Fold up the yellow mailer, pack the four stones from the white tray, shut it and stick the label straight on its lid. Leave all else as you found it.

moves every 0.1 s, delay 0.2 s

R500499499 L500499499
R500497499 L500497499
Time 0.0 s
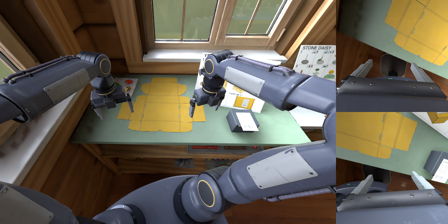C550 R538610339500600500595500532110e569534269 L445608335500600500595500532110e424536260

R500491499e500492500 L500491499e500492500
R499483499e500483500 L500483499e500483500
R500477499e500479500 L500477499e500478500
R500475499e500480500 L500475498e500479499
R500475499e500480500 L500475499e500480499
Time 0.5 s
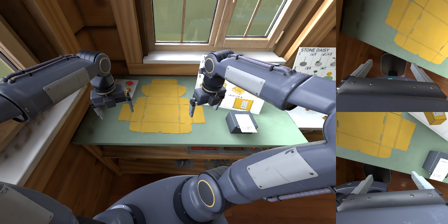C550 R538610339500600500595500532110e569536269 L445607335500600500595500532110e424537260

R500479498e500480500 L500479499e500481500
R500481499e500480500 L500481499e500480501
R500480499e500479501 L499480499e500480500
R500480499e500480501 L499481499e500480500
R499482499e500480501 L500483499e500480501
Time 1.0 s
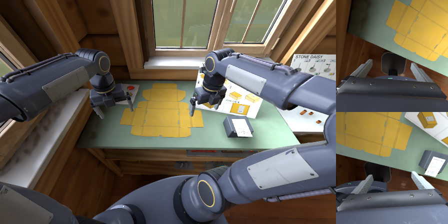C550 R538608340500600500595500532110e569536269 L445606335500600500595500532110e424537260

R499488499e499482502 L500488499e500483501
hold
R500499499
L500499499
hold
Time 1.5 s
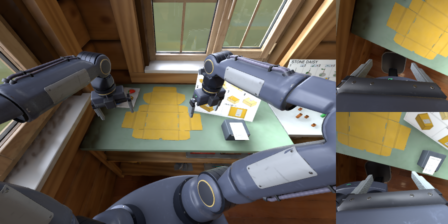C550 R538610340500600500595500532110e569534270 L445608335500600500595500532110e424536260

hold
B501501497
B504504487
B509510472
B514515456
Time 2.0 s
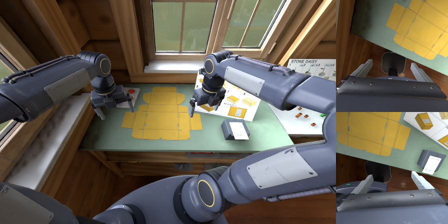C550 R538610340500600500595500532110e568534270 L445608335500600500595500532110e424536260

B519519444
B521521437
B522522433
B521521436
B518518445
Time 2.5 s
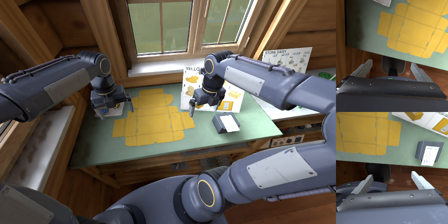C550 R538610340500600500595500532110e569534271 L445608335500600500595500532110e425536258

B515515456
B509510471
hold
hold
hold
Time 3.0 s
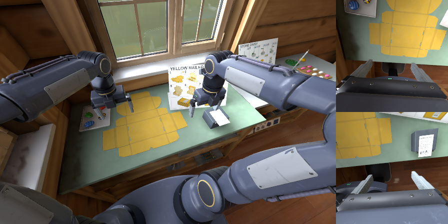C551 R538610339500600500595500532110e569534269 L445608334500600500595500532110e425536260

hold
hold
hold
hold
R492509496500492501460 L503520510502500501480
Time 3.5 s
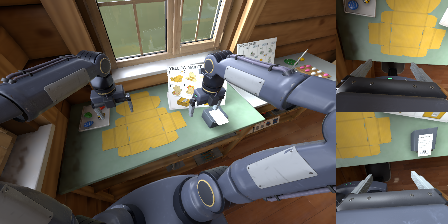C551 R538610340500600500595500532110e569534269 L445608335500600500595500532110e424536260

R484518494501484501460 L506540521505500502500
R481521493501482501460 L506548525506500502500
R480520492501482501500 L507548524506500501500
R481520492501482501462 L507546523506500501500
R481521492501482502500 L507548524506500502500
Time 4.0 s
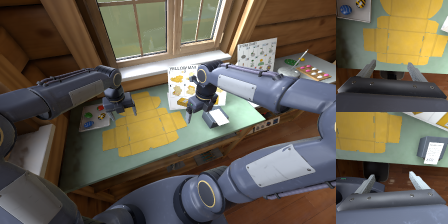C551 R531618337499600500585501552090e568534271 L447625344497600506595500532090e426539268

R481520493500482502500 L507547525506500502500
R480521492500482501500 L507547525506500502500
R480521493501482501500 L507547525507500501500
R481521492501482502500 L507545523506500501500
R481521492501482502500 L505532516505500501500
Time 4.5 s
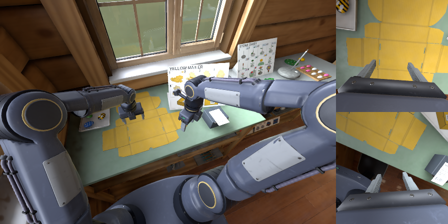C551 R520630334496600500562502578060e566534278 L451651357494599516595501532090e432548285

R482520493501482501500 L502516509
R481520492501482501500 L501506503
R480520492501482502500
R481520492501482502500
R481520493501482501500
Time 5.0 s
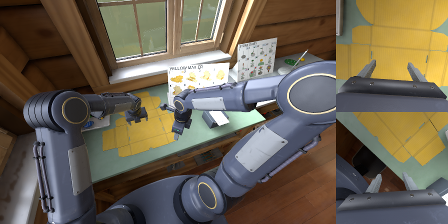C551 R510642330494600500531502595060e561535288 L453664364493598521595500532090e437556295

R481520492500482501500
R481520492500482502500
R481521492501482502500
R481521493501482501500
R481520493501482501500
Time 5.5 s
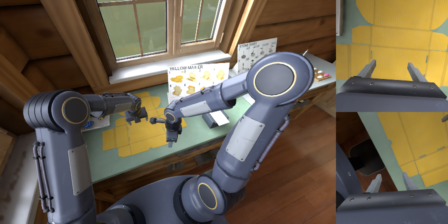C551 R500653326491600498497502600060e553538301 L453663364493597521595500532090e437555295

R482519493501483502500
R488513494501488501500
R493507496501493501500
R497503498
R500500499500500500500
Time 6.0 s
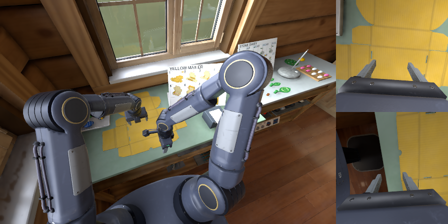C551 R491663323490599497468500595060e543543312 L453663364493598521595500532090e437555294

hold
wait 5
L500498498
hold
L500499499
hold
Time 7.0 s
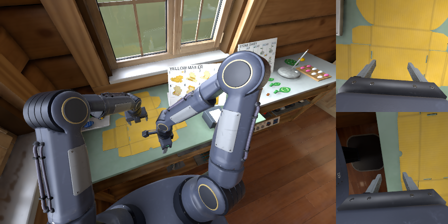C551 R491664323490599497468500595060e543543313 L453663364493598521595499532090e437555294

R500500499500500500460 L500502499
R500502497500500500460 L500510499
R500505496500500500460 L500520498
R500507497 L500525498
R500507497500500500460 L500524498
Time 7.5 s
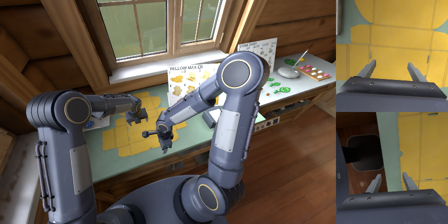C551 R491664323490599497468500595055e542543313 L453666364493598521595500532090e438556295

R500507496500500500467 L500516499
R500507495 L500509499
R500506496 L500506499
R500506497 L500505499
R500507497 L500504499
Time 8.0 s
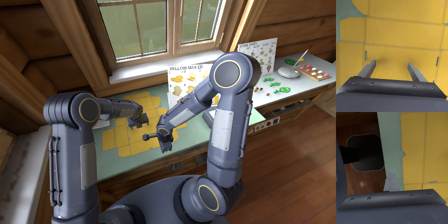C551 R491669321490599496467500595000e539545315 L453676363493598521595500532090e440561300

R501507496 L501503498
R500507496 L501502494
R500506496 L502502489500500500500
R500507496 L502502486
R500507496 L502502485
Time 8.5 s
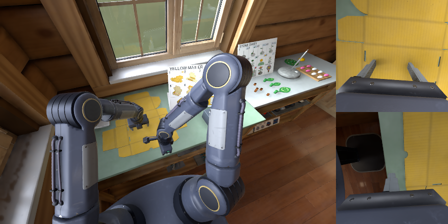C551 R491673320490599496467500595000e535546317 L453678362493597522595500532090e441562300

R500506497 L502502486
R500506497 L502502487
R501506497 L502504490
R500505499 L501507494
R500505499 L501510496
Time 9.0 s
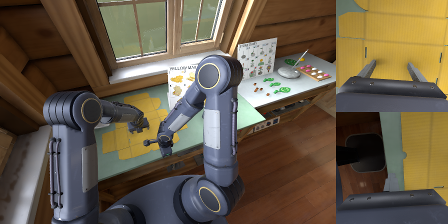C551 R491677318490599496468500595000e531547318 L454678356493597522595500532090e443559298

R500505499 L501512495
R500503500
hold
hold
R500500508500499500500 L501513495
R499499515
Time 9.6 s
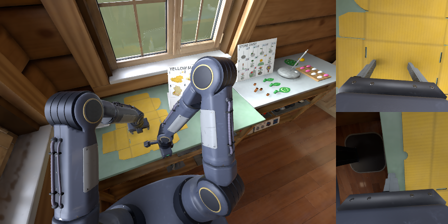C550 R491679318490599496467500595000e528549320 L454678357492597523595500532090e444559298

R499499515 L501514495
R499499507
R498499506
R497499506
R498499504
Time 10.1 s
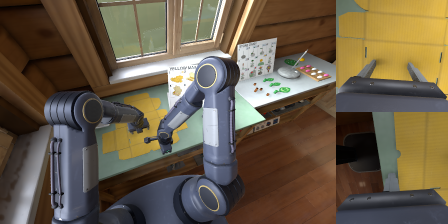C550 R491679323490599496467500594000e531550322 L454678357492597523595500532090e444559298

R499498502
R499493502
R499488503
R499486504
R498484505
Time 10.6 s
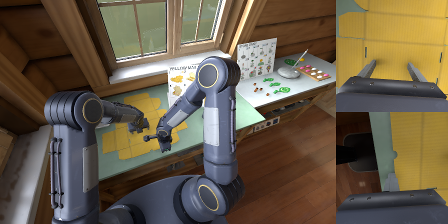C550 R490678325491599496467501594000e533551323 L454678357492597523595500532090e444559298

R498484507
R498486506
R501497498
R504509489
R504517488
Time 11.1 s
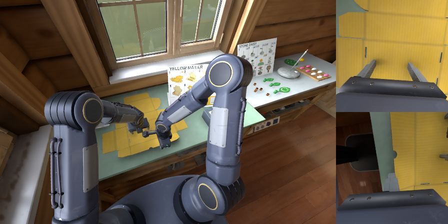C550 R489671327490599495467501594000e538548320 L454678357492597523595500532090e444559299

R501518494
R500512498
R499504502
R498497506
R497493509
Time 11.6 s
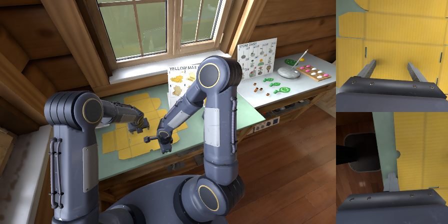C550 R491678323490599496467501594000e532550322 L454678357492597523595500532090e444559298

R497488509500500501500
R496483510
R494479515500500503500
R492477521500500505500
R488478529501500507500
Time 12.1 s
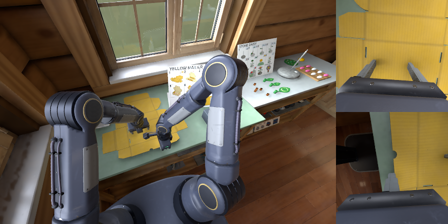C550 R490673327490599495466502594000e537549322 L454678357492597523595500532090e443559299

R487483532500500506500
R489490530499500505500
R489498531498500505500
R489507530499500504500
R490513526500500503500
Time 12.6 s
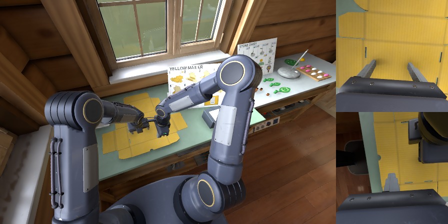C550 R484664340481598493466500594000e546551323 L454678357492597523595500533090e444559298

R493512517
R497507509
R499503503
hold
hold
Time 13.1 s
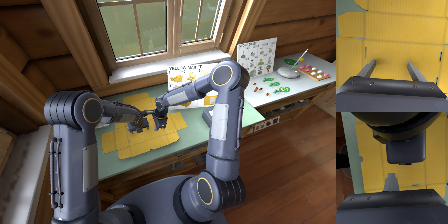C550 R480669352477597492466500594000e545559331 L454678357492597523595500533090e444559298

hold
R508500479501500496500
R516501458502500493500
R518501450503500492500
R518502451503499492500
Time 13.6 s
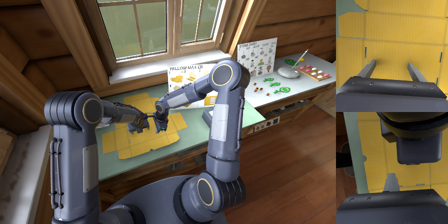C550 R483669346481598493466500594000e544557329 L454678357492597523595500533090e444559298

R516506457502499495500
R513512466500500497500
R507517482
R502520494
R500513499500500500500
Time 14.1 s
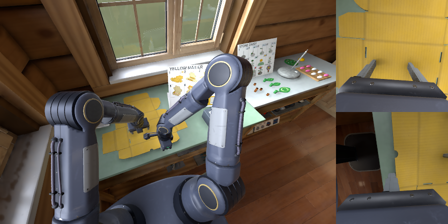C550 R491673324490599496466500594000e537548320 L454678357492597523595500533090e444559298

hold
hold
hold
R498500503
R497501506
R497501507
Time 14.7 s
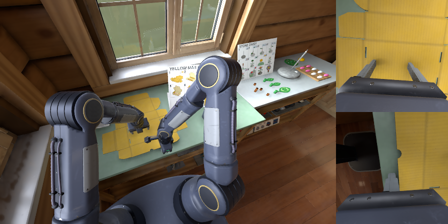C550 R491678324490599496466500594000e532550322 L454678357492597523595500533090e444559298

R497498507
R497493507
R497488509501500501500
R496484511501500502500
R495481514501500503500
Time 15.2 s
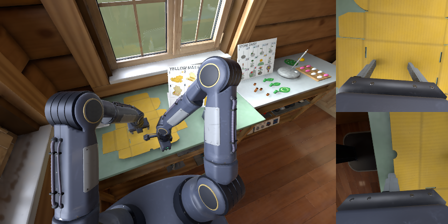C550 R490677327491599495466501594000e534551323 L454678357492597523594500533090e444559299

R493479518500500504500
R491479523500500505500
R489482529500500506500
R488489531500501506500
R488497533500501505500
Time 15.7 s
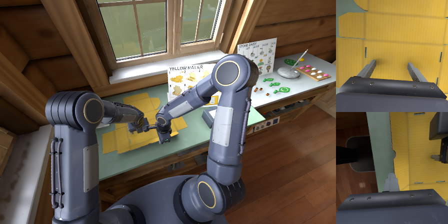C550 R488667333487599493465502594000e544549321 L454678357492597523594500533090e444559299

R488504532499500504500
R489510529499500503500
R490514525500500502500
R494513517
R496509509
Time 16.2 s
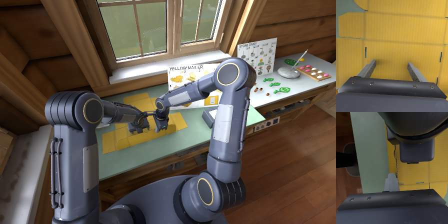C550 R482665349479597491466501594000e546556328 L454678357492597523594500533090e444559298

R498504505
hold
hold
hold
hold
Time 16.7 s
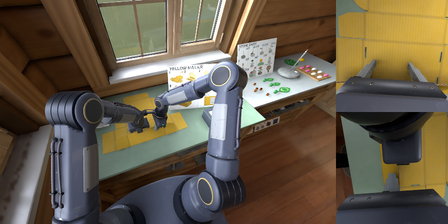C550 R480669354478597491465501594000e545560332 L454678357492597523594500533090e444559299

hold
hold
hold
hold
R509491488
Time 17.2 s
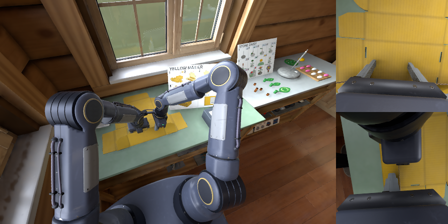C550 R480669354478597491465501594000e545560332 L454678357492597523594500533090e444559299

R520483475502500499500
R532488470503504498500
R538498473504510498500
R543507480504514499500
R541513490504516500500
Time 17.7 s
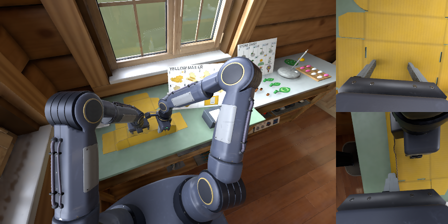C550 R488664345479598494468499595000e550552324 L454678357492597523594500533090e444559298

R537518503503517500500
R529520515501516501500
R514515526499515501500
R499507532498515500500
R489499527496515501500
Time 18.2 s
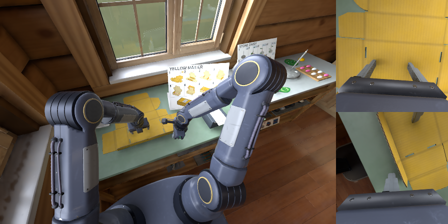C550 R508672344479598505497494600000e555548318 L454678357492597523594500533090e444559298

R487495520494515501500
R487494516494516501500
R485494513493516501500
R484495509492516502500
R483496506492516502500
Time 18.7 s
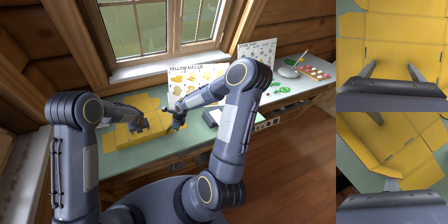C550 R504672357478598503526503596000e553553324 L454678357492597523594500533090e444559298

R482497502492516501500
R481498500491516501500
R481500498492516501500
R481501495492515501500
R482502491493516501500
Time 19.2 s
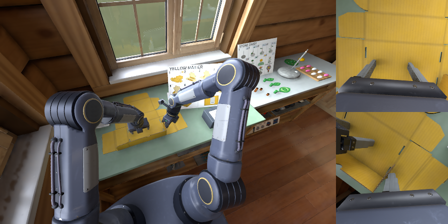C550 R495671360476597494554518582000e548556328 L454678357492597523594500533090e444559298

R483504489493517501500
R484505485494515502500
R486506483495513502500
R490507483496509502500
R494506484498504502500
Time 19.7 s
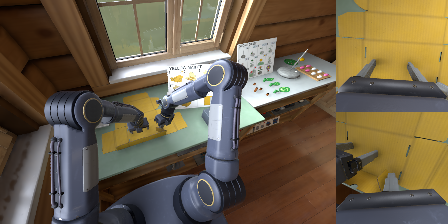C550 R486672355471595489575529559000e542557329 L454678357492597523594500533090e444559298

R497504488
R500501496
R508495512500502498500
R518489527501504495500
R527488529503505494500
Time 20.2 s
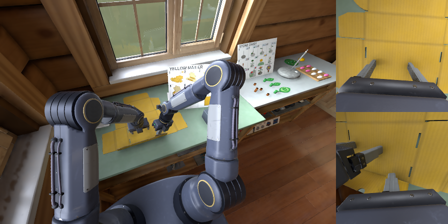C550 R483675349468594488579533551000e540557330 L454678357492597523594500533090e444559298

R532491525505505494500
R533495524508507492500
R531499524510509491500
R529502522510509492500
R532504522509508493500
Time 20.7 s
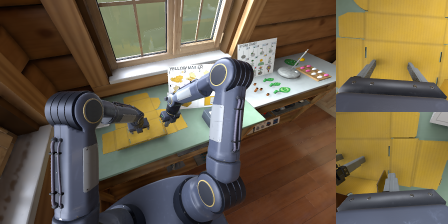C550 R497670363478598498587520545000e542553326 L454678357492597523594500533090e444559298

R535507521507505494500
R539509519506503495500
R542510518505502497500
R541510516504501498500
R529508511503500499500
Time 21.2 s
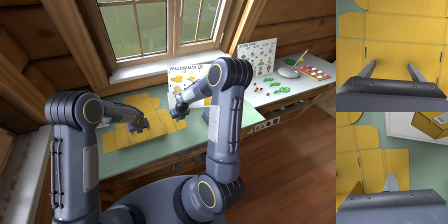C550 R516674375491598515593503535000e541553325 L454678357492597523594500533090e444559298

R516505506
R506504502
R500504499
R497503498
R496501498
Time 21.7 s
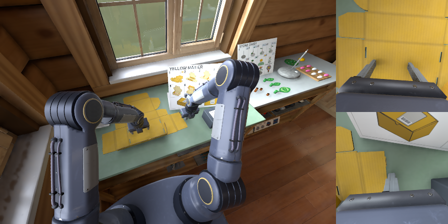C550 R529678381492598519594501535000e548556328 L454678357492597523594500533090e444559298

R494500497
R492500497
R493500498
R495499498
R494493498499500503500
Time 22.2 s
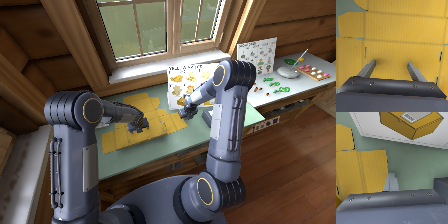C550 R528678380493598519594500535000e546556328 L454678357492597523594500533090e444559298

R493486498498500507500
R490481496496499511500
R486479495495499514500
R482481493495500515500
R478485492495500515500
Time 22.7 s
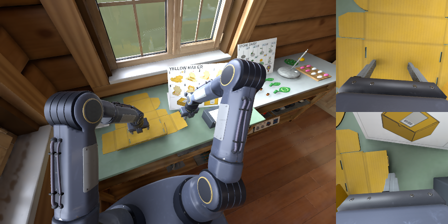C550 R526674380485598516593508535000e553554325 L454678357492597523594500533090e443559298

R473493490494499516500
R471502489494499516500
R476505491497500510500
R480503492
R481494492501500496500
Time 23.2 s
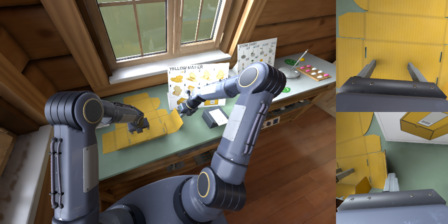C550 R517668376460591507587536533000e565558324 L454678357492597523594500533090e443559298

R481486492503500491500
R482481493505500488500
R482481493505500488500
R481483492505500488500
R482485492504500488500
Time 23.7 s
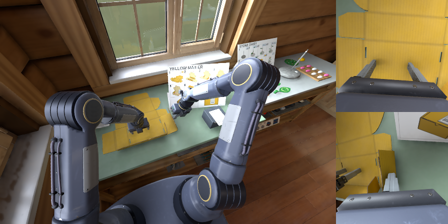C550 R507664373468594510590527533000e555551321 L454678357492597523594500533090e444559298

R486489494503500492500
R491494496502500495500
hold
hold
hold
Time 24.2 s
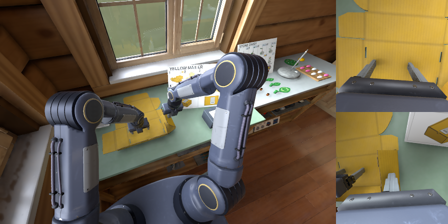C550 R500657370485597516593509535000e540544315 L454678357492597523594500533090e444559298

R511502509497500502500
R523505519493499504500
R526508527492499505500
R521509530492499504500
R514511533493499501500
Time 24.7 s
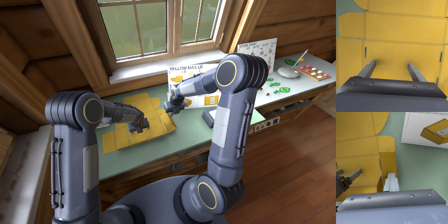C550 R504658374483598511593513535000e545547319 L454678357492597523594500533090e444559298

R508514535495499498500
R496517533496499494500
R485520529498500490500
R476526519500500488500
R475529507502500489500
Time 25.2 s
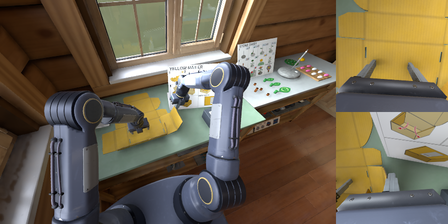C550 R511665392483599498592517535000e544562333 L454678357492597523594500533090e443559298

R483522500503500492500
R491512498502500495500
R495507498
R497505499
R499503499501500500500
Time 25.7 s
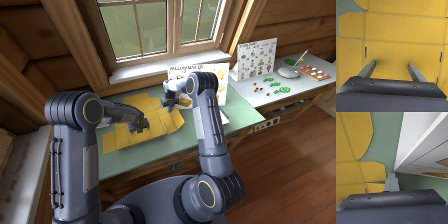C550 R501678397500600499594500535000e528573340 L454678357492597523594500533090e444559298

R498501498
R495500497
R492500496
R494500497
R494499497
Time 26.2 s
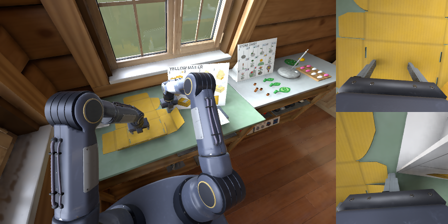C550 R499679396500600500594500535000e526573340 L454678357492597523594500533090e444559298

R494495497
R493490497
R492486496
R490484496
R489485495
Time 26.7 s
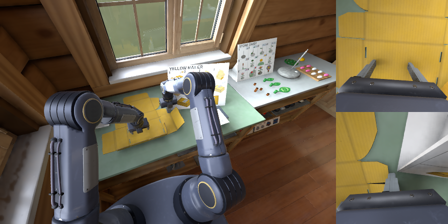C551 R499677396501600501594498535000e525572339 L454678357492597523594500533090e443558298

R490488496
R499499499
R508511502
R509518503
R505518501
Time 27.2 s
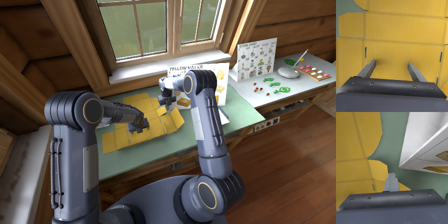C550 R498671396501600500594499535000e526569337 L454678357492597523594500533090e444559298

R500512499
R498503499
R494497497
R491494496
R489489496
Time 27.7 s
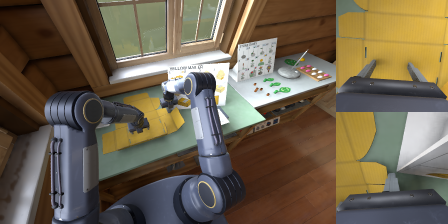C550 R500679396500600500594500535000e526573339 L454678357492597523594500533090e444559298

R487485496
R482481495
R477480495499500502500e498494496
R470481494499500504500
R465486493499500505500
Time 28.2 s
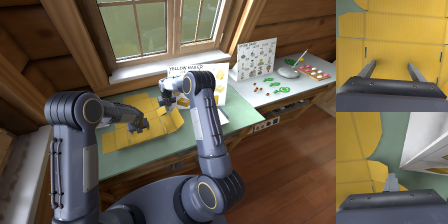C550 R496672395502600500594498535000e524569337 L454678357492597523594500533090e443559298

R464494491498500505500 L501514495
R467498491499500505500
R470506491499500505500
R472514490498500505500
R478522492498500504500
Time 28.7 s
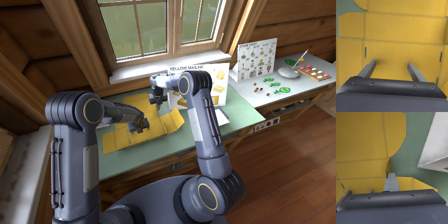C550 R480666392494600497593506535000e521569336 L454678357492597523594500533090e444559298

R484525493499500504500
R491519496
R496511498
R498504499
R499503499
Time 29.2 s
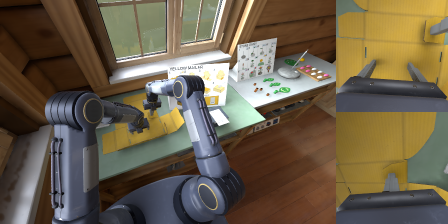C550 R469677388487599495593514535000e517576339 L454678357492597523594500533090e444559298

hold
hold
R499494498501500499530 L499493501498499499460
R497486496502500499540 L497473505498499499460
R495483488506500499540 L491459498500502496460e471481479
R495487478510500499540 L488458482500505495500e462476471
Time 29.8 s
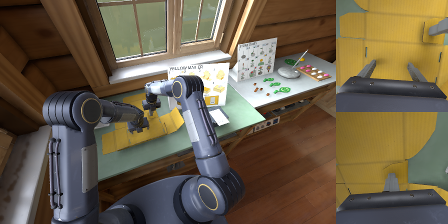C551 R469675387488599496593513535000e516575337 L454675357492597521594501534090e443558297

R495493470511500499540 L485465470500507494460e463477467
R498498468511501498540 L484474463499508494460e466479465
R501503466510501498540 L486485456499507495460e471483465
R503507467508500498534 L488493452500506496460
R504512478505500499500 L490499450500505497460
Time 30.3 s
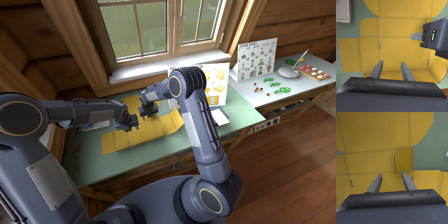C551 R467671374491598515593504536063e513560326 L447657343504598520597491524050e426546281

R502515489 L490502449499505498470
R501514495 L490508453499505498500
R501510498500500499500 L490515462499504498500
R501507499 L489527478
R501507499 L487537493500501500500
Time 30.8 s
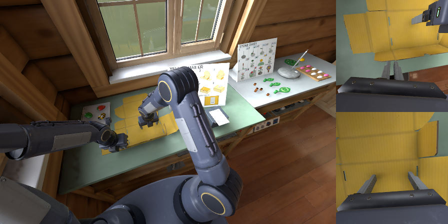C550 R468677366492598521593500536090e506557320 L441658318511597520598486514002e416539262

R501511498 L486534510
R502514498 L485523523
L487509532499500499500
R502515497 L491498537498500497500
L502493538496500494500
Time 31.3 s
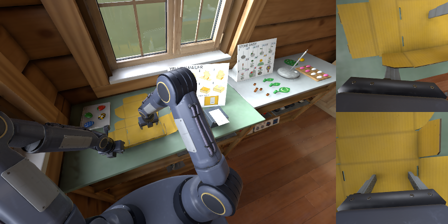C550 R467678366492597522593500536090e505558320 L433674321512598519598486512000e412547275

L515492536495500492500
L528496529496500491500
L536501520498500491500
L534505509500500493500
L528506499501500495500
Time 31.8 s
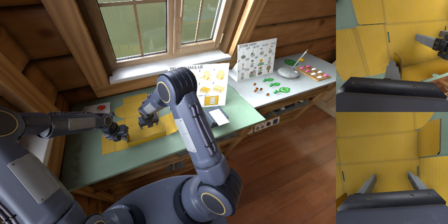C550 R468678366492597522593500536090e505558320 L440671339525596511595474514000e404557283

L523507493501500496500
L516506492
L511505493
L505502497
hold
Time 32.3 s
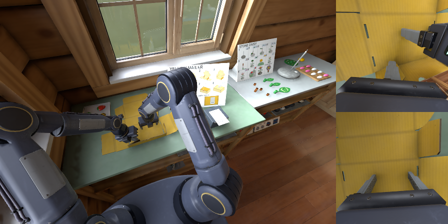C550 R468678366492597522593500536090e505558320 L453675338532594512593467513000e407560288

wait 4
L500500500
hold
hold
R501514497 L498501498500501499500
R501513497 L494501497
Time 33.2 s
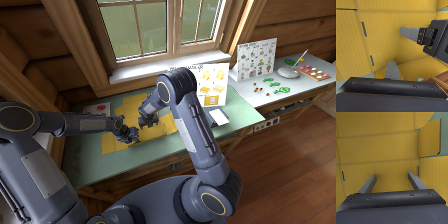C550 R467678366492597522593500536090e505558320 L453675337532594512593467514000e407560288

L483496504498497502500
L473490514496492504500
L470491523495490506500e503500502
L471496528494489508500e509505511
L469501528494491509500
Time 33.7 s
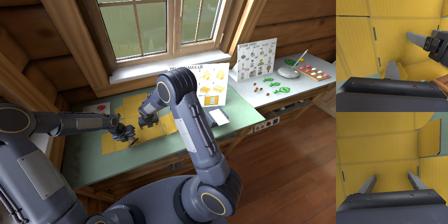C550 R467678366492597521593500536090e505558320 L446673340529595511593469519000e405560287

L465504525495494509500
L458507522496497509500
L455509520497499509500
L452510519498500509500
L455509518498500508500
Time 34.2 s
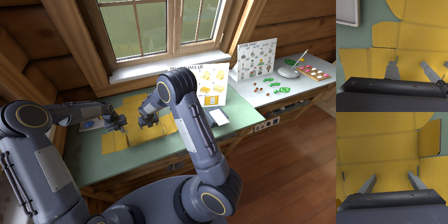C550 R467678366492597521593500536090e505558320 L427674354513599504593487534000e409565293

L468506513498500505500
L483503507499500503500
L494503503500500502500
L499504501
L502504501
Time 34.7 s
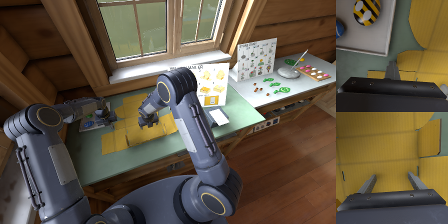C550 R468678366492597521593500536090e505558320 L407678362502600500594499535000e407574299

L504502501
L507502502
L510502503
L508502502
L506501501
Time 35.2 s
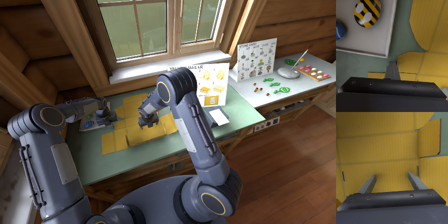C550 R468678366492597522593500536090e505558320 L408679363500600500594500535000e408574300

L506497501
R501513497 L507491501
L508486502
L510485502
L511485503
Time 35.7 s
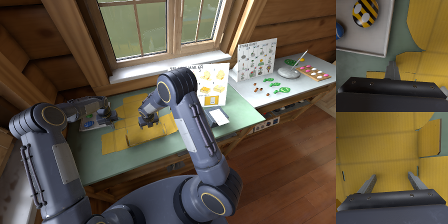C550 R468678366492597521593500536090e505558320 L409677363499600500594501535000e410573300

L510487502
L502499499
L493511496
L492518496
L496518498
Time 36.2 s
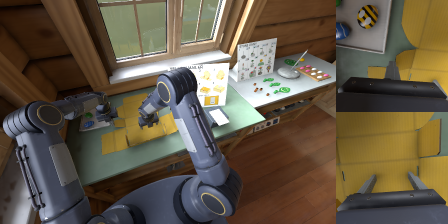C550 R468678366492597522593500536090e505558320 L410672364500600500594500535000e410570298

L500511499
L503503501
L507498502
L510493503
L511487504501503500500
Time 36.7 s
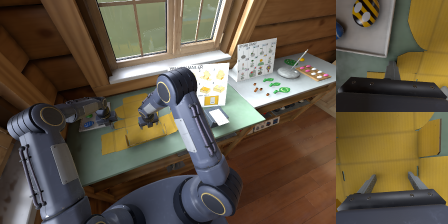C550 R468678366492597521593500536090e505558320 L408679363501600500594500535000e409574300

L513483505501507499500
L518480508501512498500
L524479511501516498500
L530482513502518497500
L533489514502519495500
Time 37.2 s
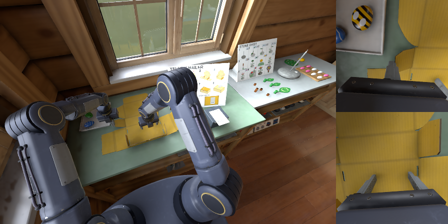C550 R468678366492597522593500535090e505558320 L412671365500600500597500526000e411571299

L531496513502519496500
L530501512503518496500
L528508510503518496500
L525514509503518496500
L521521507504518496500
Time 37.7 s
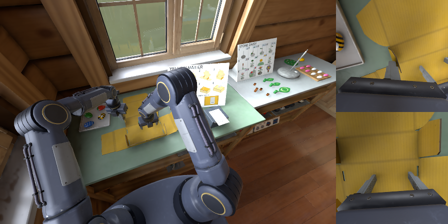C550 R467678366492597521594500535090e505558320 L428666371507600503599493491000e414572301

L514523505504517498500
L509519502502513499500e496516506
L504510501501507499500
L501504500
hold
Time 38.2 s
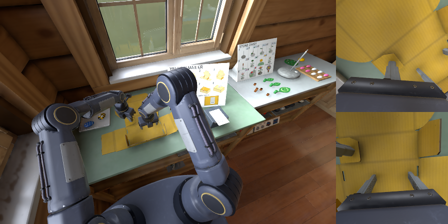C550 R468678366492597521594500535090e505558320 L437677375513599505591490460000e413581306

hold
L499494501501508501500
L498484501501515502540
L496477500501517503540
L495476497500518503540
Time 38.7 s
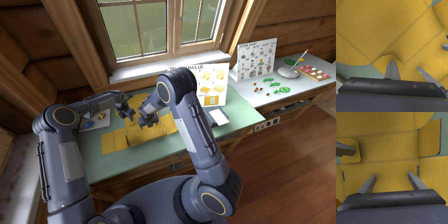C550 R468678366492597521594500535090e505558320 L437675375513599504586491450000e413581306

L494478495499518503540
L493479493499517503540
L493481493499518503540
L491485493498518503540
L488491493498518502540
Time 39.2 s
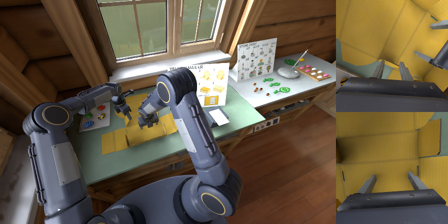C550 R468678366492597522594500535090e505558320 L434663373508600500565495424049e412576303

L487497494498517502539
L488504494498515502500
L491511495498512501500
L495519496499507501500
L497524497499503501500
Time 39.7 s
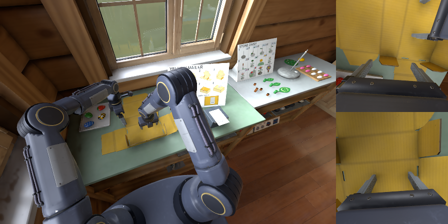C550 R468678366492597522594500535090e505558320 L428661370504600495539494408110e410575301

L499518498
L501510499
L503504494
L504501490
L503498491
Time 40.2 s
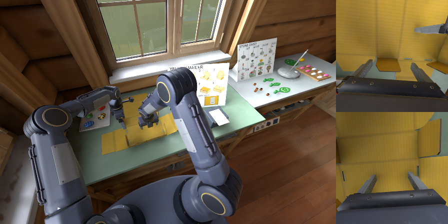C550 R468678366492597521594500535090e505558320 L427670369503600493534493406110e409580303

L502496494
L503493493
L504489491
L506487487
L507487483
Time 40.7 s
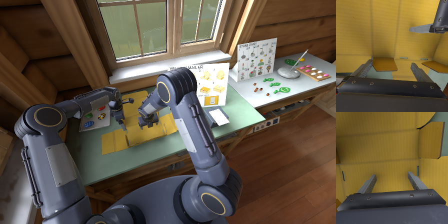C550 R468678366492597521594500535090e505558320 L428668365502600495535494406110e408576300

L508488480497501499500
L509489478495501498500
L509492477494500498500
L509494476494500498500e495495492
L509498477496500499500
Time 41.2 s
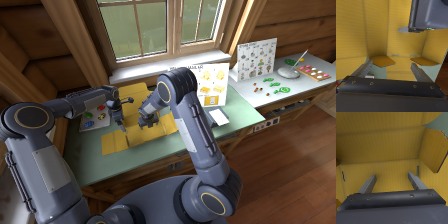C550 R468678366492597521593500536090e505558320 L431660358503600493534493406110e407568295

L508502478498500499500
L507504481500500500500
L505505484501500501480
L503505490502500501500
L502506495502500500460
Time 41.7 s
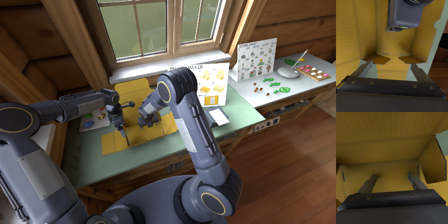C550 R467678366492597521593500536090e505558320 L434658348503600494534494406110e406562289

L501506497501500500500
L500506498501500501460
L501506498501500501473
L501506499
L500506499500500500500
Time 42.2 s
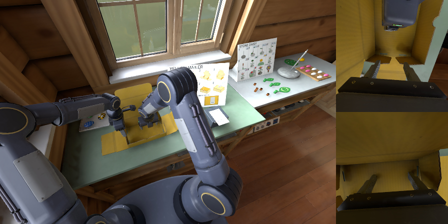C550 R467678366492597521593500536090e505558320 L435660347501600500534500406059e406560287

L500508499
L500509499
L500510499
hold
hold
hold
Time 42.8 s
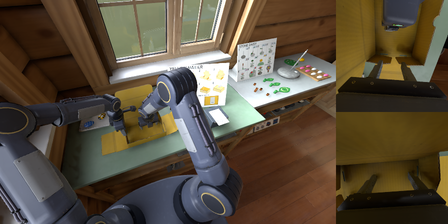C550 R467678366492597522593500536090e505558321 L435661347500600501534501406052e406560288

R501490497499501500460 L500510499499500500488
R502467495499501500460 L500511499500500500500
R508451497500501501460 L500511499502500501500
R519451498499500501460 L500510499502500501500
R530459501498500502460 L500508499503500501500
R537469504497500503460 L500509499503500501500
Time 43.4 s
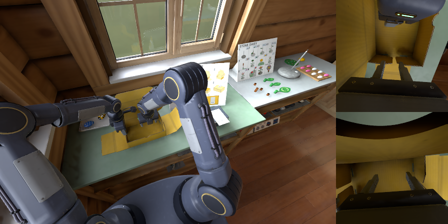C550 R469665364491597521594501535071e512550315 L435662347499600504534504406038e407559287

R544480507497500503460 L500509499502500501500
R549487510498500504460 L500510499501500501500
R551493512498500505471
R551495513498500505500
R550499514498500505500
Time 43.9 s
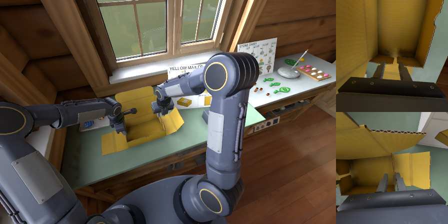C550 R491650368486598517593508536015e536542311 L435662347497599510534511407037e408557285

R550503514498500506500
R545510514497500507500
R538517513497500508500
R524529509497500507500
R508536503498500506500
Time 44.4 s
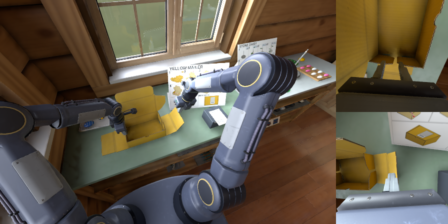C550 R517651375475596512592520535000e555544313 L435662347496599510534511407037e408557285

R501529499499500504500
R499516498499500502500
R499506499
R499501500
hold
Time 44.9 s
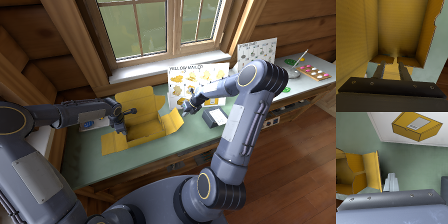C550 R524666378465593508589530534000e562554322 L435662347496599510534511407037e408557285

hold
R489501495499500503500
R479502491498500506500
R476505490498500507500
R476507490498500507500 L500509498
R479501492499500502500
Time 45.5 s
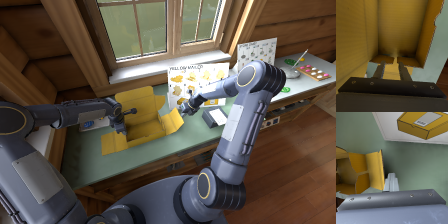C550 R519667376461592507588535533000e562555323 L435662347496599510534511407037e408557285

R483493493502500495500
R483486493504500490500 L499508498
R484482493505500488500
R483481492505500487500
R481482492505500486530
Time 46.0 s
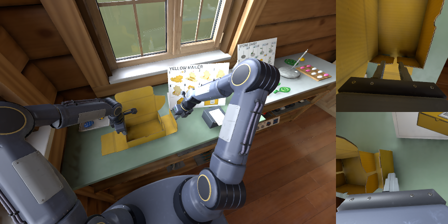C550 R509665372463593508588532534000e556552322 L435662347496599510534511407038e408557285

R481484492505500484500
R483485494507500485540
R481487497509500491540
R479491500511501499540
R477499499511501502537
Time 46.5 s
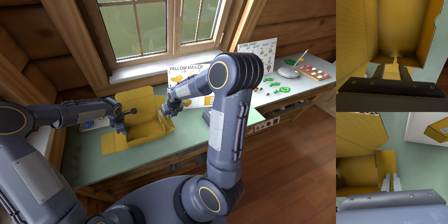C550 R500656368488598518593505536014e535542312 L435662347497599510534511407038e408557285

R474506497510500503500
R477513496510500504500
R483518497511500504494
R490519499510500503500
R495518501509500503482
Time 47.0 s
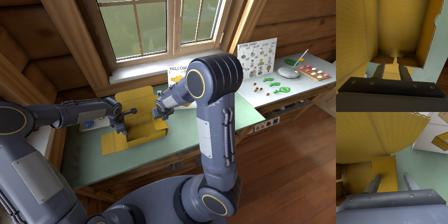C550 R487657368486592537594500535065e520541306 L435662347497599510534511407038e408557286

R498515502508500503500 L499508497499500500500
R500512502508500503483
R501512502506500502500
R503512502503500501494
R506511503
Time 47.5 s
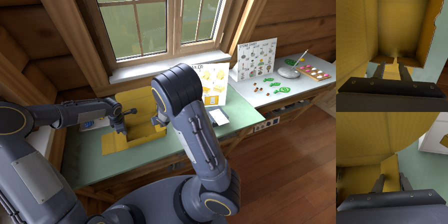C550 R484666368481583552594500535038e502547303 L435662347497599511534511407038e408557285

R508509503
R507506502
hold
hold
hold
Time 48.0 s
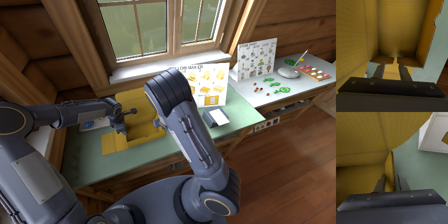C550 R486671370479582554593501536033e499551307 L435662347497599511534511407038e408557285

hold
hold
R503501500500500499467
hold
hold
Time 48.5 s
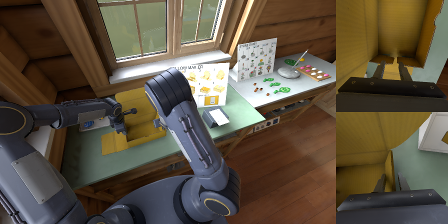C550 R486671370479582554593501536033e499551307 L435662347497599511534511407038e408557285

hold
hold
hold
hold
R499503499
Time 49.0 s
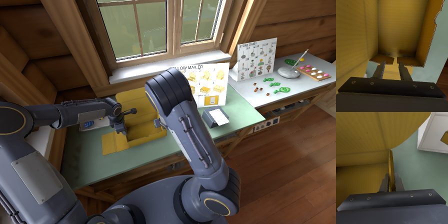C550 R487671370479582554593500536013e499551307 L435662347496599511534511407038e408557285

R499508499
R499512498
R498516498499500499500
R498520498
R497521498
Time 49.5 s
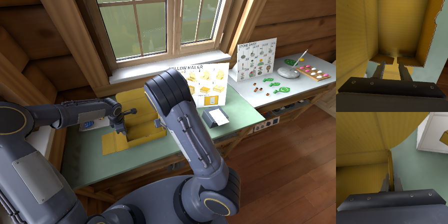C550 R487672371479581555593500535009e498552308 L435662348496599511534511407038e408557286

R498519498 L500509498
R498518498
hold
hold
hold
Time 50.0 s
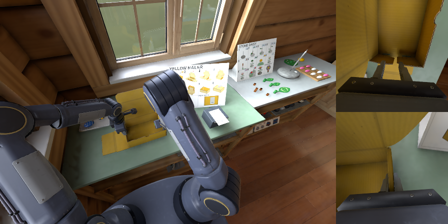C550 R487674371480582554593500536009e497554310 L435662348496599511534511407038e408557286

hold
Le506499504
Le515494504
Le520493504
Le521493504
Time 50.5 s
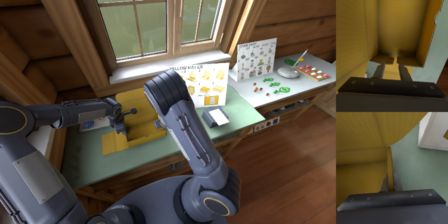C550 R487675371480583553593500536009e497554310 L435662348497599511534511407038e409556286

Le521494504
Le521495505
Le517497505
hold
hold
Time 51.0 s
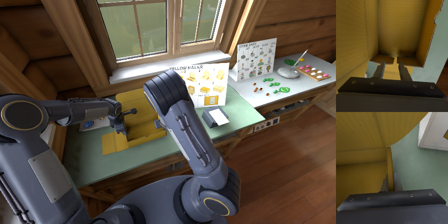C550 R487675370480583553593500536009e497554310 L435662348497599511534511407037e420551286

L500506498498500500512
R498511500 L501499497495499498500
R498508500 L502490495492497497462
R499506501 L501487495494493497500
R499503502 L498489495497488498500
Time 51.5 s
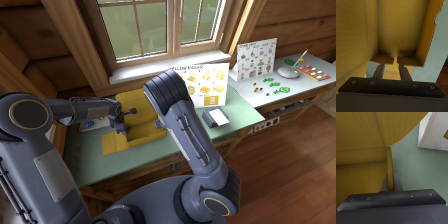C550 R487675370480583553593500536009e497554310 L435662347497600508535508407039e422551286

L494494495500484499500
L493496495503483500500
R500503501 L492497494503482500500
L492498495503482500500
L491499495503482500500
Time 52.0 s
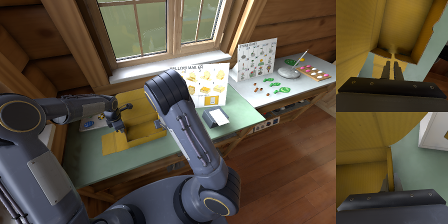C550 R487675370480583552593500536009e498554309 L433657344500600504556504417003e421548283

L490500494503482500500
L489501494503482500500
L487503494503482499500
L485504494503482499500
L483505492503482499500
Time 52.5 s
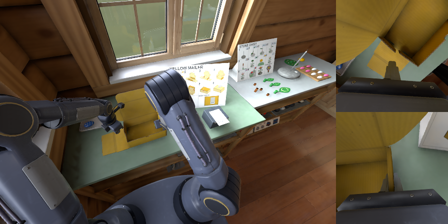C550 R487675370480583552593500536009e498554309 L427657341497600509581507442000e423545279

L482506492503482498500
L481508491502482498500
L480508492502482498500
L481508492503483498500
L481508492503483498500
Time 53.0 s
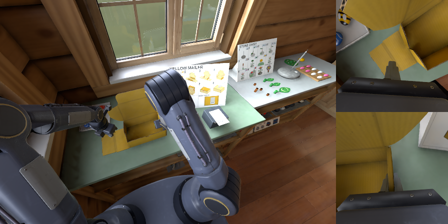C550 R487675370480583552593500536009e498554310 L418660337497599513596507474000e421544277

L480508492503482498500
L480508491502482498500
L480507491502482498500
L480507492503482499500
L481510492503483499500
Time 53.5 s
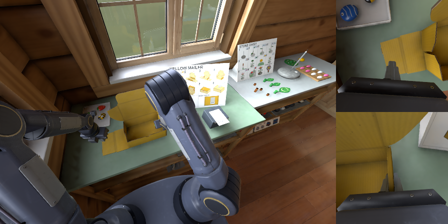C550 R487675370480583552593500536009e498554310 L407665333496598517600503508000e418545276

L486519493502487499500
L490526496501492499500
L495523498501496499500
L499515499
L502509499
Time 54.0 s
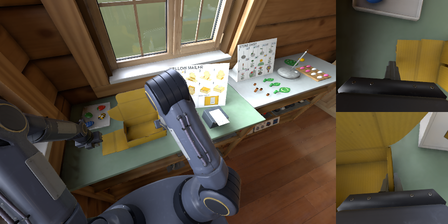C550 R487675370480583552593500536009e498554310 L397674330493598519594500535000e415549280

L503505500
L503503500
L505502501
L507502502
R500503501502499501500 L509502503
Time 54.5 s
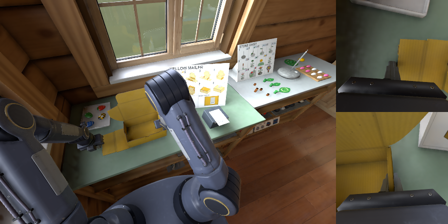C550 R488675370480583552593500536009e498554310 L397679330493598520593499536000e413552283

L509502502
L508501502
L507495502501500497500
L507488502502500494500
L509482502504500489500
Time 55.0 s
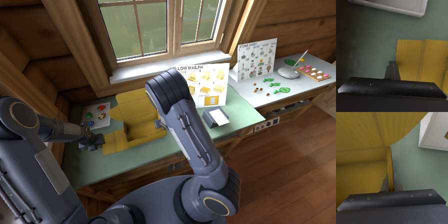C550 R488675370480583552593500536009e499554310 L399679330493598520593499536000e415552284

L512479504505500486500
R498503500 L516480506506501486500
L520483507506501486500
L525491508506501485500
L529500509506501485500
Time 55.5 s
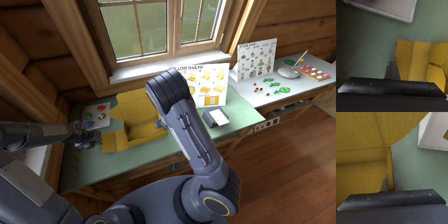C550 R488675370480583552593499536009e499554310 L402670332510596526591480536000e404550272

L525506508504500489500
L521505507
L519496506499500503500
L519487506496501509500
L518482506495501511500
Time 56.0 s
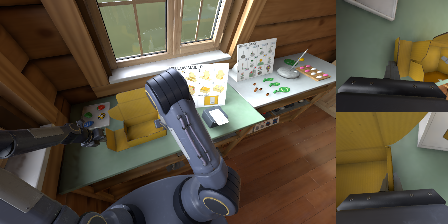C550 R488675370480583552593499536009e499554310 L413669336529590534585460533000e395554268

L517481506496500512500
L517482506496500514500
L518482507495500514540
L516483507496500514540
L513484508499499514540
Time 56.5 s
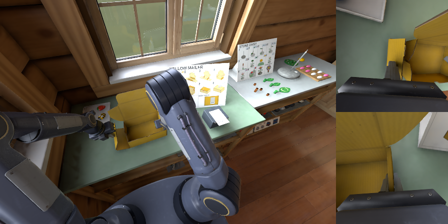C550 R488675370480583552593499536009e499554310 L422661339510596526592481535000e418544274

L515489511504499511540
L518496514508500507540
L520503515509500504535
L520508514510500504500
L516515511510500504500
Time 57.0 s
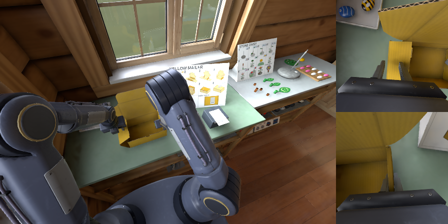C550 R488675370480583552593500536009e498554310 L431655344490596528593500536046e439540276

L511519507510500504494
L505519504510500504500
L502515503509500503482
L500513502508500503500
L499512502507500503489
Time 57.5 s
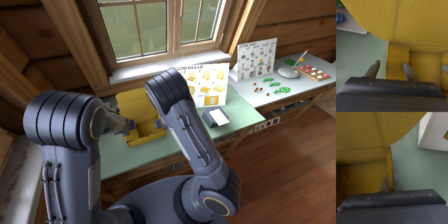C550 R488675370480583552593500536009e498554310 L438663350483588545593500536063e458546282

L496513500504499502500
L495512500502499501494
L493510498
L492507497
L494505497
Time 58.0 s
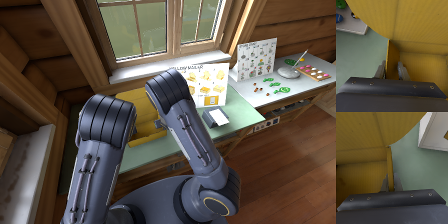C550 R487675370480583552593500536009e498554310 L437670351480582554593499536032e469553287

hold
hold
hold
hold
hold
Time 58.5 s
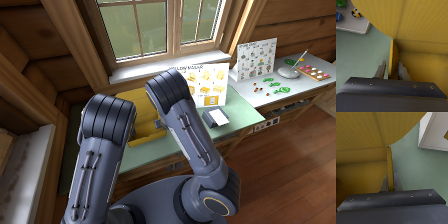C550 R487675370480583552593500536009e498554310 L436671351480582554593499536033e468554289

L498501498499500501467
hold
hold
hold
L497501498
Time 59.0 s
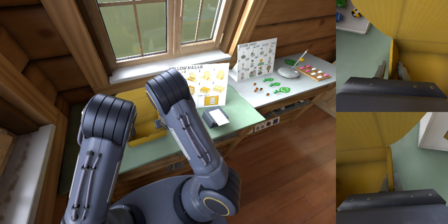C550 R487675370480583552593500536009e498554310 L436671351480582554593499536033e468554289

hold
L501503499
L501507499
L502511500
L502515500
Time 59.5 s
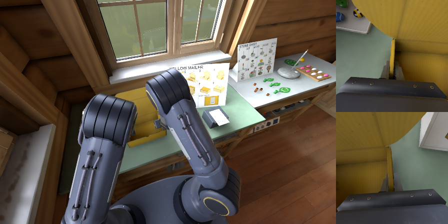C550 R487675370480583552593500537009e499554310 L435672350480582554593499536011e469555289

L503519500
L503521500
R500500500500500500500 L500500501500500500500
hold
hold
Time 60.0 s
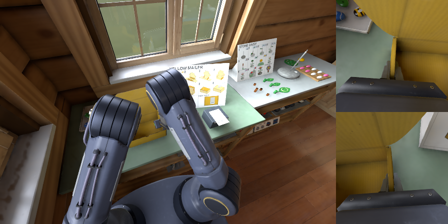C550 R487675370479583552593500537009e498554311 L434673351478581554593500537009e471557291

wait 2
L500502499
L500503499
L500506499
L500508499
L500510499
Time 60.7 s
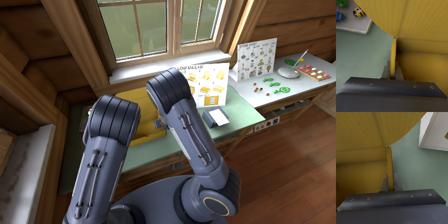C550 R487675370480583551593500536009e499554310 L434673350478581554593500537008e470556290

L500512499
L500514499
L500516498
hold
hold
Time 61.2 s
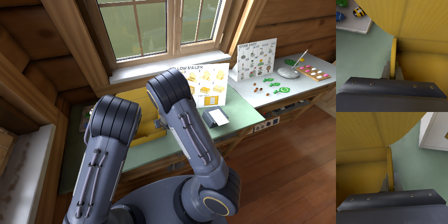C550 R487675371480583551593500536009e499554311 L434674351478581555593500537009e470557291

hold
hold
hold
hold
R500498500502500500517
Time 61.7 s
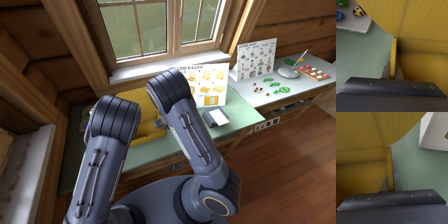C550 R487675371480583551593500536009e499554311 L434674351478581554593500537009e470557291

R500494500503500501500
R500486499
R500478499502499501500
R501473495499499499500
R502470491495500499504
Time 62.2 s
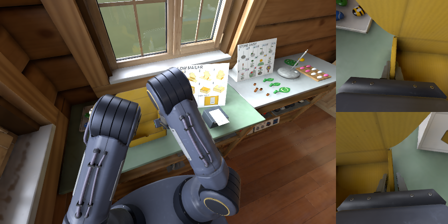C550 R487671370480582553593500536026e499552309 L434674351479581554593500537009e470557291

R501472490492500500500
R499476492489499501500
R494483496487499503500
R491488500485499505500
R489490501484499506500
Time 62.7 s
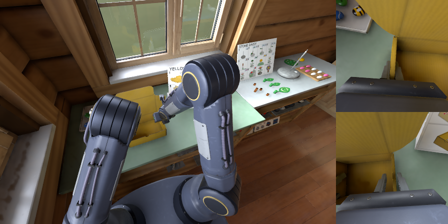C550 R487657366479589541593505537030e520540305 L434674351479581554593500537009e470557292

R489491500485498506500
R491493499489498505500
R495496500493499503500
R497499500
hold
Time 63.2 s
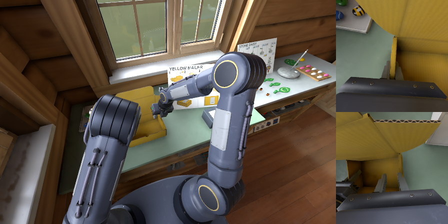C550 R482652366469594517591523536030e539544314 L434674351479581554593500537009e470557291

R499500499
hold
hold
hold
hold
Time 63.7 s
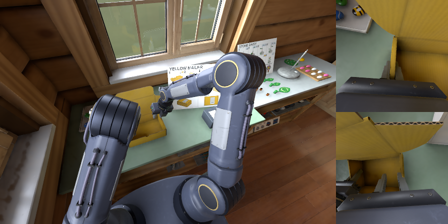C550 R482652366469594516590524535030e540544315 L434674351479581554593500537009e470557291

R499500500
R499501500
hold
hold
hold
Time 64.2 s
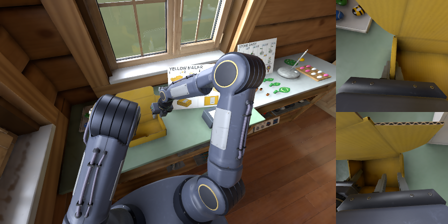C550 R482653366469594516590524535030e540545316 L434674351479581554593500537009e470557291

L499514499
L499515499
L499516499
L499517499
hold
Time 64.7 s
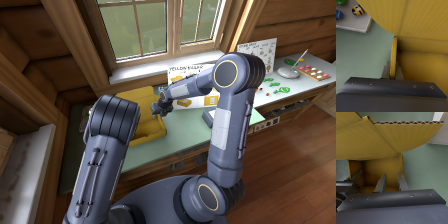C550 R482653366469594516590524535030e540545316 L434674351479582554593500537009e469557292

hold
hold
L499516499
hold
hold
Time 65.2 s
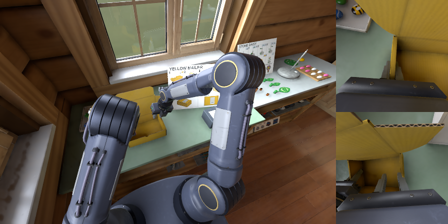C550 R482653366469594516590524535030e540545316 L434675351479582553593500537009e469557292

hold
hold
R517495501501500499470 L499512499502500501517
R535490501502500497500 L499509498
R542488501503501497500 L500506498501500500500
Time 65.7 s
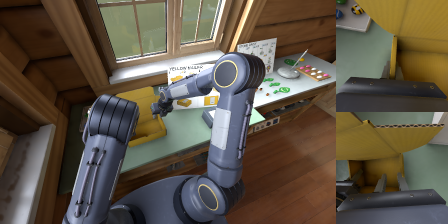C550 R483652366469594516590524536030e540545316 L434675351479582553593500537009e469557292

R541489500503501497500 L500503498
R542488500503500496500 L500499498
R541488500503500496500 L500495498
R541489499503500496500 L500487498502500501500
R539489499503500496500 L501477497500500500500
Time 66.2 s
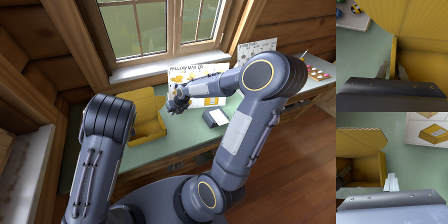C551 R506646366475594521592516536000e552540305 L435674350480583552593500537026e468556290

R527492499 L502470492497500499500
R514496500501501499500 L502465489495501498533
R506499500 L494461490494504498500
L483463494494507499500
L469475499494510499500
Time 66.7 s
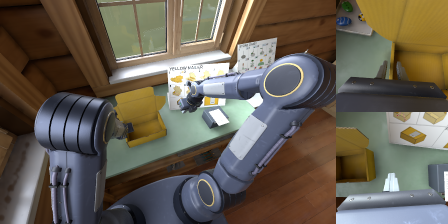C551 R521642367479595525593511536000e559537297 L435659346482586548594500535026e461545279

L459488502495513500500
L453499503496514500500
L452505504496513500500
L453508510496513500500
L457509516496513500500
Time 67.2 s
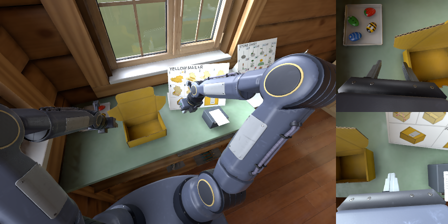C551 R521642367479595525593511536000e559537297 L416651347492590542599502514059e427539269

L463509524495513500500
L468507532495514500500
L474506539496514500500
L478506544496513500500
L481505545496513500500
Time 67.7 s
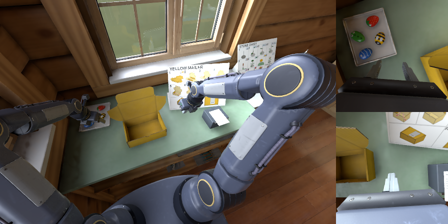C551 R521642367479595525593511536000e560537297 L395655360503594534599502487059e404552275

L483504544497512500500
L486503534498509501500
L491502521499506501500
L496499510
hold
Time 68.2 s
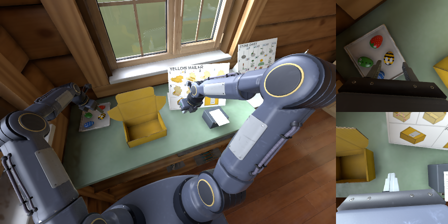C551 R521642366479595525593511536000e560537296 L386658382510596526594500466059e398575293

R500499499 L500498500500500500500
L500499500
hold
hold
hold
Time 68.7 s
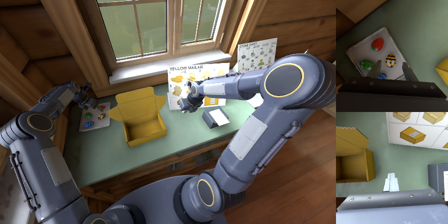C551 R521642366479595525593511536000e560537296 L385658384510596525593500464059e399579296

hold
L500499498
R501499498
L500499498
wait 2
L499514499500500500497
L499528499500500500497
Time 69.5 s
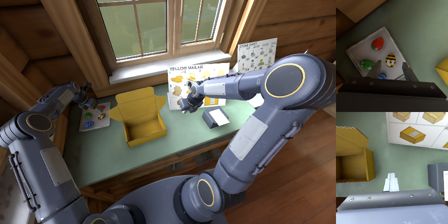C551 R522642366479595525593511536000e560537296 L385658383510596526593500465059e399579296

L499533500
L499530500
L500526499
L500519499
L500509499
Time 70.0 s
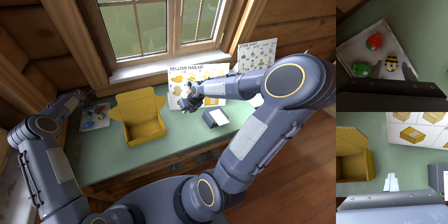C551 R522642366479595525593511536000e560537296 L384673384510596525593499464056e397586298

hold
L501499499
L501499499500500500460
L500499499500500500460
L500499499500500500460
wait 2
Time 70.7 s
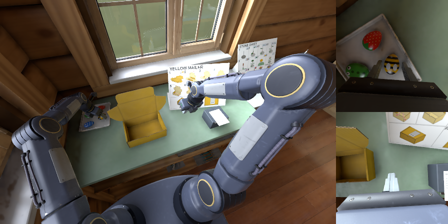C551 R522642366479595525593511536000e560537296 L384677384510596525593500464056e397589299

L501500499501500500460
L500500499501500500490
L500500499500500500490
L500500499500500500490
hold
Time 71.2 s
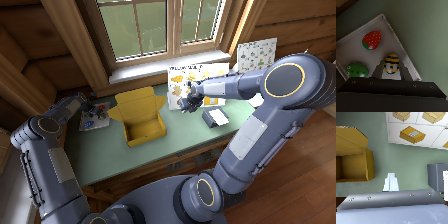C551 R522642366479595525593511536000e560537296 L384677384510596526593500464041e397588299

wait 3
L501484499
L502470497
L507465490500499500500
L514469480500498500500
L521474470500498500500
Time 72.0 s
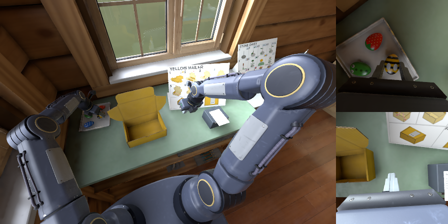C551 R522642366479595525593511536000e560537296 L384671383510596526594500465041e397584297

L526478462500498500500
L529480458500497500500
L529481457499497500500
L531481456499498500500
L531481457499498500500
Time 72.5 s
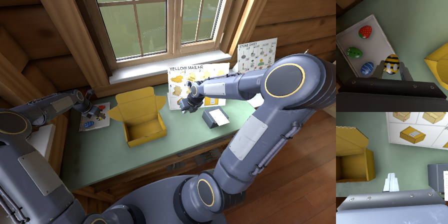C551 R522642366479595525593511536000e560537296 L396657367508596527595500469041e400561284

L534481464499497499500
L538483475500497499500
L544489490500497500500
L550495504499497500500
L551501514499497500500
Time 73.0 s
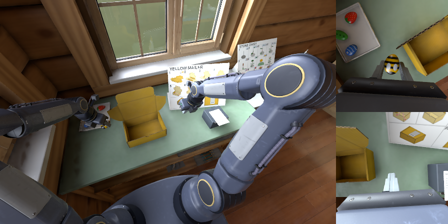C550 R521642366479595525593511536000e560537296 L414647347507596527597500474041e409545268

L549506518500498500500
L550508519501498500500
R500499499 L549508519501497500500
L550508520501497500500
L548509519500497500500
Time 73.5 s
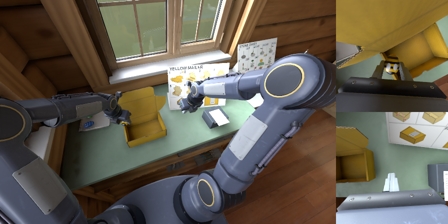C551 R521642366479595525593511536000e560537296 L442649354506596527598500479041e423545278

L544513517
L537517514501498499500
L526524510
L515530506
L507536502500500500500
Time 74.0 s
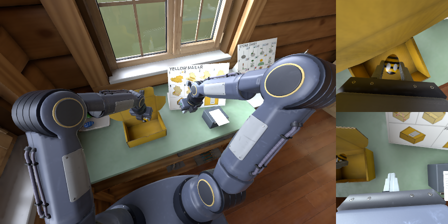C551 R521642366479595525593511536000e559537296 L466656364504596527599500484041e441551291

L502537500
L499530499
L499521498500500500515
L499510498500500500514
hold
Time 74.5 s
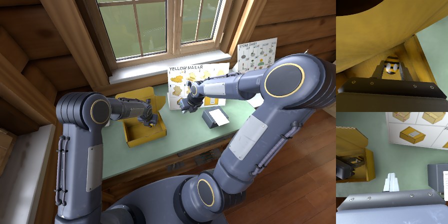C551 R521642366479595525593511536000e559537296 L471675366504596527599500485041e447562300

hold
hold
hold
hold
hold
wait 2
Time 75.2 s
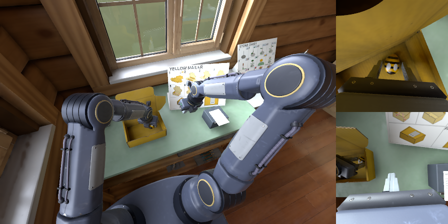C551 R521642366479595525593511536000e559537296 L471677366504596527599500485055e448563301

hold
L500485499
L500469499
L500460499
L497460498500499500505
L489464496501497500500
L479472492501494500500
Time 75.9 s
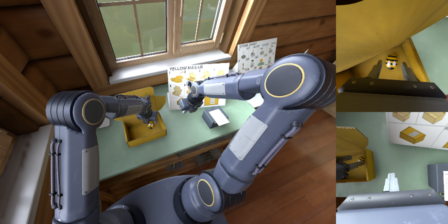C551 R521642366479595525593511536000e559537296 L471664366504596527599500485055e446557297

L465482488501490501500
L454491485501487501500
L448494482501485501500
L447496482501484501500
L447496482502485501500
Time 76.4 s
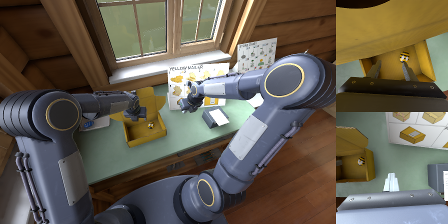C551 R521642366479595525593511536000e559537296 L453653361498596529600501502060e440548286

L447496482502485501500
L447496481502484501500
L447496482501484501500
L449496486501485501500
L448497491501485501500
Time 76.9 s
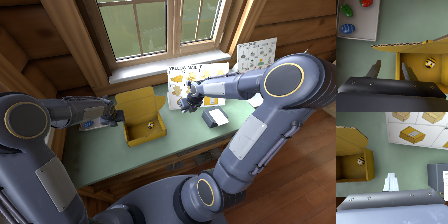C551 R521642367479595525593511536000e560537296 L425651351488594530595502532060e432542277

L449498503502484501500
L452500516502484501500
L455502524501485501500
L456504529501485502500
L458505532502485502500
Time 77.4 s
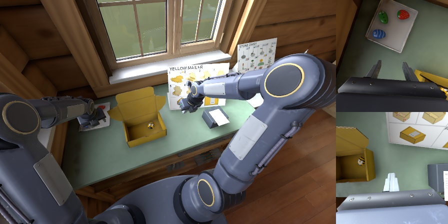C551 R521642367479595525593511536000e560537296 L397651353478594528581502558060e426544278

L461506534503485501500
L461507535502485501500
L461508535502485501500
L462508535502485501500
L463507533502486501500
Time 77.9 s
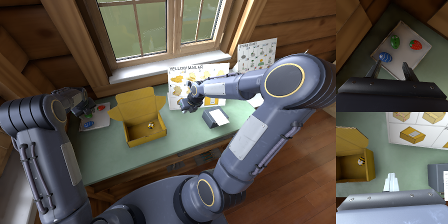C551 R521642366479595525593511536000e560537296 L374654372469592522561502579060e421560294

L474505523502490501500
L485503513502494501500
L494499506
hold
L500499499
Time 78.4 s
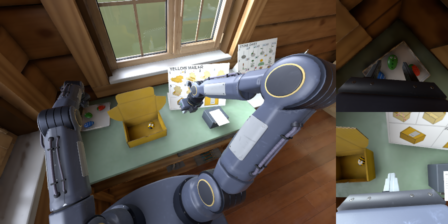C551 R522642366479595525593511536000e560537296 L360658385464592518544500590060e415582306

hold
hold
L499513501503497506500
L498527502505495511500
L499533502504496509500
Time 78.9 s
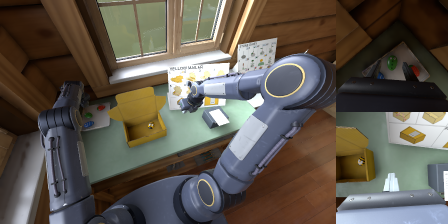C551 R522642366479595525593511536000e560537296 L359658385463591519544500590060e415583307

L499530501503497506500
L499525499
L500518499
L500510499
hold
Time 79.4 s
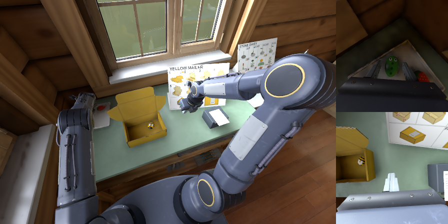C551 R521642366479595525593511536000e560537296 L358674386451585520538500592060e421590311

hold
L500499499500500500460
L500499499500500500460
L500499498500500500460
hold
L500499499
L500499499500500500460
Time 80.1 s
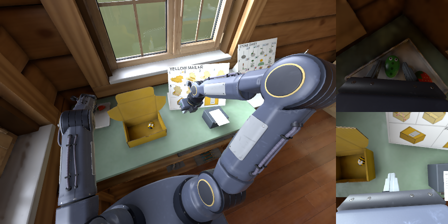C551 R522642366479595525593511536000e560537296 L358676386451585520538500592059e421592312

L500500499500500500490
L500500499500500500490
L500500499500500500490
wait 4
L501485499
L502471498500501500500
L507465492500502500500
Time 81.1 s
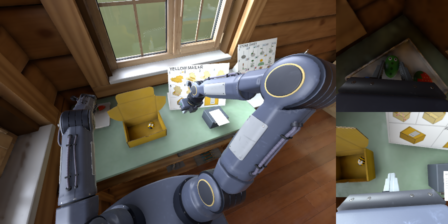C551 R521642366479595525593511536000e560537296 L358676386451585520538500592041e420592312

L513470483500503500500
L521475474500504500500
L528478466500505500500
L531480462500506500500
L531481461499507500500
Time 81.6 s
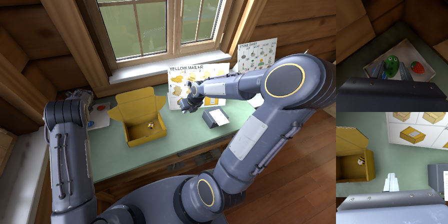C551 R522642366479595525593511536000e560537296 L366660378452585523544500590041e426574306

L532482461499507500500
L533482462500506500500
L533484465500506500500e516471470
L535485469499507500500
L538488475499507500500
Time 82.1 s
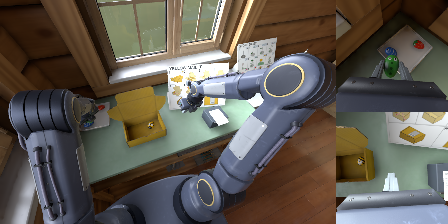C551 R521642366479595525593511536000e560537296 L383650357455584530555500584041e438551290

L543490480500506500500
L546492486500506500500
L548494491500507500500
L551497495500507500500
L553499499500507500500
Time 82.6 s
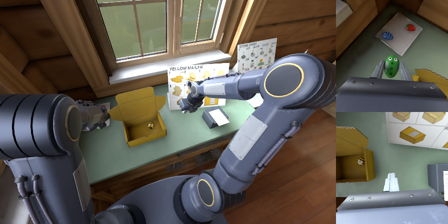C551 R521642367479595525593511536000e559537297 L406645347459584535565500576041e449540275

L551502503499507500500
L546505508500506500500
L542510517500507500500
L539515524500507499500
L530521525500506499500
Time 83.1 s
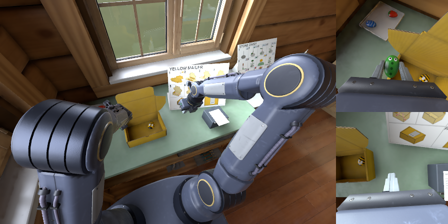C550 R521642367479595525593511536000e559537297 L434647349464584540575501567041e464541271

L523526522500505500500
L515532516501504500500
L508535508
L502537502
L500536500
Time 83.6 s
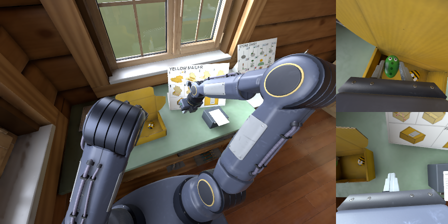C551 R521642366479595525593511536000e559537296 L447661360468585543580501559041e474552283

L499529499
L499519499500500500514
L499509498
hold
hold
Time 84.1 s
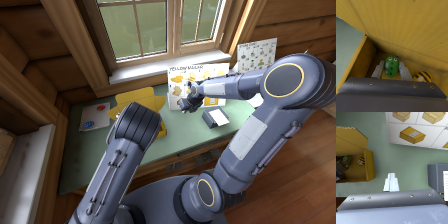C551 R521642366479595525593511536000e559537296 L448677361468584543581501559042e481564291

L499500499
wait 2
L499485499
L499469499
L500460499
L498459498500500500524
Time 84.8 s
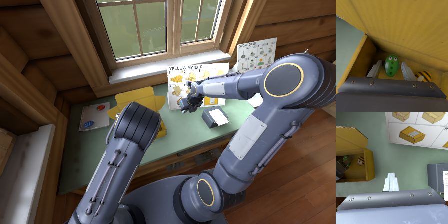C551 R521642366479595525593511536000e559537296 L447675361468585543581501559055e480563290

L490463494
L480469488
L468479482500501500500
L458487477
L452493476
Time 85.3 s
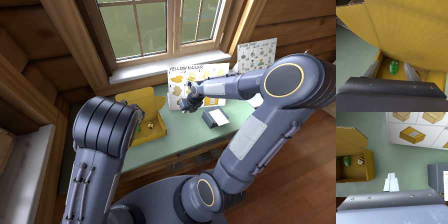C551 R521642366479595525593511536000e559537296 L443655359468585543581501559078e470548280

L450496477
L450500481500501500500
L448503485
L450505494
L451505503
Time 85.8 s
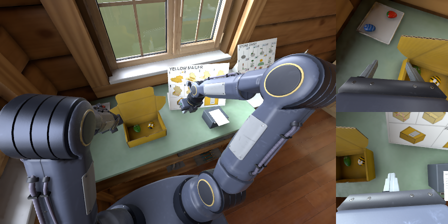C551 R521642367479595525593511536000e559537297 L418651347469585543582500558079e453541275

L455505515500501500500
L455505524
L454505529e450519511
L457504530
L456504530501501500500
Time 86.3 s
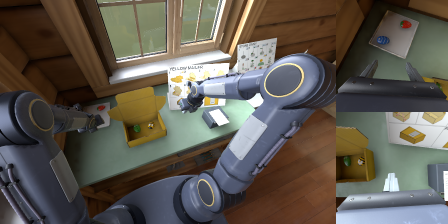C551 R521642367479595525593511536000e559537296 L391655352470585543582501557079e429545280

L458505529
L470504521
L485501511
L495499504
hold
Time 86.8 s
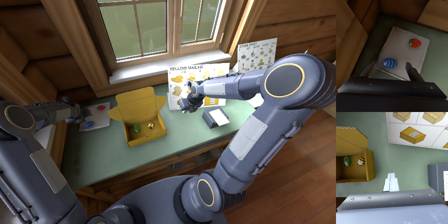C551 R522642366479595525593511536000e560537296 L369657367470585544583500556079e408557285

hold
hold
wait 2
L501499500
hold
L501499500
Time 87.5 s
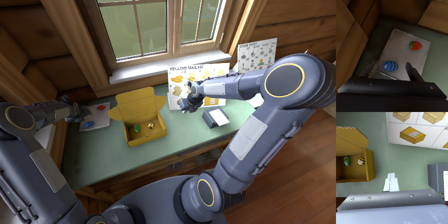C551 R521642366479595525593511536000e560537296 L368657368470585544583500556079e407558285

hold
hold
L500515500500500500495
L499530500500499500500
L498536500
L499531500
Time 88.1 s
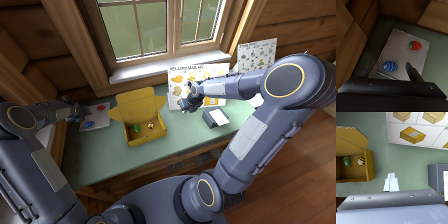C550 R521642366479595525593511536000e560537296 L368660369470585544583500556079e407559287

L500523499
L500516499
L500508499
hold
hold
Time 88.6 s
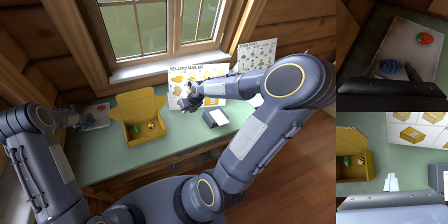C551 R521642366479595525593511536000e560537296 L368676369470585544582500557074e407568295

L501499499500500500460
L501499499500500500460
L500499499500500500460
hold
hold
L501499500500500500460
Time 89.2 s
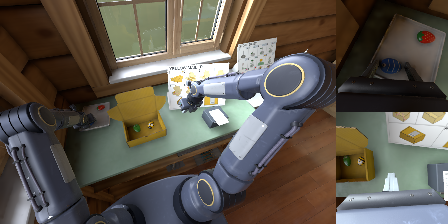C551 R521642366479595525593511536000e560537296 L368676369470585544582500557068e407569295

L501499500500500500490
L500499499500500500490
L500499499500500500490
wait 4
L501484499
L502470497
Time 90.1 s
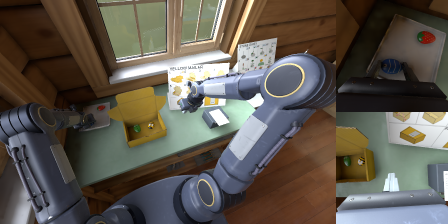C551 R522642366479595525593511536000e560537296 L368676369470585543582500557060e407569295

L509468493
L517472488499501499500
L527477480498502499500
L535481474497502499500
L539483471496502499500
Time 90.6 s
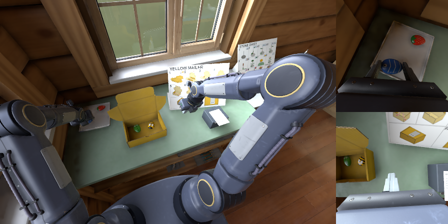C551 R522642366479595525593511536000e560537296 L372664366471585543583500556060e410559288

L541483470496503498500
L540484471497503498500
L542485472497503498500
L543487476496503498500
L544488481496503498500
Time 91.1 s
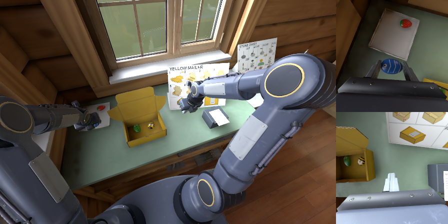C551 R521642366479595525593511536000e560537296 L393654352475588540586501552060e422545277

L547490488497503498500e515490489
L548493494497503499500e515494495
L549496499496503499500e517498501
L552498503496503498500
L553498507497503498500
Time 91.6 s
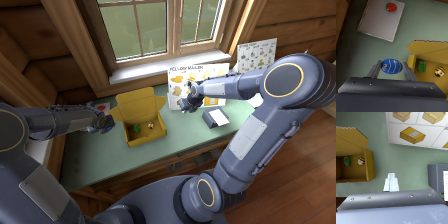C550 R521642367479595525593511536000e559537297 L417649344480591536588501547060e431538269

L551499508497503498500
L552501509497503498500
L550504509497503498500
L549507510497503498500
L548510510497503498500
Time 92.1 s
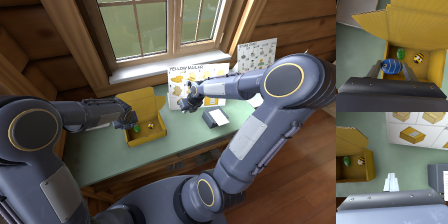C551 R521642367479595525593511536000e559537296 L446648347484594530591502542060e443539274

L540515509498503498500
L534521508499503498500
L522528505
L512533502499501499500
L503536500
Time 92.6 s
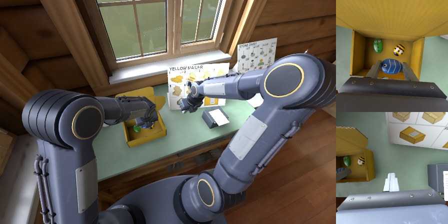C551 R521642367479595525593511536000e559537296 L470656353489596526593501537060e455547284

L499536499
L499528498501500500500
L500519498501500500515
L499509499
hold
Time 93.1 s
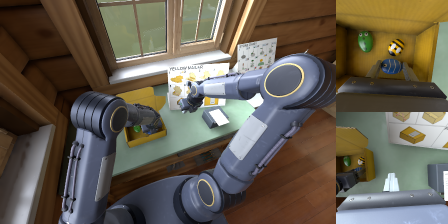C551 R521642366479595525593511536000e559537296 L473675354490596525593500536060e462557293

hold
hold
hold
hold
hold
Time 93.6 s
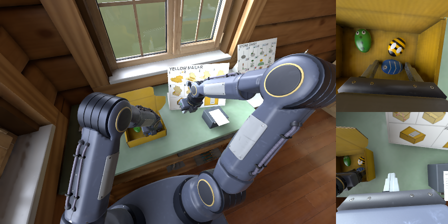C551 R521642366479595525593511536000e559537296 L473678354490596526593500536075e463558294

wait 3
L499499498
hold
L499499499
hold
hold
L499485499
L499469499
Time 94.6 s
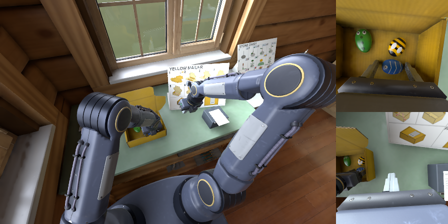C551 R521642366479595525593511536000e559537296 L473677354490596526593500536075e463558294

L500461498
L498460498
L490465497
L479471494501499501500
L465482490502499501500
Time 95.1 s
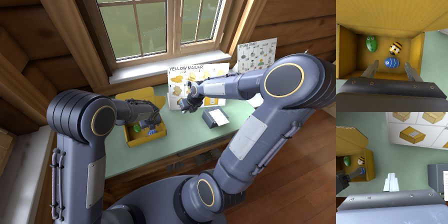C551 R521642366479595525593511536000e559537296 L472660354490596526593500536075e458550287

L455490487502499501500
L449494486503498501500
L447495485503498502500
L447496484503499502500
L447496485503498501500
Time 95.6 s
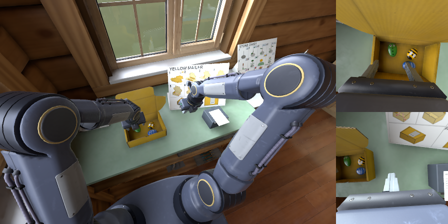C551 R521642367479595525593511536000e559537296 L450653348487595530592500538075e446541278

L447496488503498501500
L447498491502499502500
L448500497502498502500
L447502503503498502500
L450504511503499501500
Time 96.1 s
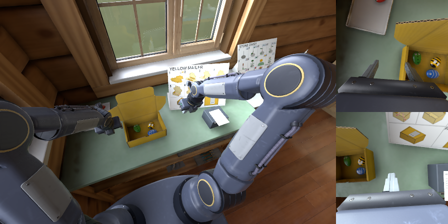C551 R521642367479595525593511536000e559537297 L421651342484593534591501540075e432538270

L455505518503499501500
L463504527503498502500
L468503537503498502500
L476503544503498501500
L480503547503498501500
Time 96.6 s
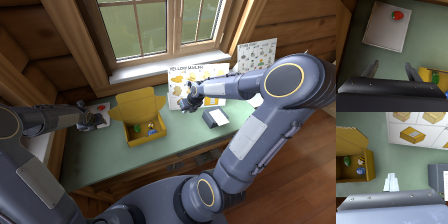C551 R521642367479595525593511536000e560537297 L396654352481590538590501543075e419544274

L481503551504499502500
L482503551504499502500e490532529
L482502550503499502500
L482502550503498501500
L483502551504498501500
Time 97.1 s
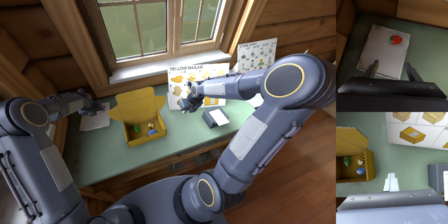C551 R521642366479595525593511536000e560537296 L385656379477588542589501546075e413558289

L483502548504499502500
L488502534
L494501519502499501500
L498498507
L500498502
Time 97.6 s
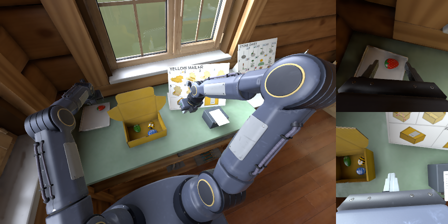C551 R522642366479595525593511536000e560537296 L376658402475585546588501548075e410580303

hold
hold
hold
L500515499500497500500
L500530500500494500500
L500535501500495500500
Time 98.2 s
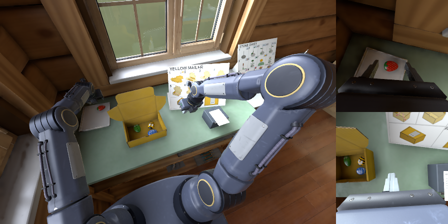C551 R522642366479595525593511536000e560537296 L376658404474585546587500548075e411583305

L499531500
L499524499501499500500
L500516498
L501507498
hold
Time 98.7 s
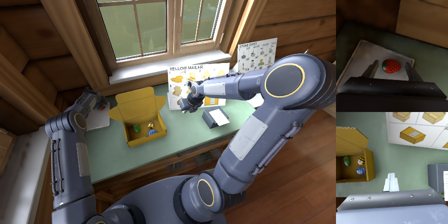C551 R522642366479595525593511536000e560537296 L375674404471585544584500554075e412593309

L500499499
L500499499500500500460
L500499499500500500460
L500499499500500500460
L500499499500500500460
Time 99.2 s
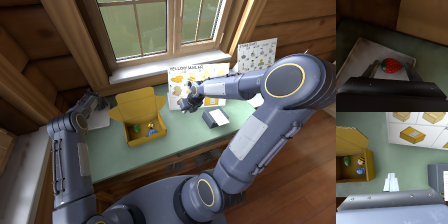C551 R522642366479595525593511536000e560537296 L375676404471585545584500554073e412594309

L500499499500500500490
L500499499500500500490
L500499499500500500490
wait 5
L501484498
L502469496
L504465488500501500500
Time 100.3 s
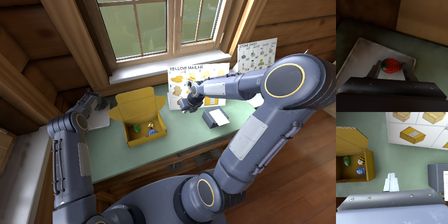C551 R521642366479595525593511536000e560537296 L375676404471585544584500554058e412594309

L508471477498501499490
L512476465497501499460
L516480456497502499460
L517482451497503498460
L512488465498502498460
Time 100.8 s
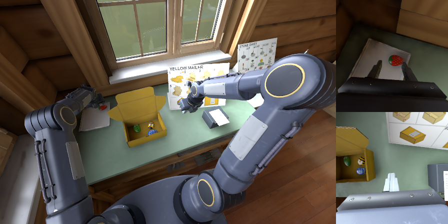C551 R522642366479595525593511536000e560537296 L379661395472586543585501553049e413575302

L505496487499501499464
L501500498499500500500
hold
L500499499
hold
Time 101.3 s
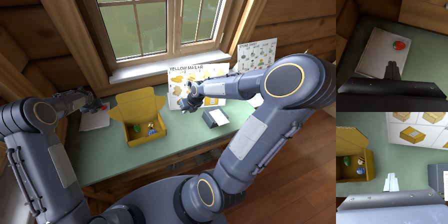C551 R521642366479595525593511536000e560537296 L384656381475587541586501551000e414561293

L500500502
L498504516502501501500
L496509532504501502500
L495511539505501502500
L495511541506502502500
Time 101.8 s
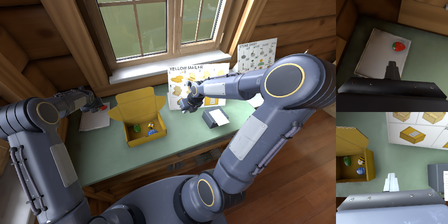C551 R521642366479595525593511536000e560537296 L383657385475587543587501550000e414564295

L495510540506502503500
L496511538505501503500
L497514531505501502500
L497516522504501502500
L498517513503501501500
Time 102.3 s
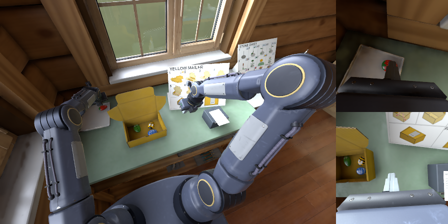C551 R521642366479595525593511536000e560537296 L381664407472582550588500548000e415584307

L500518506
L499515501
L500511499
L502507494
L503504490499500500500
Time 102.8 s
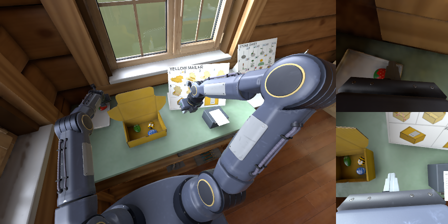C551 R522642366479595525593511536000e560537296 L380673414472579554588500547000e415598311

L503500489498500499500
L504500488497499498500
L505500487
L505500487498500499500
L504500487497501499500
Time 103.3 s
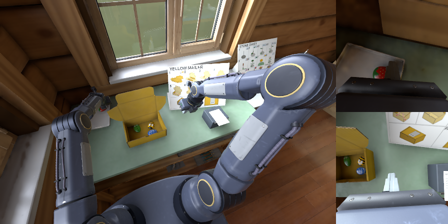C551 R521642366479595525593511536000e560537296 L381675410472581552588500547000e415594310

L504500487497500498500
L504500486497500498500
L504500486
L503500487498500499500
L502498488497500499500
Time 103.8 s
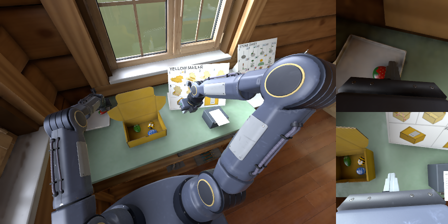C551 R521642366479595525593511536000e560537296 L383676403475584548588500547000e415587308

L501489491498500499500
L499478496499500499540
L495473498498500499540
L490473499497499498540
L485474499495499497540
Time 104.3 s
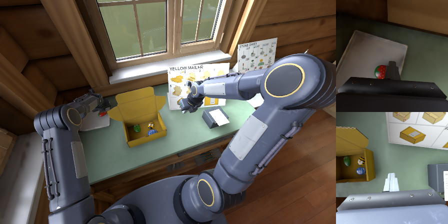C551 R521642366479595525593511536000e560537296 L384671398476586545588500547000e414581305

L483476500493499496540
L487483500495499497540
L492491499497499498532
L497495499
hold
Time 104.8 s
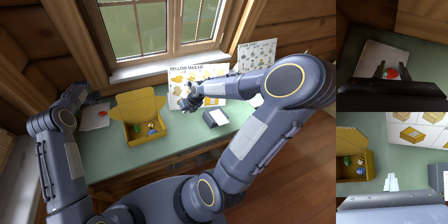C551 R522642366479595525593511536000e560537296 L377659398480591537587500549045e410583304

hold
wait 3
L501499499
hold
hold
hold
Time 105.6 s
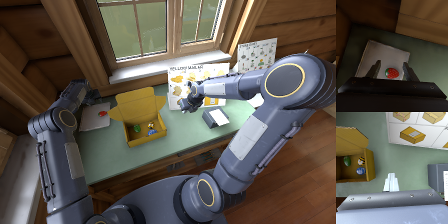C551 R522642366479595525593511536000e560537296 L376658398481591536587500549062e409584304

L503504494499492500512
L505509490498484499500
L506511489498482498500
L506511489498481498500
L506510489499481498500
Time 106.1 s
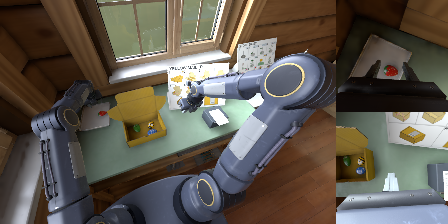C551 R521642366479595525593511536000e560537296 L378660396476592531579500562067e412583305

L506511489499482498500
L506512489498482498500
L505513490498482498500
L504516492498486498500
L502521495498490498500
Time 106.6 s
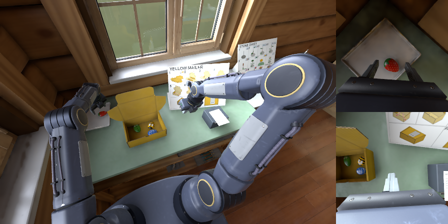C551 R521642366479595525593511536000e560537296 L381667391471594518553499585074e417584308

L501519497499494499500
L500514498500497499500
L499506494501496500500
L498501490500492500484
L498499488500490499500
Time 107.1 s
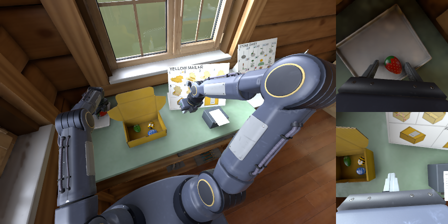C551 R521642366479595525593511536000e560537296 L382676389472595512539500592074e419592311

L498499488500488498500
L498499488500486498500
L498500489500484498500
L499500489500484497500
L498500489500484497500
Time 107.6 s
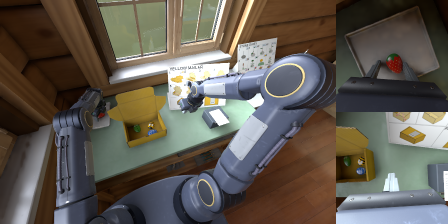C551 R521642366479595525593511536000e560537296 L380676383472596506517499599058e419589310

L498499490500483497500
L499500490500483497500
L499500489500484497500
L498500489500485497500
L499499492500489498500
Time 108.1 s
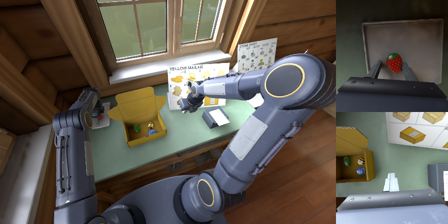C551 R521642366479595525593511536000e560537296 L380677378477597497485499599058e418590310

L500499495500493499500
hold
hold
hold
L499500500502494496500
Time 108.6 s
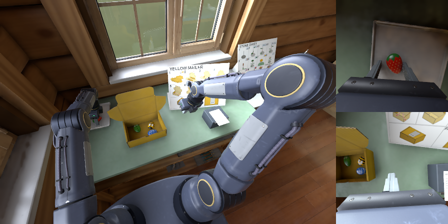C551 R521642366479595525593511536000e560537296 L379677375480598494470500596058e417590310

L497500501503487492500
L496501500504485491500
L497501501504486491500
L498499501503490493500
L499500499502494496500
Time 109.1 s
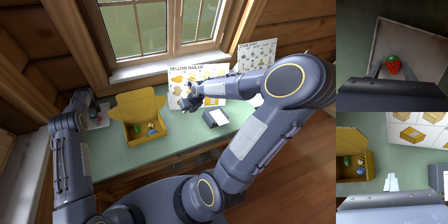C551 R522642366479595525593511536000e560537296 L378677376492600496454499589058e413593309

hold
L500499499
hold
L500499499500500500460
L501499499500500500460
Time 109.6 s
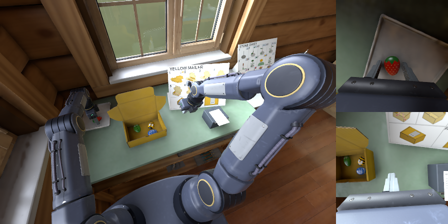C551 R522642366479595525593511536000e560537296 L378677376497600498447500585058e410595308

L501499499500500500460
hold
L500500498500500500460
L500500498500500500460
L500500498500500500490
L500500499500500500490
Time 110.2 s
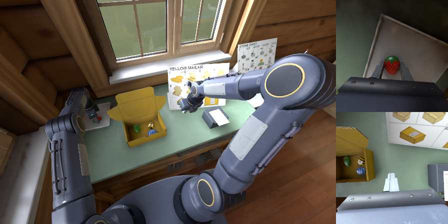C551 R522642366479595525593511536000e560537296 L378677376497600498447500585042e410595309

L500500499500500500490
hold
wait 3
L500485498
L501470497500501500500
L505462492501504501500
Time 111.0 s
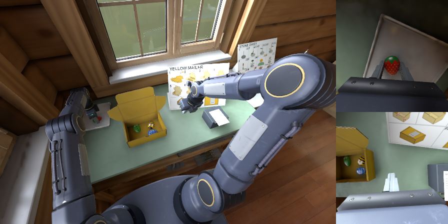C551 R521642366479595525593511536000e560537296 L378677376497600498447500585042e410596309

L510464485500508501500
L514467477500513501500
L518468471500517501500e505449473
L521469468500518501500
L521469467500518501500
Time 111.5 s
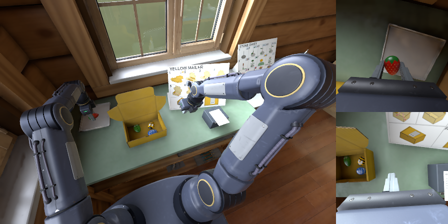C551 R522642366479595525593511536000e560537296 L383659369495600499460499592042e412576302

L521470467500518501500
L521471468499519501500
L523472470499519502500
L526475473500518502500
L531480477500518501500
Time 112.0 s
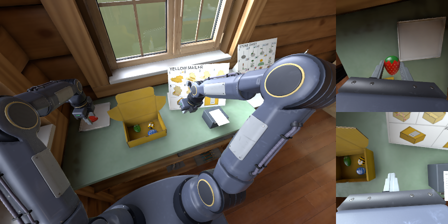C551 R521642366479595525593511536000e560537296 L394642351493600502496498600042e416551283

L537484481499518501500
L542491486500518501500
L543498491500519501500
L543506496500519501500
L542514499500518501500
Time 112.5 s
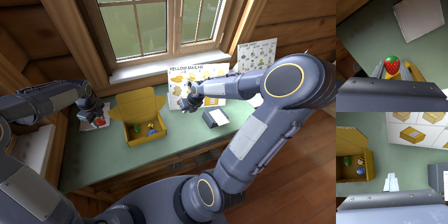C551 R521642367479595525593511536000e560537296 L414634341491599505531497595042e421540269

L541520503500518501500
L541523505500519501500
L540524505501518501500
L540525504501518501500
L535527503501516501500
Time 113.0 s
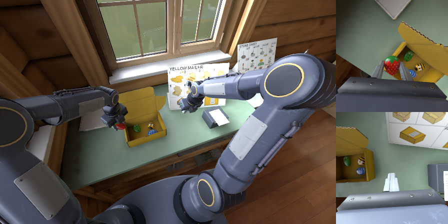C551 R521642367479595525593511536000e559537296 L437644343491599508562499578042e427541274

L529529504501514501500
L521533503500510500500e510516523
L512535501500506500500e508517523
L505537500e508517522
L501537499
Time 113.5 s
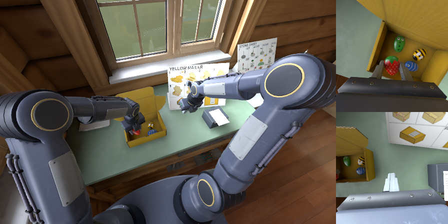C551 R521642366479595525593511536000e559537296 L453661345492599511580500560042e435547286

L499530499
L500520498501500500515
L500510498
hold
L499500499
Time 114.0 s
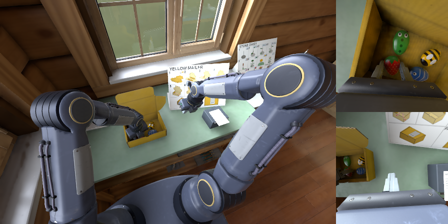C551 R521642366479595525593511536000e559537296 L454678345492599512581500559042e440556295

hold
hold
hold
R491496510494500498500 L500485499
R483492520487499496500 L500470499
R480490523485499495500 L499463500
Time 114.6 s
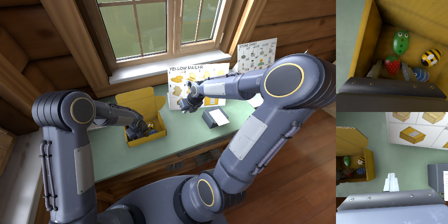C551 R521642367480595524593511536000e559537296 L454677345492599511581500559057e440556296

R481490524485499495500 L499460499500500500460
R480489524485499495500 L500456501499501500460
R481490523485499496500 L499456504499502500460
R481490523485499496500 L498453508499503500500
R481491522486499496500 L497452510499505499460
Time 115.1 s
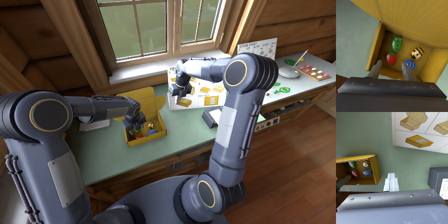C551 R510637381488599495593513534000e548545316 L454655346492599511581500558049e436547285

R480497517490499496500 L497451512499506499473
R480504511494499497500 L496450513499506500500
R486505505 L497450513499506500500
R493504501499500500500 L497450513499506499500
L497450513499506499500
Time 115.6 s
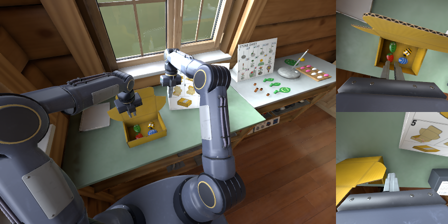C551 R500636390495597475593513533000e533562333 L452629352494599510587500549005e431542277

L496453516499506500500
L494462525499506500500
R500500499 L491477532499505500500
L491497528499504500500
L494512517
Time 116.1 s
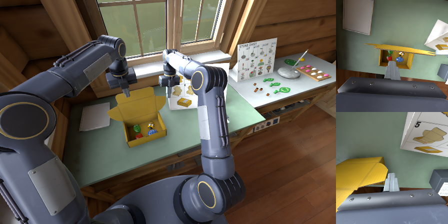C551 R499636391495597475593514533000e532564334 L450604363496600509592500539000e432544280

L498513506500501500500
L500509499
L502506493502500501500
L504506487502500501500
L506510482502500501500e493491486
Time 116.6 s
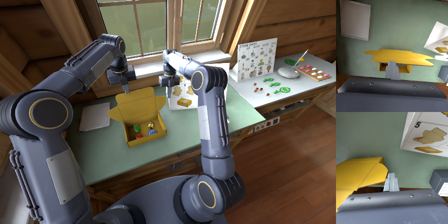C551 R499637390495597475593514533000e532564334 L448608369497600509593500536000e433550288

L507514480503500501500
L506520481502500501500
L506526482501500501500
L505531485501500502500
L504527488503500502500
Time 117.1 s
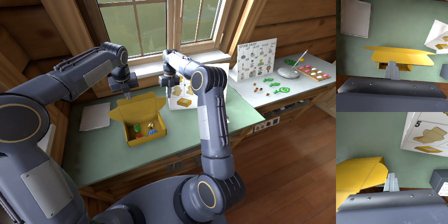C550 R499636391495597475593514533000e531564335 L451611361495599515593499536000e430543279

L503524489503500501500
L502524492503500501500
L500525497503500501500
L499525501503500501500
L497524505503500501500
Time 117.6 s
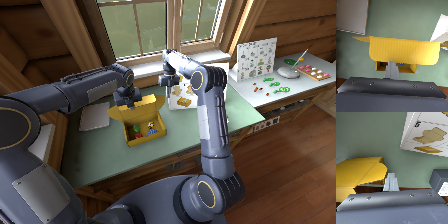C551 R499636391495597475593514533000e531564334 L453625356492598520593500536000e430541275

L497522506503500501500
L500511495502500500500
L502501481501500498500
L496496476499500496500
L486497477496500495500
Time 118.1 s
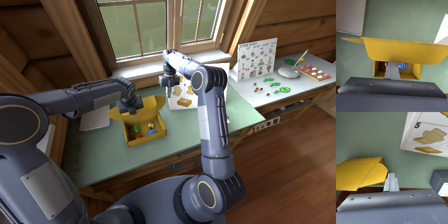C551 R499637390495597475593514533000e532564334 L453634355492597525593499536000e431542277

L473498481493500494500
L462498483491501492500
L456498488490501491500
L455500493489501492500
L455501500489500493500
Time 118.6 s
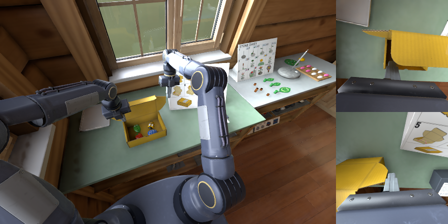C551 R499636391495597475593514533000e532564334 L440633345504599514593492536000e421540269

L457502506490500494500
L462503511490500494500
L468504515491500495500
L480505520492500496500
L489505522493500497500
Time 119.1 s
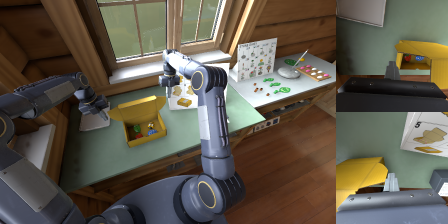C551 R499636391495597475593514533000e532564334 L417634348517598494592486538000e410549275

L496504517495500499500
L499502509498500500500
hold
hold
hold
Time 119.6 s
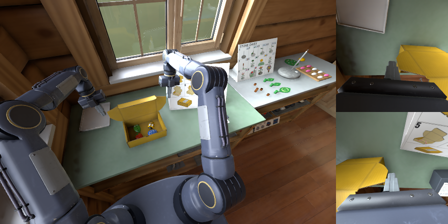C551 R499636390495597475593514533000e532564334 L412636356521597485591486539000e409561289

hold
R495499497501500500500 L506499501
R492499493 L511499501501500500500
R494499489500500500500 L511499496500500500500
R498499486498500500500 L510499490498500500500
R498500481497500500500 L513500488497500498500
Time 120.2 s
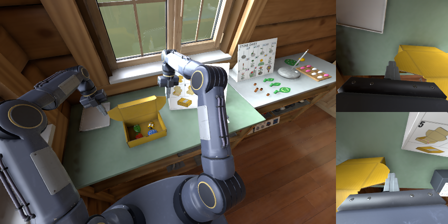C551 R497636389495597476593513533000e531563333 L415636357521597486591486539000e410560289

R496500478495500499500 L517500486496500497500
R493502476492500498500 L521502486493500496500
R489505476489500497500 L524505489490500495500
R484509481487500496500 L524509497488500494500
R480511487486500496500 L523511504487500494500
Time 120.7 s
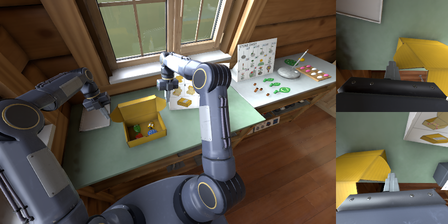C550 R497636381498595469594512532000e532560331 L421636351523595478591488540000e411558288

R479512491488500496500 L521512507488500495500
R481511493492500497500 L518511507493500497500
R489510492501500501500 L513510501502500500500
R497509489511500505500 L509510494511500504500
R502510487516500506500 L507511489516500506500
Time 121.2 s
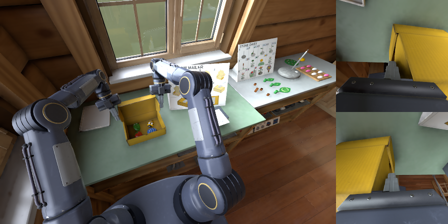C551 R488642374505586449595511530000e522571337 L432642352530586459590488542000e415570300

R502510488517500506500 L506511489517500507500
R502511490518500507500 L505511490517500507500
R502511491518500507500 L504511491518500507500
R503511491518499507500 L504511492518500507500
R502511491518499507500 L504511492518501507500e502483478
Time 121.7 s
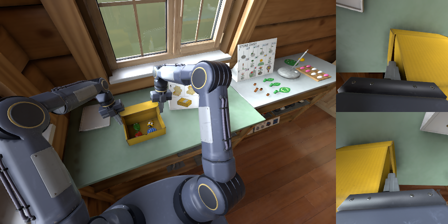C550 R488647369495597474594514533000e531555327 L435647348521596485591486539000e414555287

R502511492518500507500 L503511493518500508500e504484481
R502511493518500506500 L503511493518500508500e510486485
R502512494518500506500 L502512494518500507500e515487489
R502511495517500507500 L501512495517500506500
R502510496515499506500 L501510496515500506500
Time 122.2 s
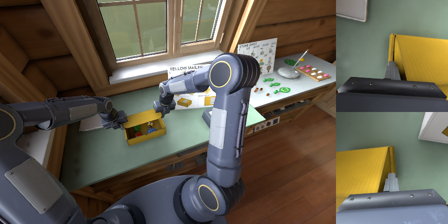C551 R490653366482598508592513537000e539545315 L436653345507598518593487534000e417545275

R502509497513499505500 L501509496512501505500
R501508497511500504500 L500508497511501504500
R501506498508500503500 L499506498509500503500
R501502499505500502500 L500502498505500502500
R501502499
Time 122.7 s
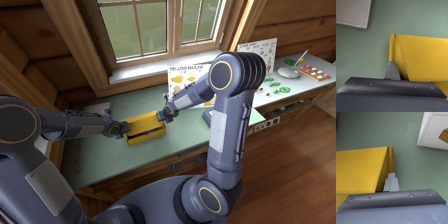C551 R490659364472590533590513541000e536542311 L436659343498590543594487530000e432541275

hold
hold
L493493501497503501500
R501503499 L488483503495508503500
L488473502495511504500
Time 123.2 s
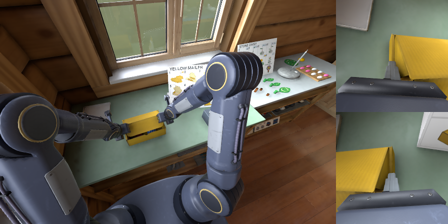C550 R490659365470588537590513542000e534541310 L436659343497588548595487530000e438540275

R501504499 L493469498496513505500
L497467497497516506500
L500466496497517507500
L503468496497517507500
L505471496497517507540
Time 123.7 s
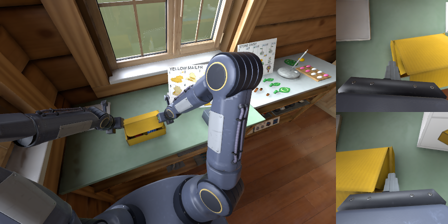C550 R490659365470588537590513542000e534541310 L432646344499591541600497509000e419539264

L508477496497518507540
L512482497497518506540
L516488498497517506540
L519492499498517506540
L522496499498517506537
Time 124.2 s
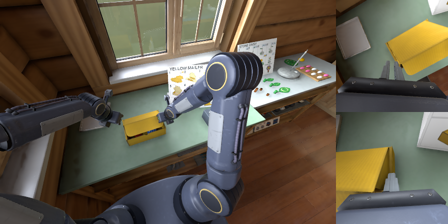C550 R490659365470588537590513542000e534541310 L435631342500593536596510475019e416537256

L523498499498517506500
L523499500498518506500
L522500500498518506500
L521501500498518506500
L519503501498518505500
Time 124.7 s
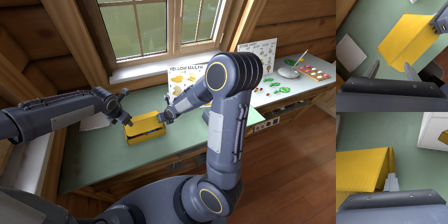C550 R490659365470588537590513542000e534541310 L447629342500595532581518444070e418538260

L516504503499517505500
L514506504499517505500
L513507504499518504500
L511509505499517504500
L508513504499513503500
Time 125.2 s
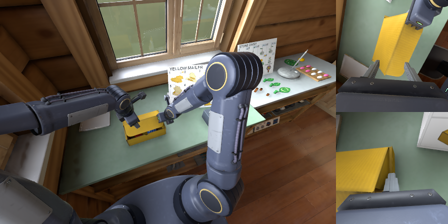C550 R490659365470588537590513542000e534541310 L457631343500596528555523420070e420540267

L505517503499509502500
L501520504
L499521505
L497518507500500500500
L496514509499500500500
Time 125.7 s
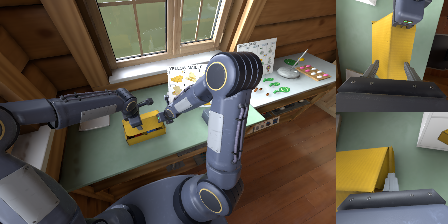C550 R490659365470588537590513542000e534541310 L460640346501597526535524409070e421543275

L495512511498500499500
L495510511496500498500
L497510508495500498500
L499511503496500499500
L500512499
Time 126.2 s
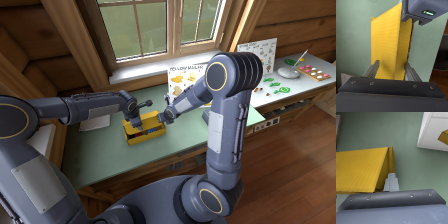C550 R490659365470588537590513542000e534541310 L458647351503598522535519408070e420549283

L501512497501500500500
L501513494502500500500
L502515493501500500515
L502514491497500499500
L503513490492500498500
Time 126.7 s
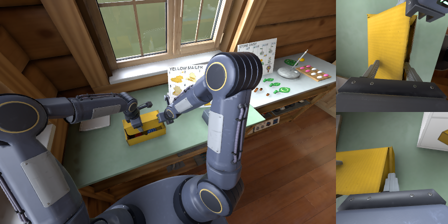C550 R490659365470588537590513542000e534542310 L458653351504598520536518408071e420551286

L503513490489500497500
L503513492489500496500
L501511496492500496500
L501510497494500497500
hold
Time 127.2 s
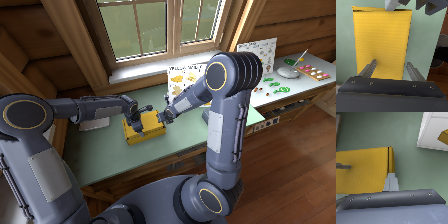C550 R490659365470588537590513542000e534541310 L460659348507599509536506407086e419556290

hold
hold
R504491502500500499500 L500491497501500501500
R508479505502499499534 L500478498503499501460e498489488
R515476505505496498500 L500472499503496501460e498488486
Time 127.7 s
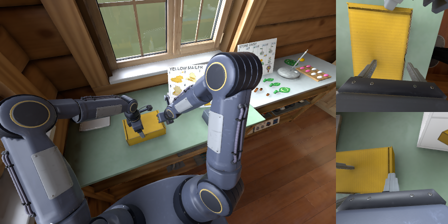C550 R491659365471588537590512542000e534541310 L460661347509599505536502407086e418558291

R524484504507494495500 L497477501502493501460
R532491505509492492500 L495484504501489501500
R536496505511490490500 L493490506499486500460
R538498504511489489500 L492494507499484500472
R540498504511489489500 L492494507499482500500
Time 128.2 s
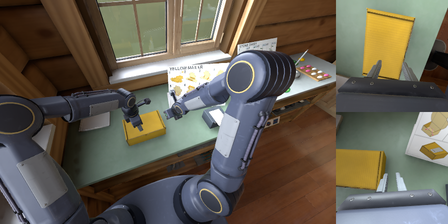C551 R503650368474586545586499552029e543537302 L458649348506599510548506413051e418552285

R539498504512489490500 L492494506499482500500
R538498504512489490500 L492494507499483500500
R538498504511490489500 L491495507498483500500
R538497504511490489500 L491495507498483499500
R538497504511490490500 L491494506499483499500
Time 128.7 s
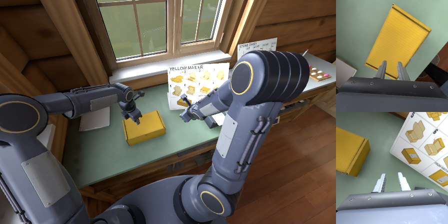C551 R525650371479579558569470565034e543535298 L453646353503600509574504433030e420551285

R538498502511490490500e499503509 L492494506499482500500
R538497501512489490500e499504511 L492494507499482500500
R537497500511489490500 L492495506498483500500
R537497497511490490500 L491494506498483500500
R536497495512490490500 L492494506499483500500
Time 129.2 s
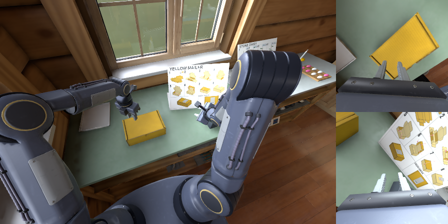C551 R546648372480569570547444568034e543536300 L449643357501600507592501462030e422551286

R535498491512489489500 L491494507499482500500
R533499487511489489500 L492494507499482500500
R532500482511490490500 L491494507499483500500
R530500479511490490500 L492494506499483499500
R529501478512489490500 L491494506498482499500
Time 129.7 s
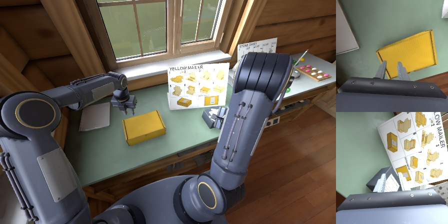C551 R565648368478557579520423561034e549541308 L444640361500600504600501495030e424552288

R529501478512489490500e524525525 L491494506498483500500
R529501477511489490500 L492495507499483500500
R526500478511489491500 L492495506499484500500
R519499484508493493500 L494496503499488500500
R510499491504496496500 L497498501499493500500
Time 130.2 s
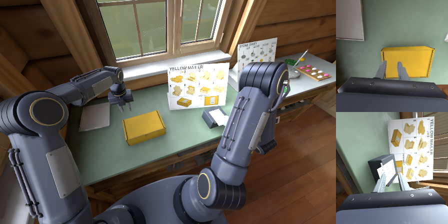C551 R581648356470544585492411544034e562552320 L440637365500600501596500528030e426554291

R503499496 L497499500
hold
R499499499 L499499499
hold
hold
hold
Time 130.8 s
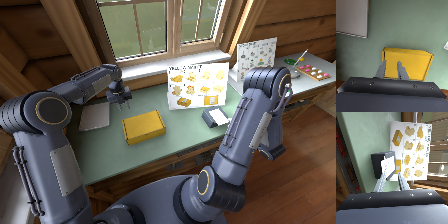C551 R585648353468541585486409538034e569558322 L438637366500600500593501536030e427555292

hold
hold
L499499498
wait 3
R498508503
R496517508
R496519510
R496515509
R496511508
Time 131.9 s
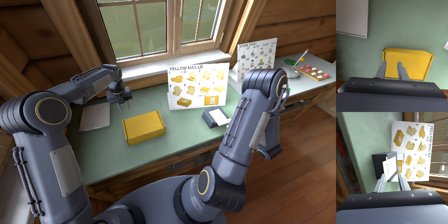C551 R585652355468541585486409538034e569561325 L438636366500600500593500536030e427555292

R495508509
R495506509
R496504509e494505507
R497501505
hold
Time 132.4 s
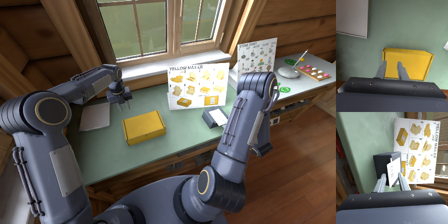C551 R582659360468541585486409538034e569566329 L438636366500600500593500536030e427555292

hold
R500499499501500500466
hold
hold
hold
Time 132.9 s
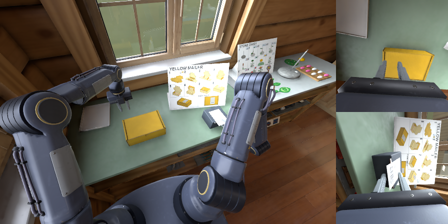C551 R582660362468540586486409538034e568567331 L438637366500600500593501536030e427555292

hold
hold
hold
hold
hold
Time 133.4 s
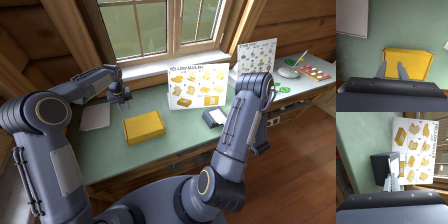C551 R582659362467539586486408536000e569567331 L438637366500600500593500536030e427555292

R500498496
R501493495
R501487493
R502483492
R502480491
R503478489 L499500499
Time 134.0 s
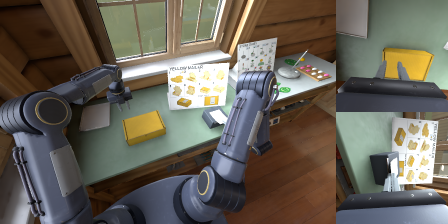C551 R582656361468540586486408537000e568564328 L438637366500600500593501536030e427555292

R503474489
R503472489
R502478491
R501487495e494490490
R500494498e496497497
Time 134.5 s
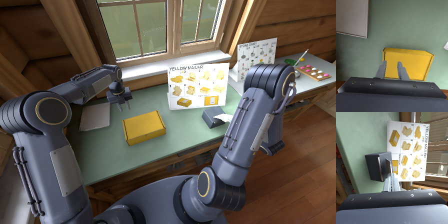C551 R584643356468540586486409538000e566552317 L438637366500600500593501536030e427555292

R500497499500500500500e499499499
hold
hold
hold
R478499509501500500500
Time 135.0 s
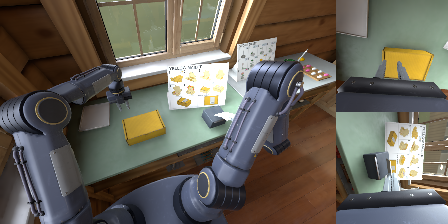C551 R585640355468541585486409538000e564549314 L438637366500600500593500536030e427555292

R457500519503500501500
R447500522503500501500
R450500520502500501500e477494501
R450500521503500501500e475497504
R451500521503500501500e475499505
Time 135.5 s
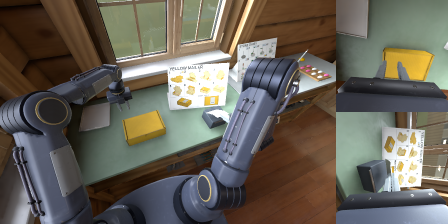C551 R570640362467538587487407535000e558546313 L438637366500600500593500536030e427555292

R451500521503500501500e474500506
R449500521503500501500e471501508
R450500519503500501500e469503507
R450499517e468503505
R452499512503500501500e468503503
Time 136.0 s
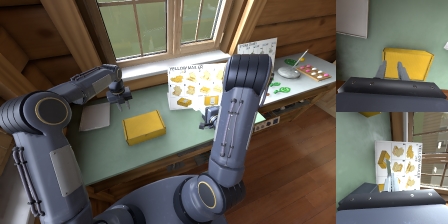C551 R543641374467533588488406531000e544545316 L438637366500600500593500536030e427555292

R450498506503500501500e467504501
R449498499503500501500
R450497493503500501500
R450498487503500501500
R450497483503499501500
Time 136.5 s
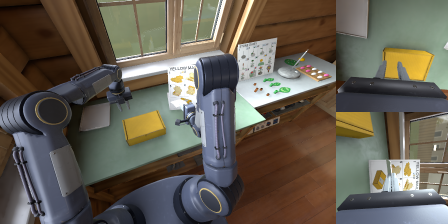C551 R515641380466528590490404526000e526547317 L438637366500600500593500536030e427555292

R449497481503499501500
R450497480503500501500
R455499476503500501500
R460502470503500501500
R468505463503500501500
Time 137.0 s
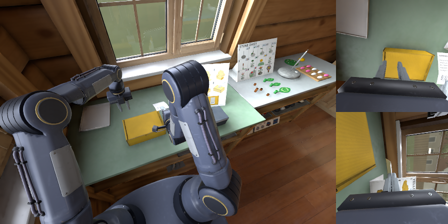C551 R487640371465522591492403521000e507549309 L438637366500600500593500536030e427555292

R475508459502500501500
R484507468502500501500
R491504482
R497501493
hold
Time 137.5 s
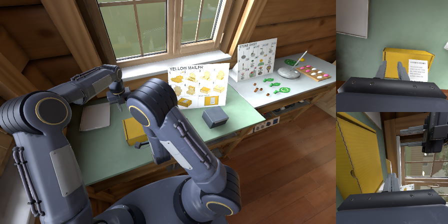C551 R471643353464518592493402516000e489554299 L438637366500600500593500536030e427555292

hold
hold
hold
hold
L502499499
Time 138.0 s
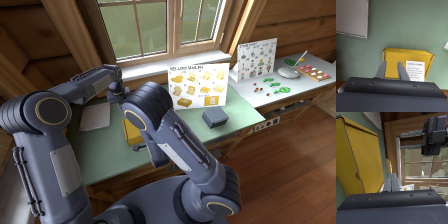C551 R470643351464517592493401516000e488555298 L438637366500600500593500536030e427555292

hold
hold
hold
R500510499 L516508502
R500520498 L532516505
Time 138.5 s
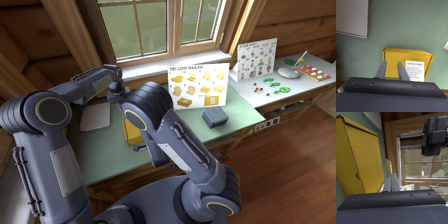C551 R470643351464517592493402516000e488555298 L439637366500600500593500536030e427555292

R501522498 L539519507
R501519498 L538519506
R501517497 L534520505
R501514497 L529522504
R501509498 L519526501
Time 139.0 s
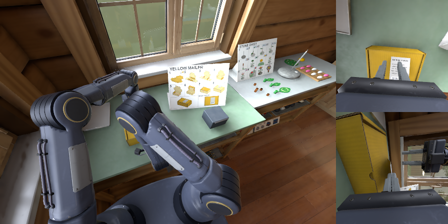C551 R470653351464517592494401516000e480565301 L455646369500600499593501536030e435559298

L509526499
L503520498
L500511499
L500506499
L500505499
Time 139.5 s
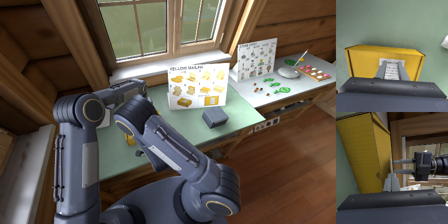C551 R470656350464517592494401516000e477569302 L463658370500600500593501536030e441565303

L500505499
R500499499500500500514 L500505499
hold
L500505499500500500500
hold
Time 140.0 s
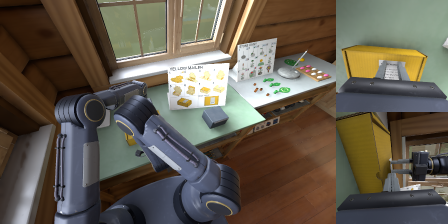C550 R470656351464517592494402516000e477569302 L462660370500600500593500536030e441566304

hold
hold
R501499497
R505499489
R512498479 L500504499
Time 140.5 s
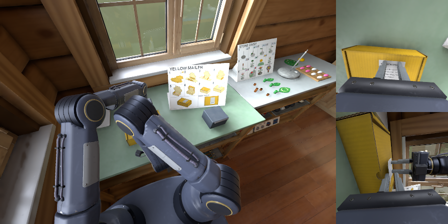C550 R470656350464517592494401516014e477569302 L462660371500600500593500536030e441566304

R520494481499500500500 L500500499
R527490491498500499500 L501495497
R534486506497500499500e520486514 L504495489
R537485519497500499536e529482522 L508497481
R539486527498500499500e533481525 L507500483
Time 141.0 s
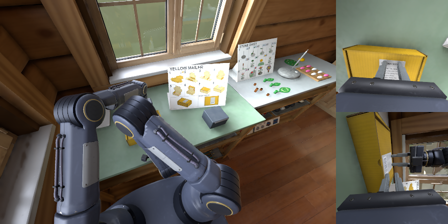C551 R480653344464520591492402519014e477568301 L463659369500600500593500536030e441566303

R539487530497500499500 L504500490
R539489530497500499500 L502504496
R540489530497501499500 L501506498
R539490530496500498500 L500501499
R537491529496500498500 L500495497
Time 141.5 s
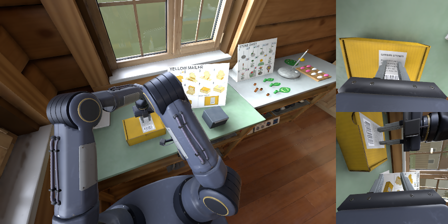C551 R501646360465526590491403524050e496558312 L465660364500600500593500536030e441562300

R527494520 L504495489
R514496510499500499500 L507497481
R505497503 L505499483
L503500490
L501505496e497503502
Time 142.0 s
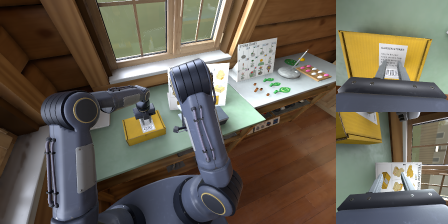C551 R515643371465531589488405529050e513550315 L467659358500600500593500536030e441559298

R499500499 L500507498
L500501499
L501495497
L504494489
L507497481
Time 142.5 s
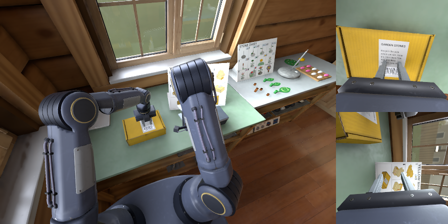C551 R515643371466531589488405529050e513550315 L467660357500600500593500536030e440558297

L506500483
L503501490
L501504496
L500507498
L499506499
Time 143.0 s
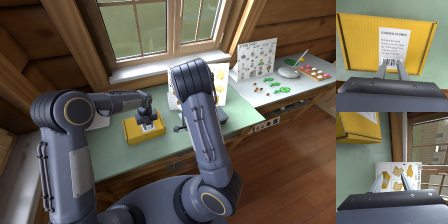C551 R515643371466531589488405529050e513550315 L470660351500600500593500536030e441555294

L499504499
hold
hold
L499493499
L497482498500500500530
L490474495
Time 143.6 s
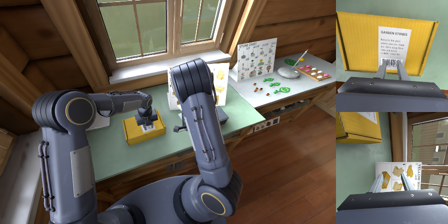C550 R515643371466531589488405529050e513550315 L470661351500600500593500536030e441555295

L481473491
L473473489
L467472487
L464472486
L464472486
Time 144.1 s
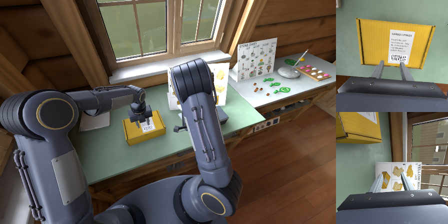C551 R515643371465531589488405528050e513550315 L462648348500600501593500536051e435548286

L464471486
L467474486
L476481490
L487489494
L495495497
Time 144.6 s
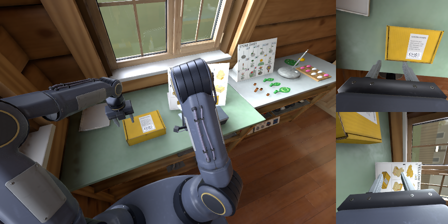C551 R515643371465531589488405528050e513550315 L443633341500600501593500536060e425541272

hold
hold
hold
hold
hold
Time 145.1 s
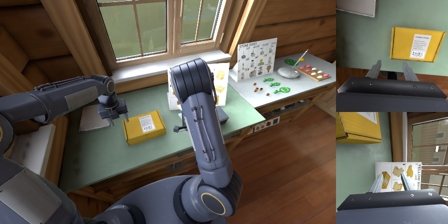C551 R515643371466531589488405529050e513550315 L440631339500600500593500536060e423540269

hold
hold
hold
hold
hold
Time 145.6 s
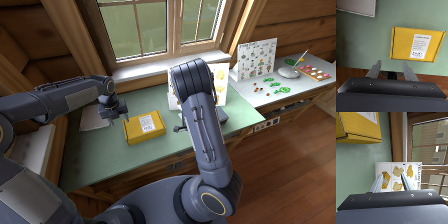C551 R515643371466531589488405529050e513550315 L440631339500600500593500536060e423540269

done
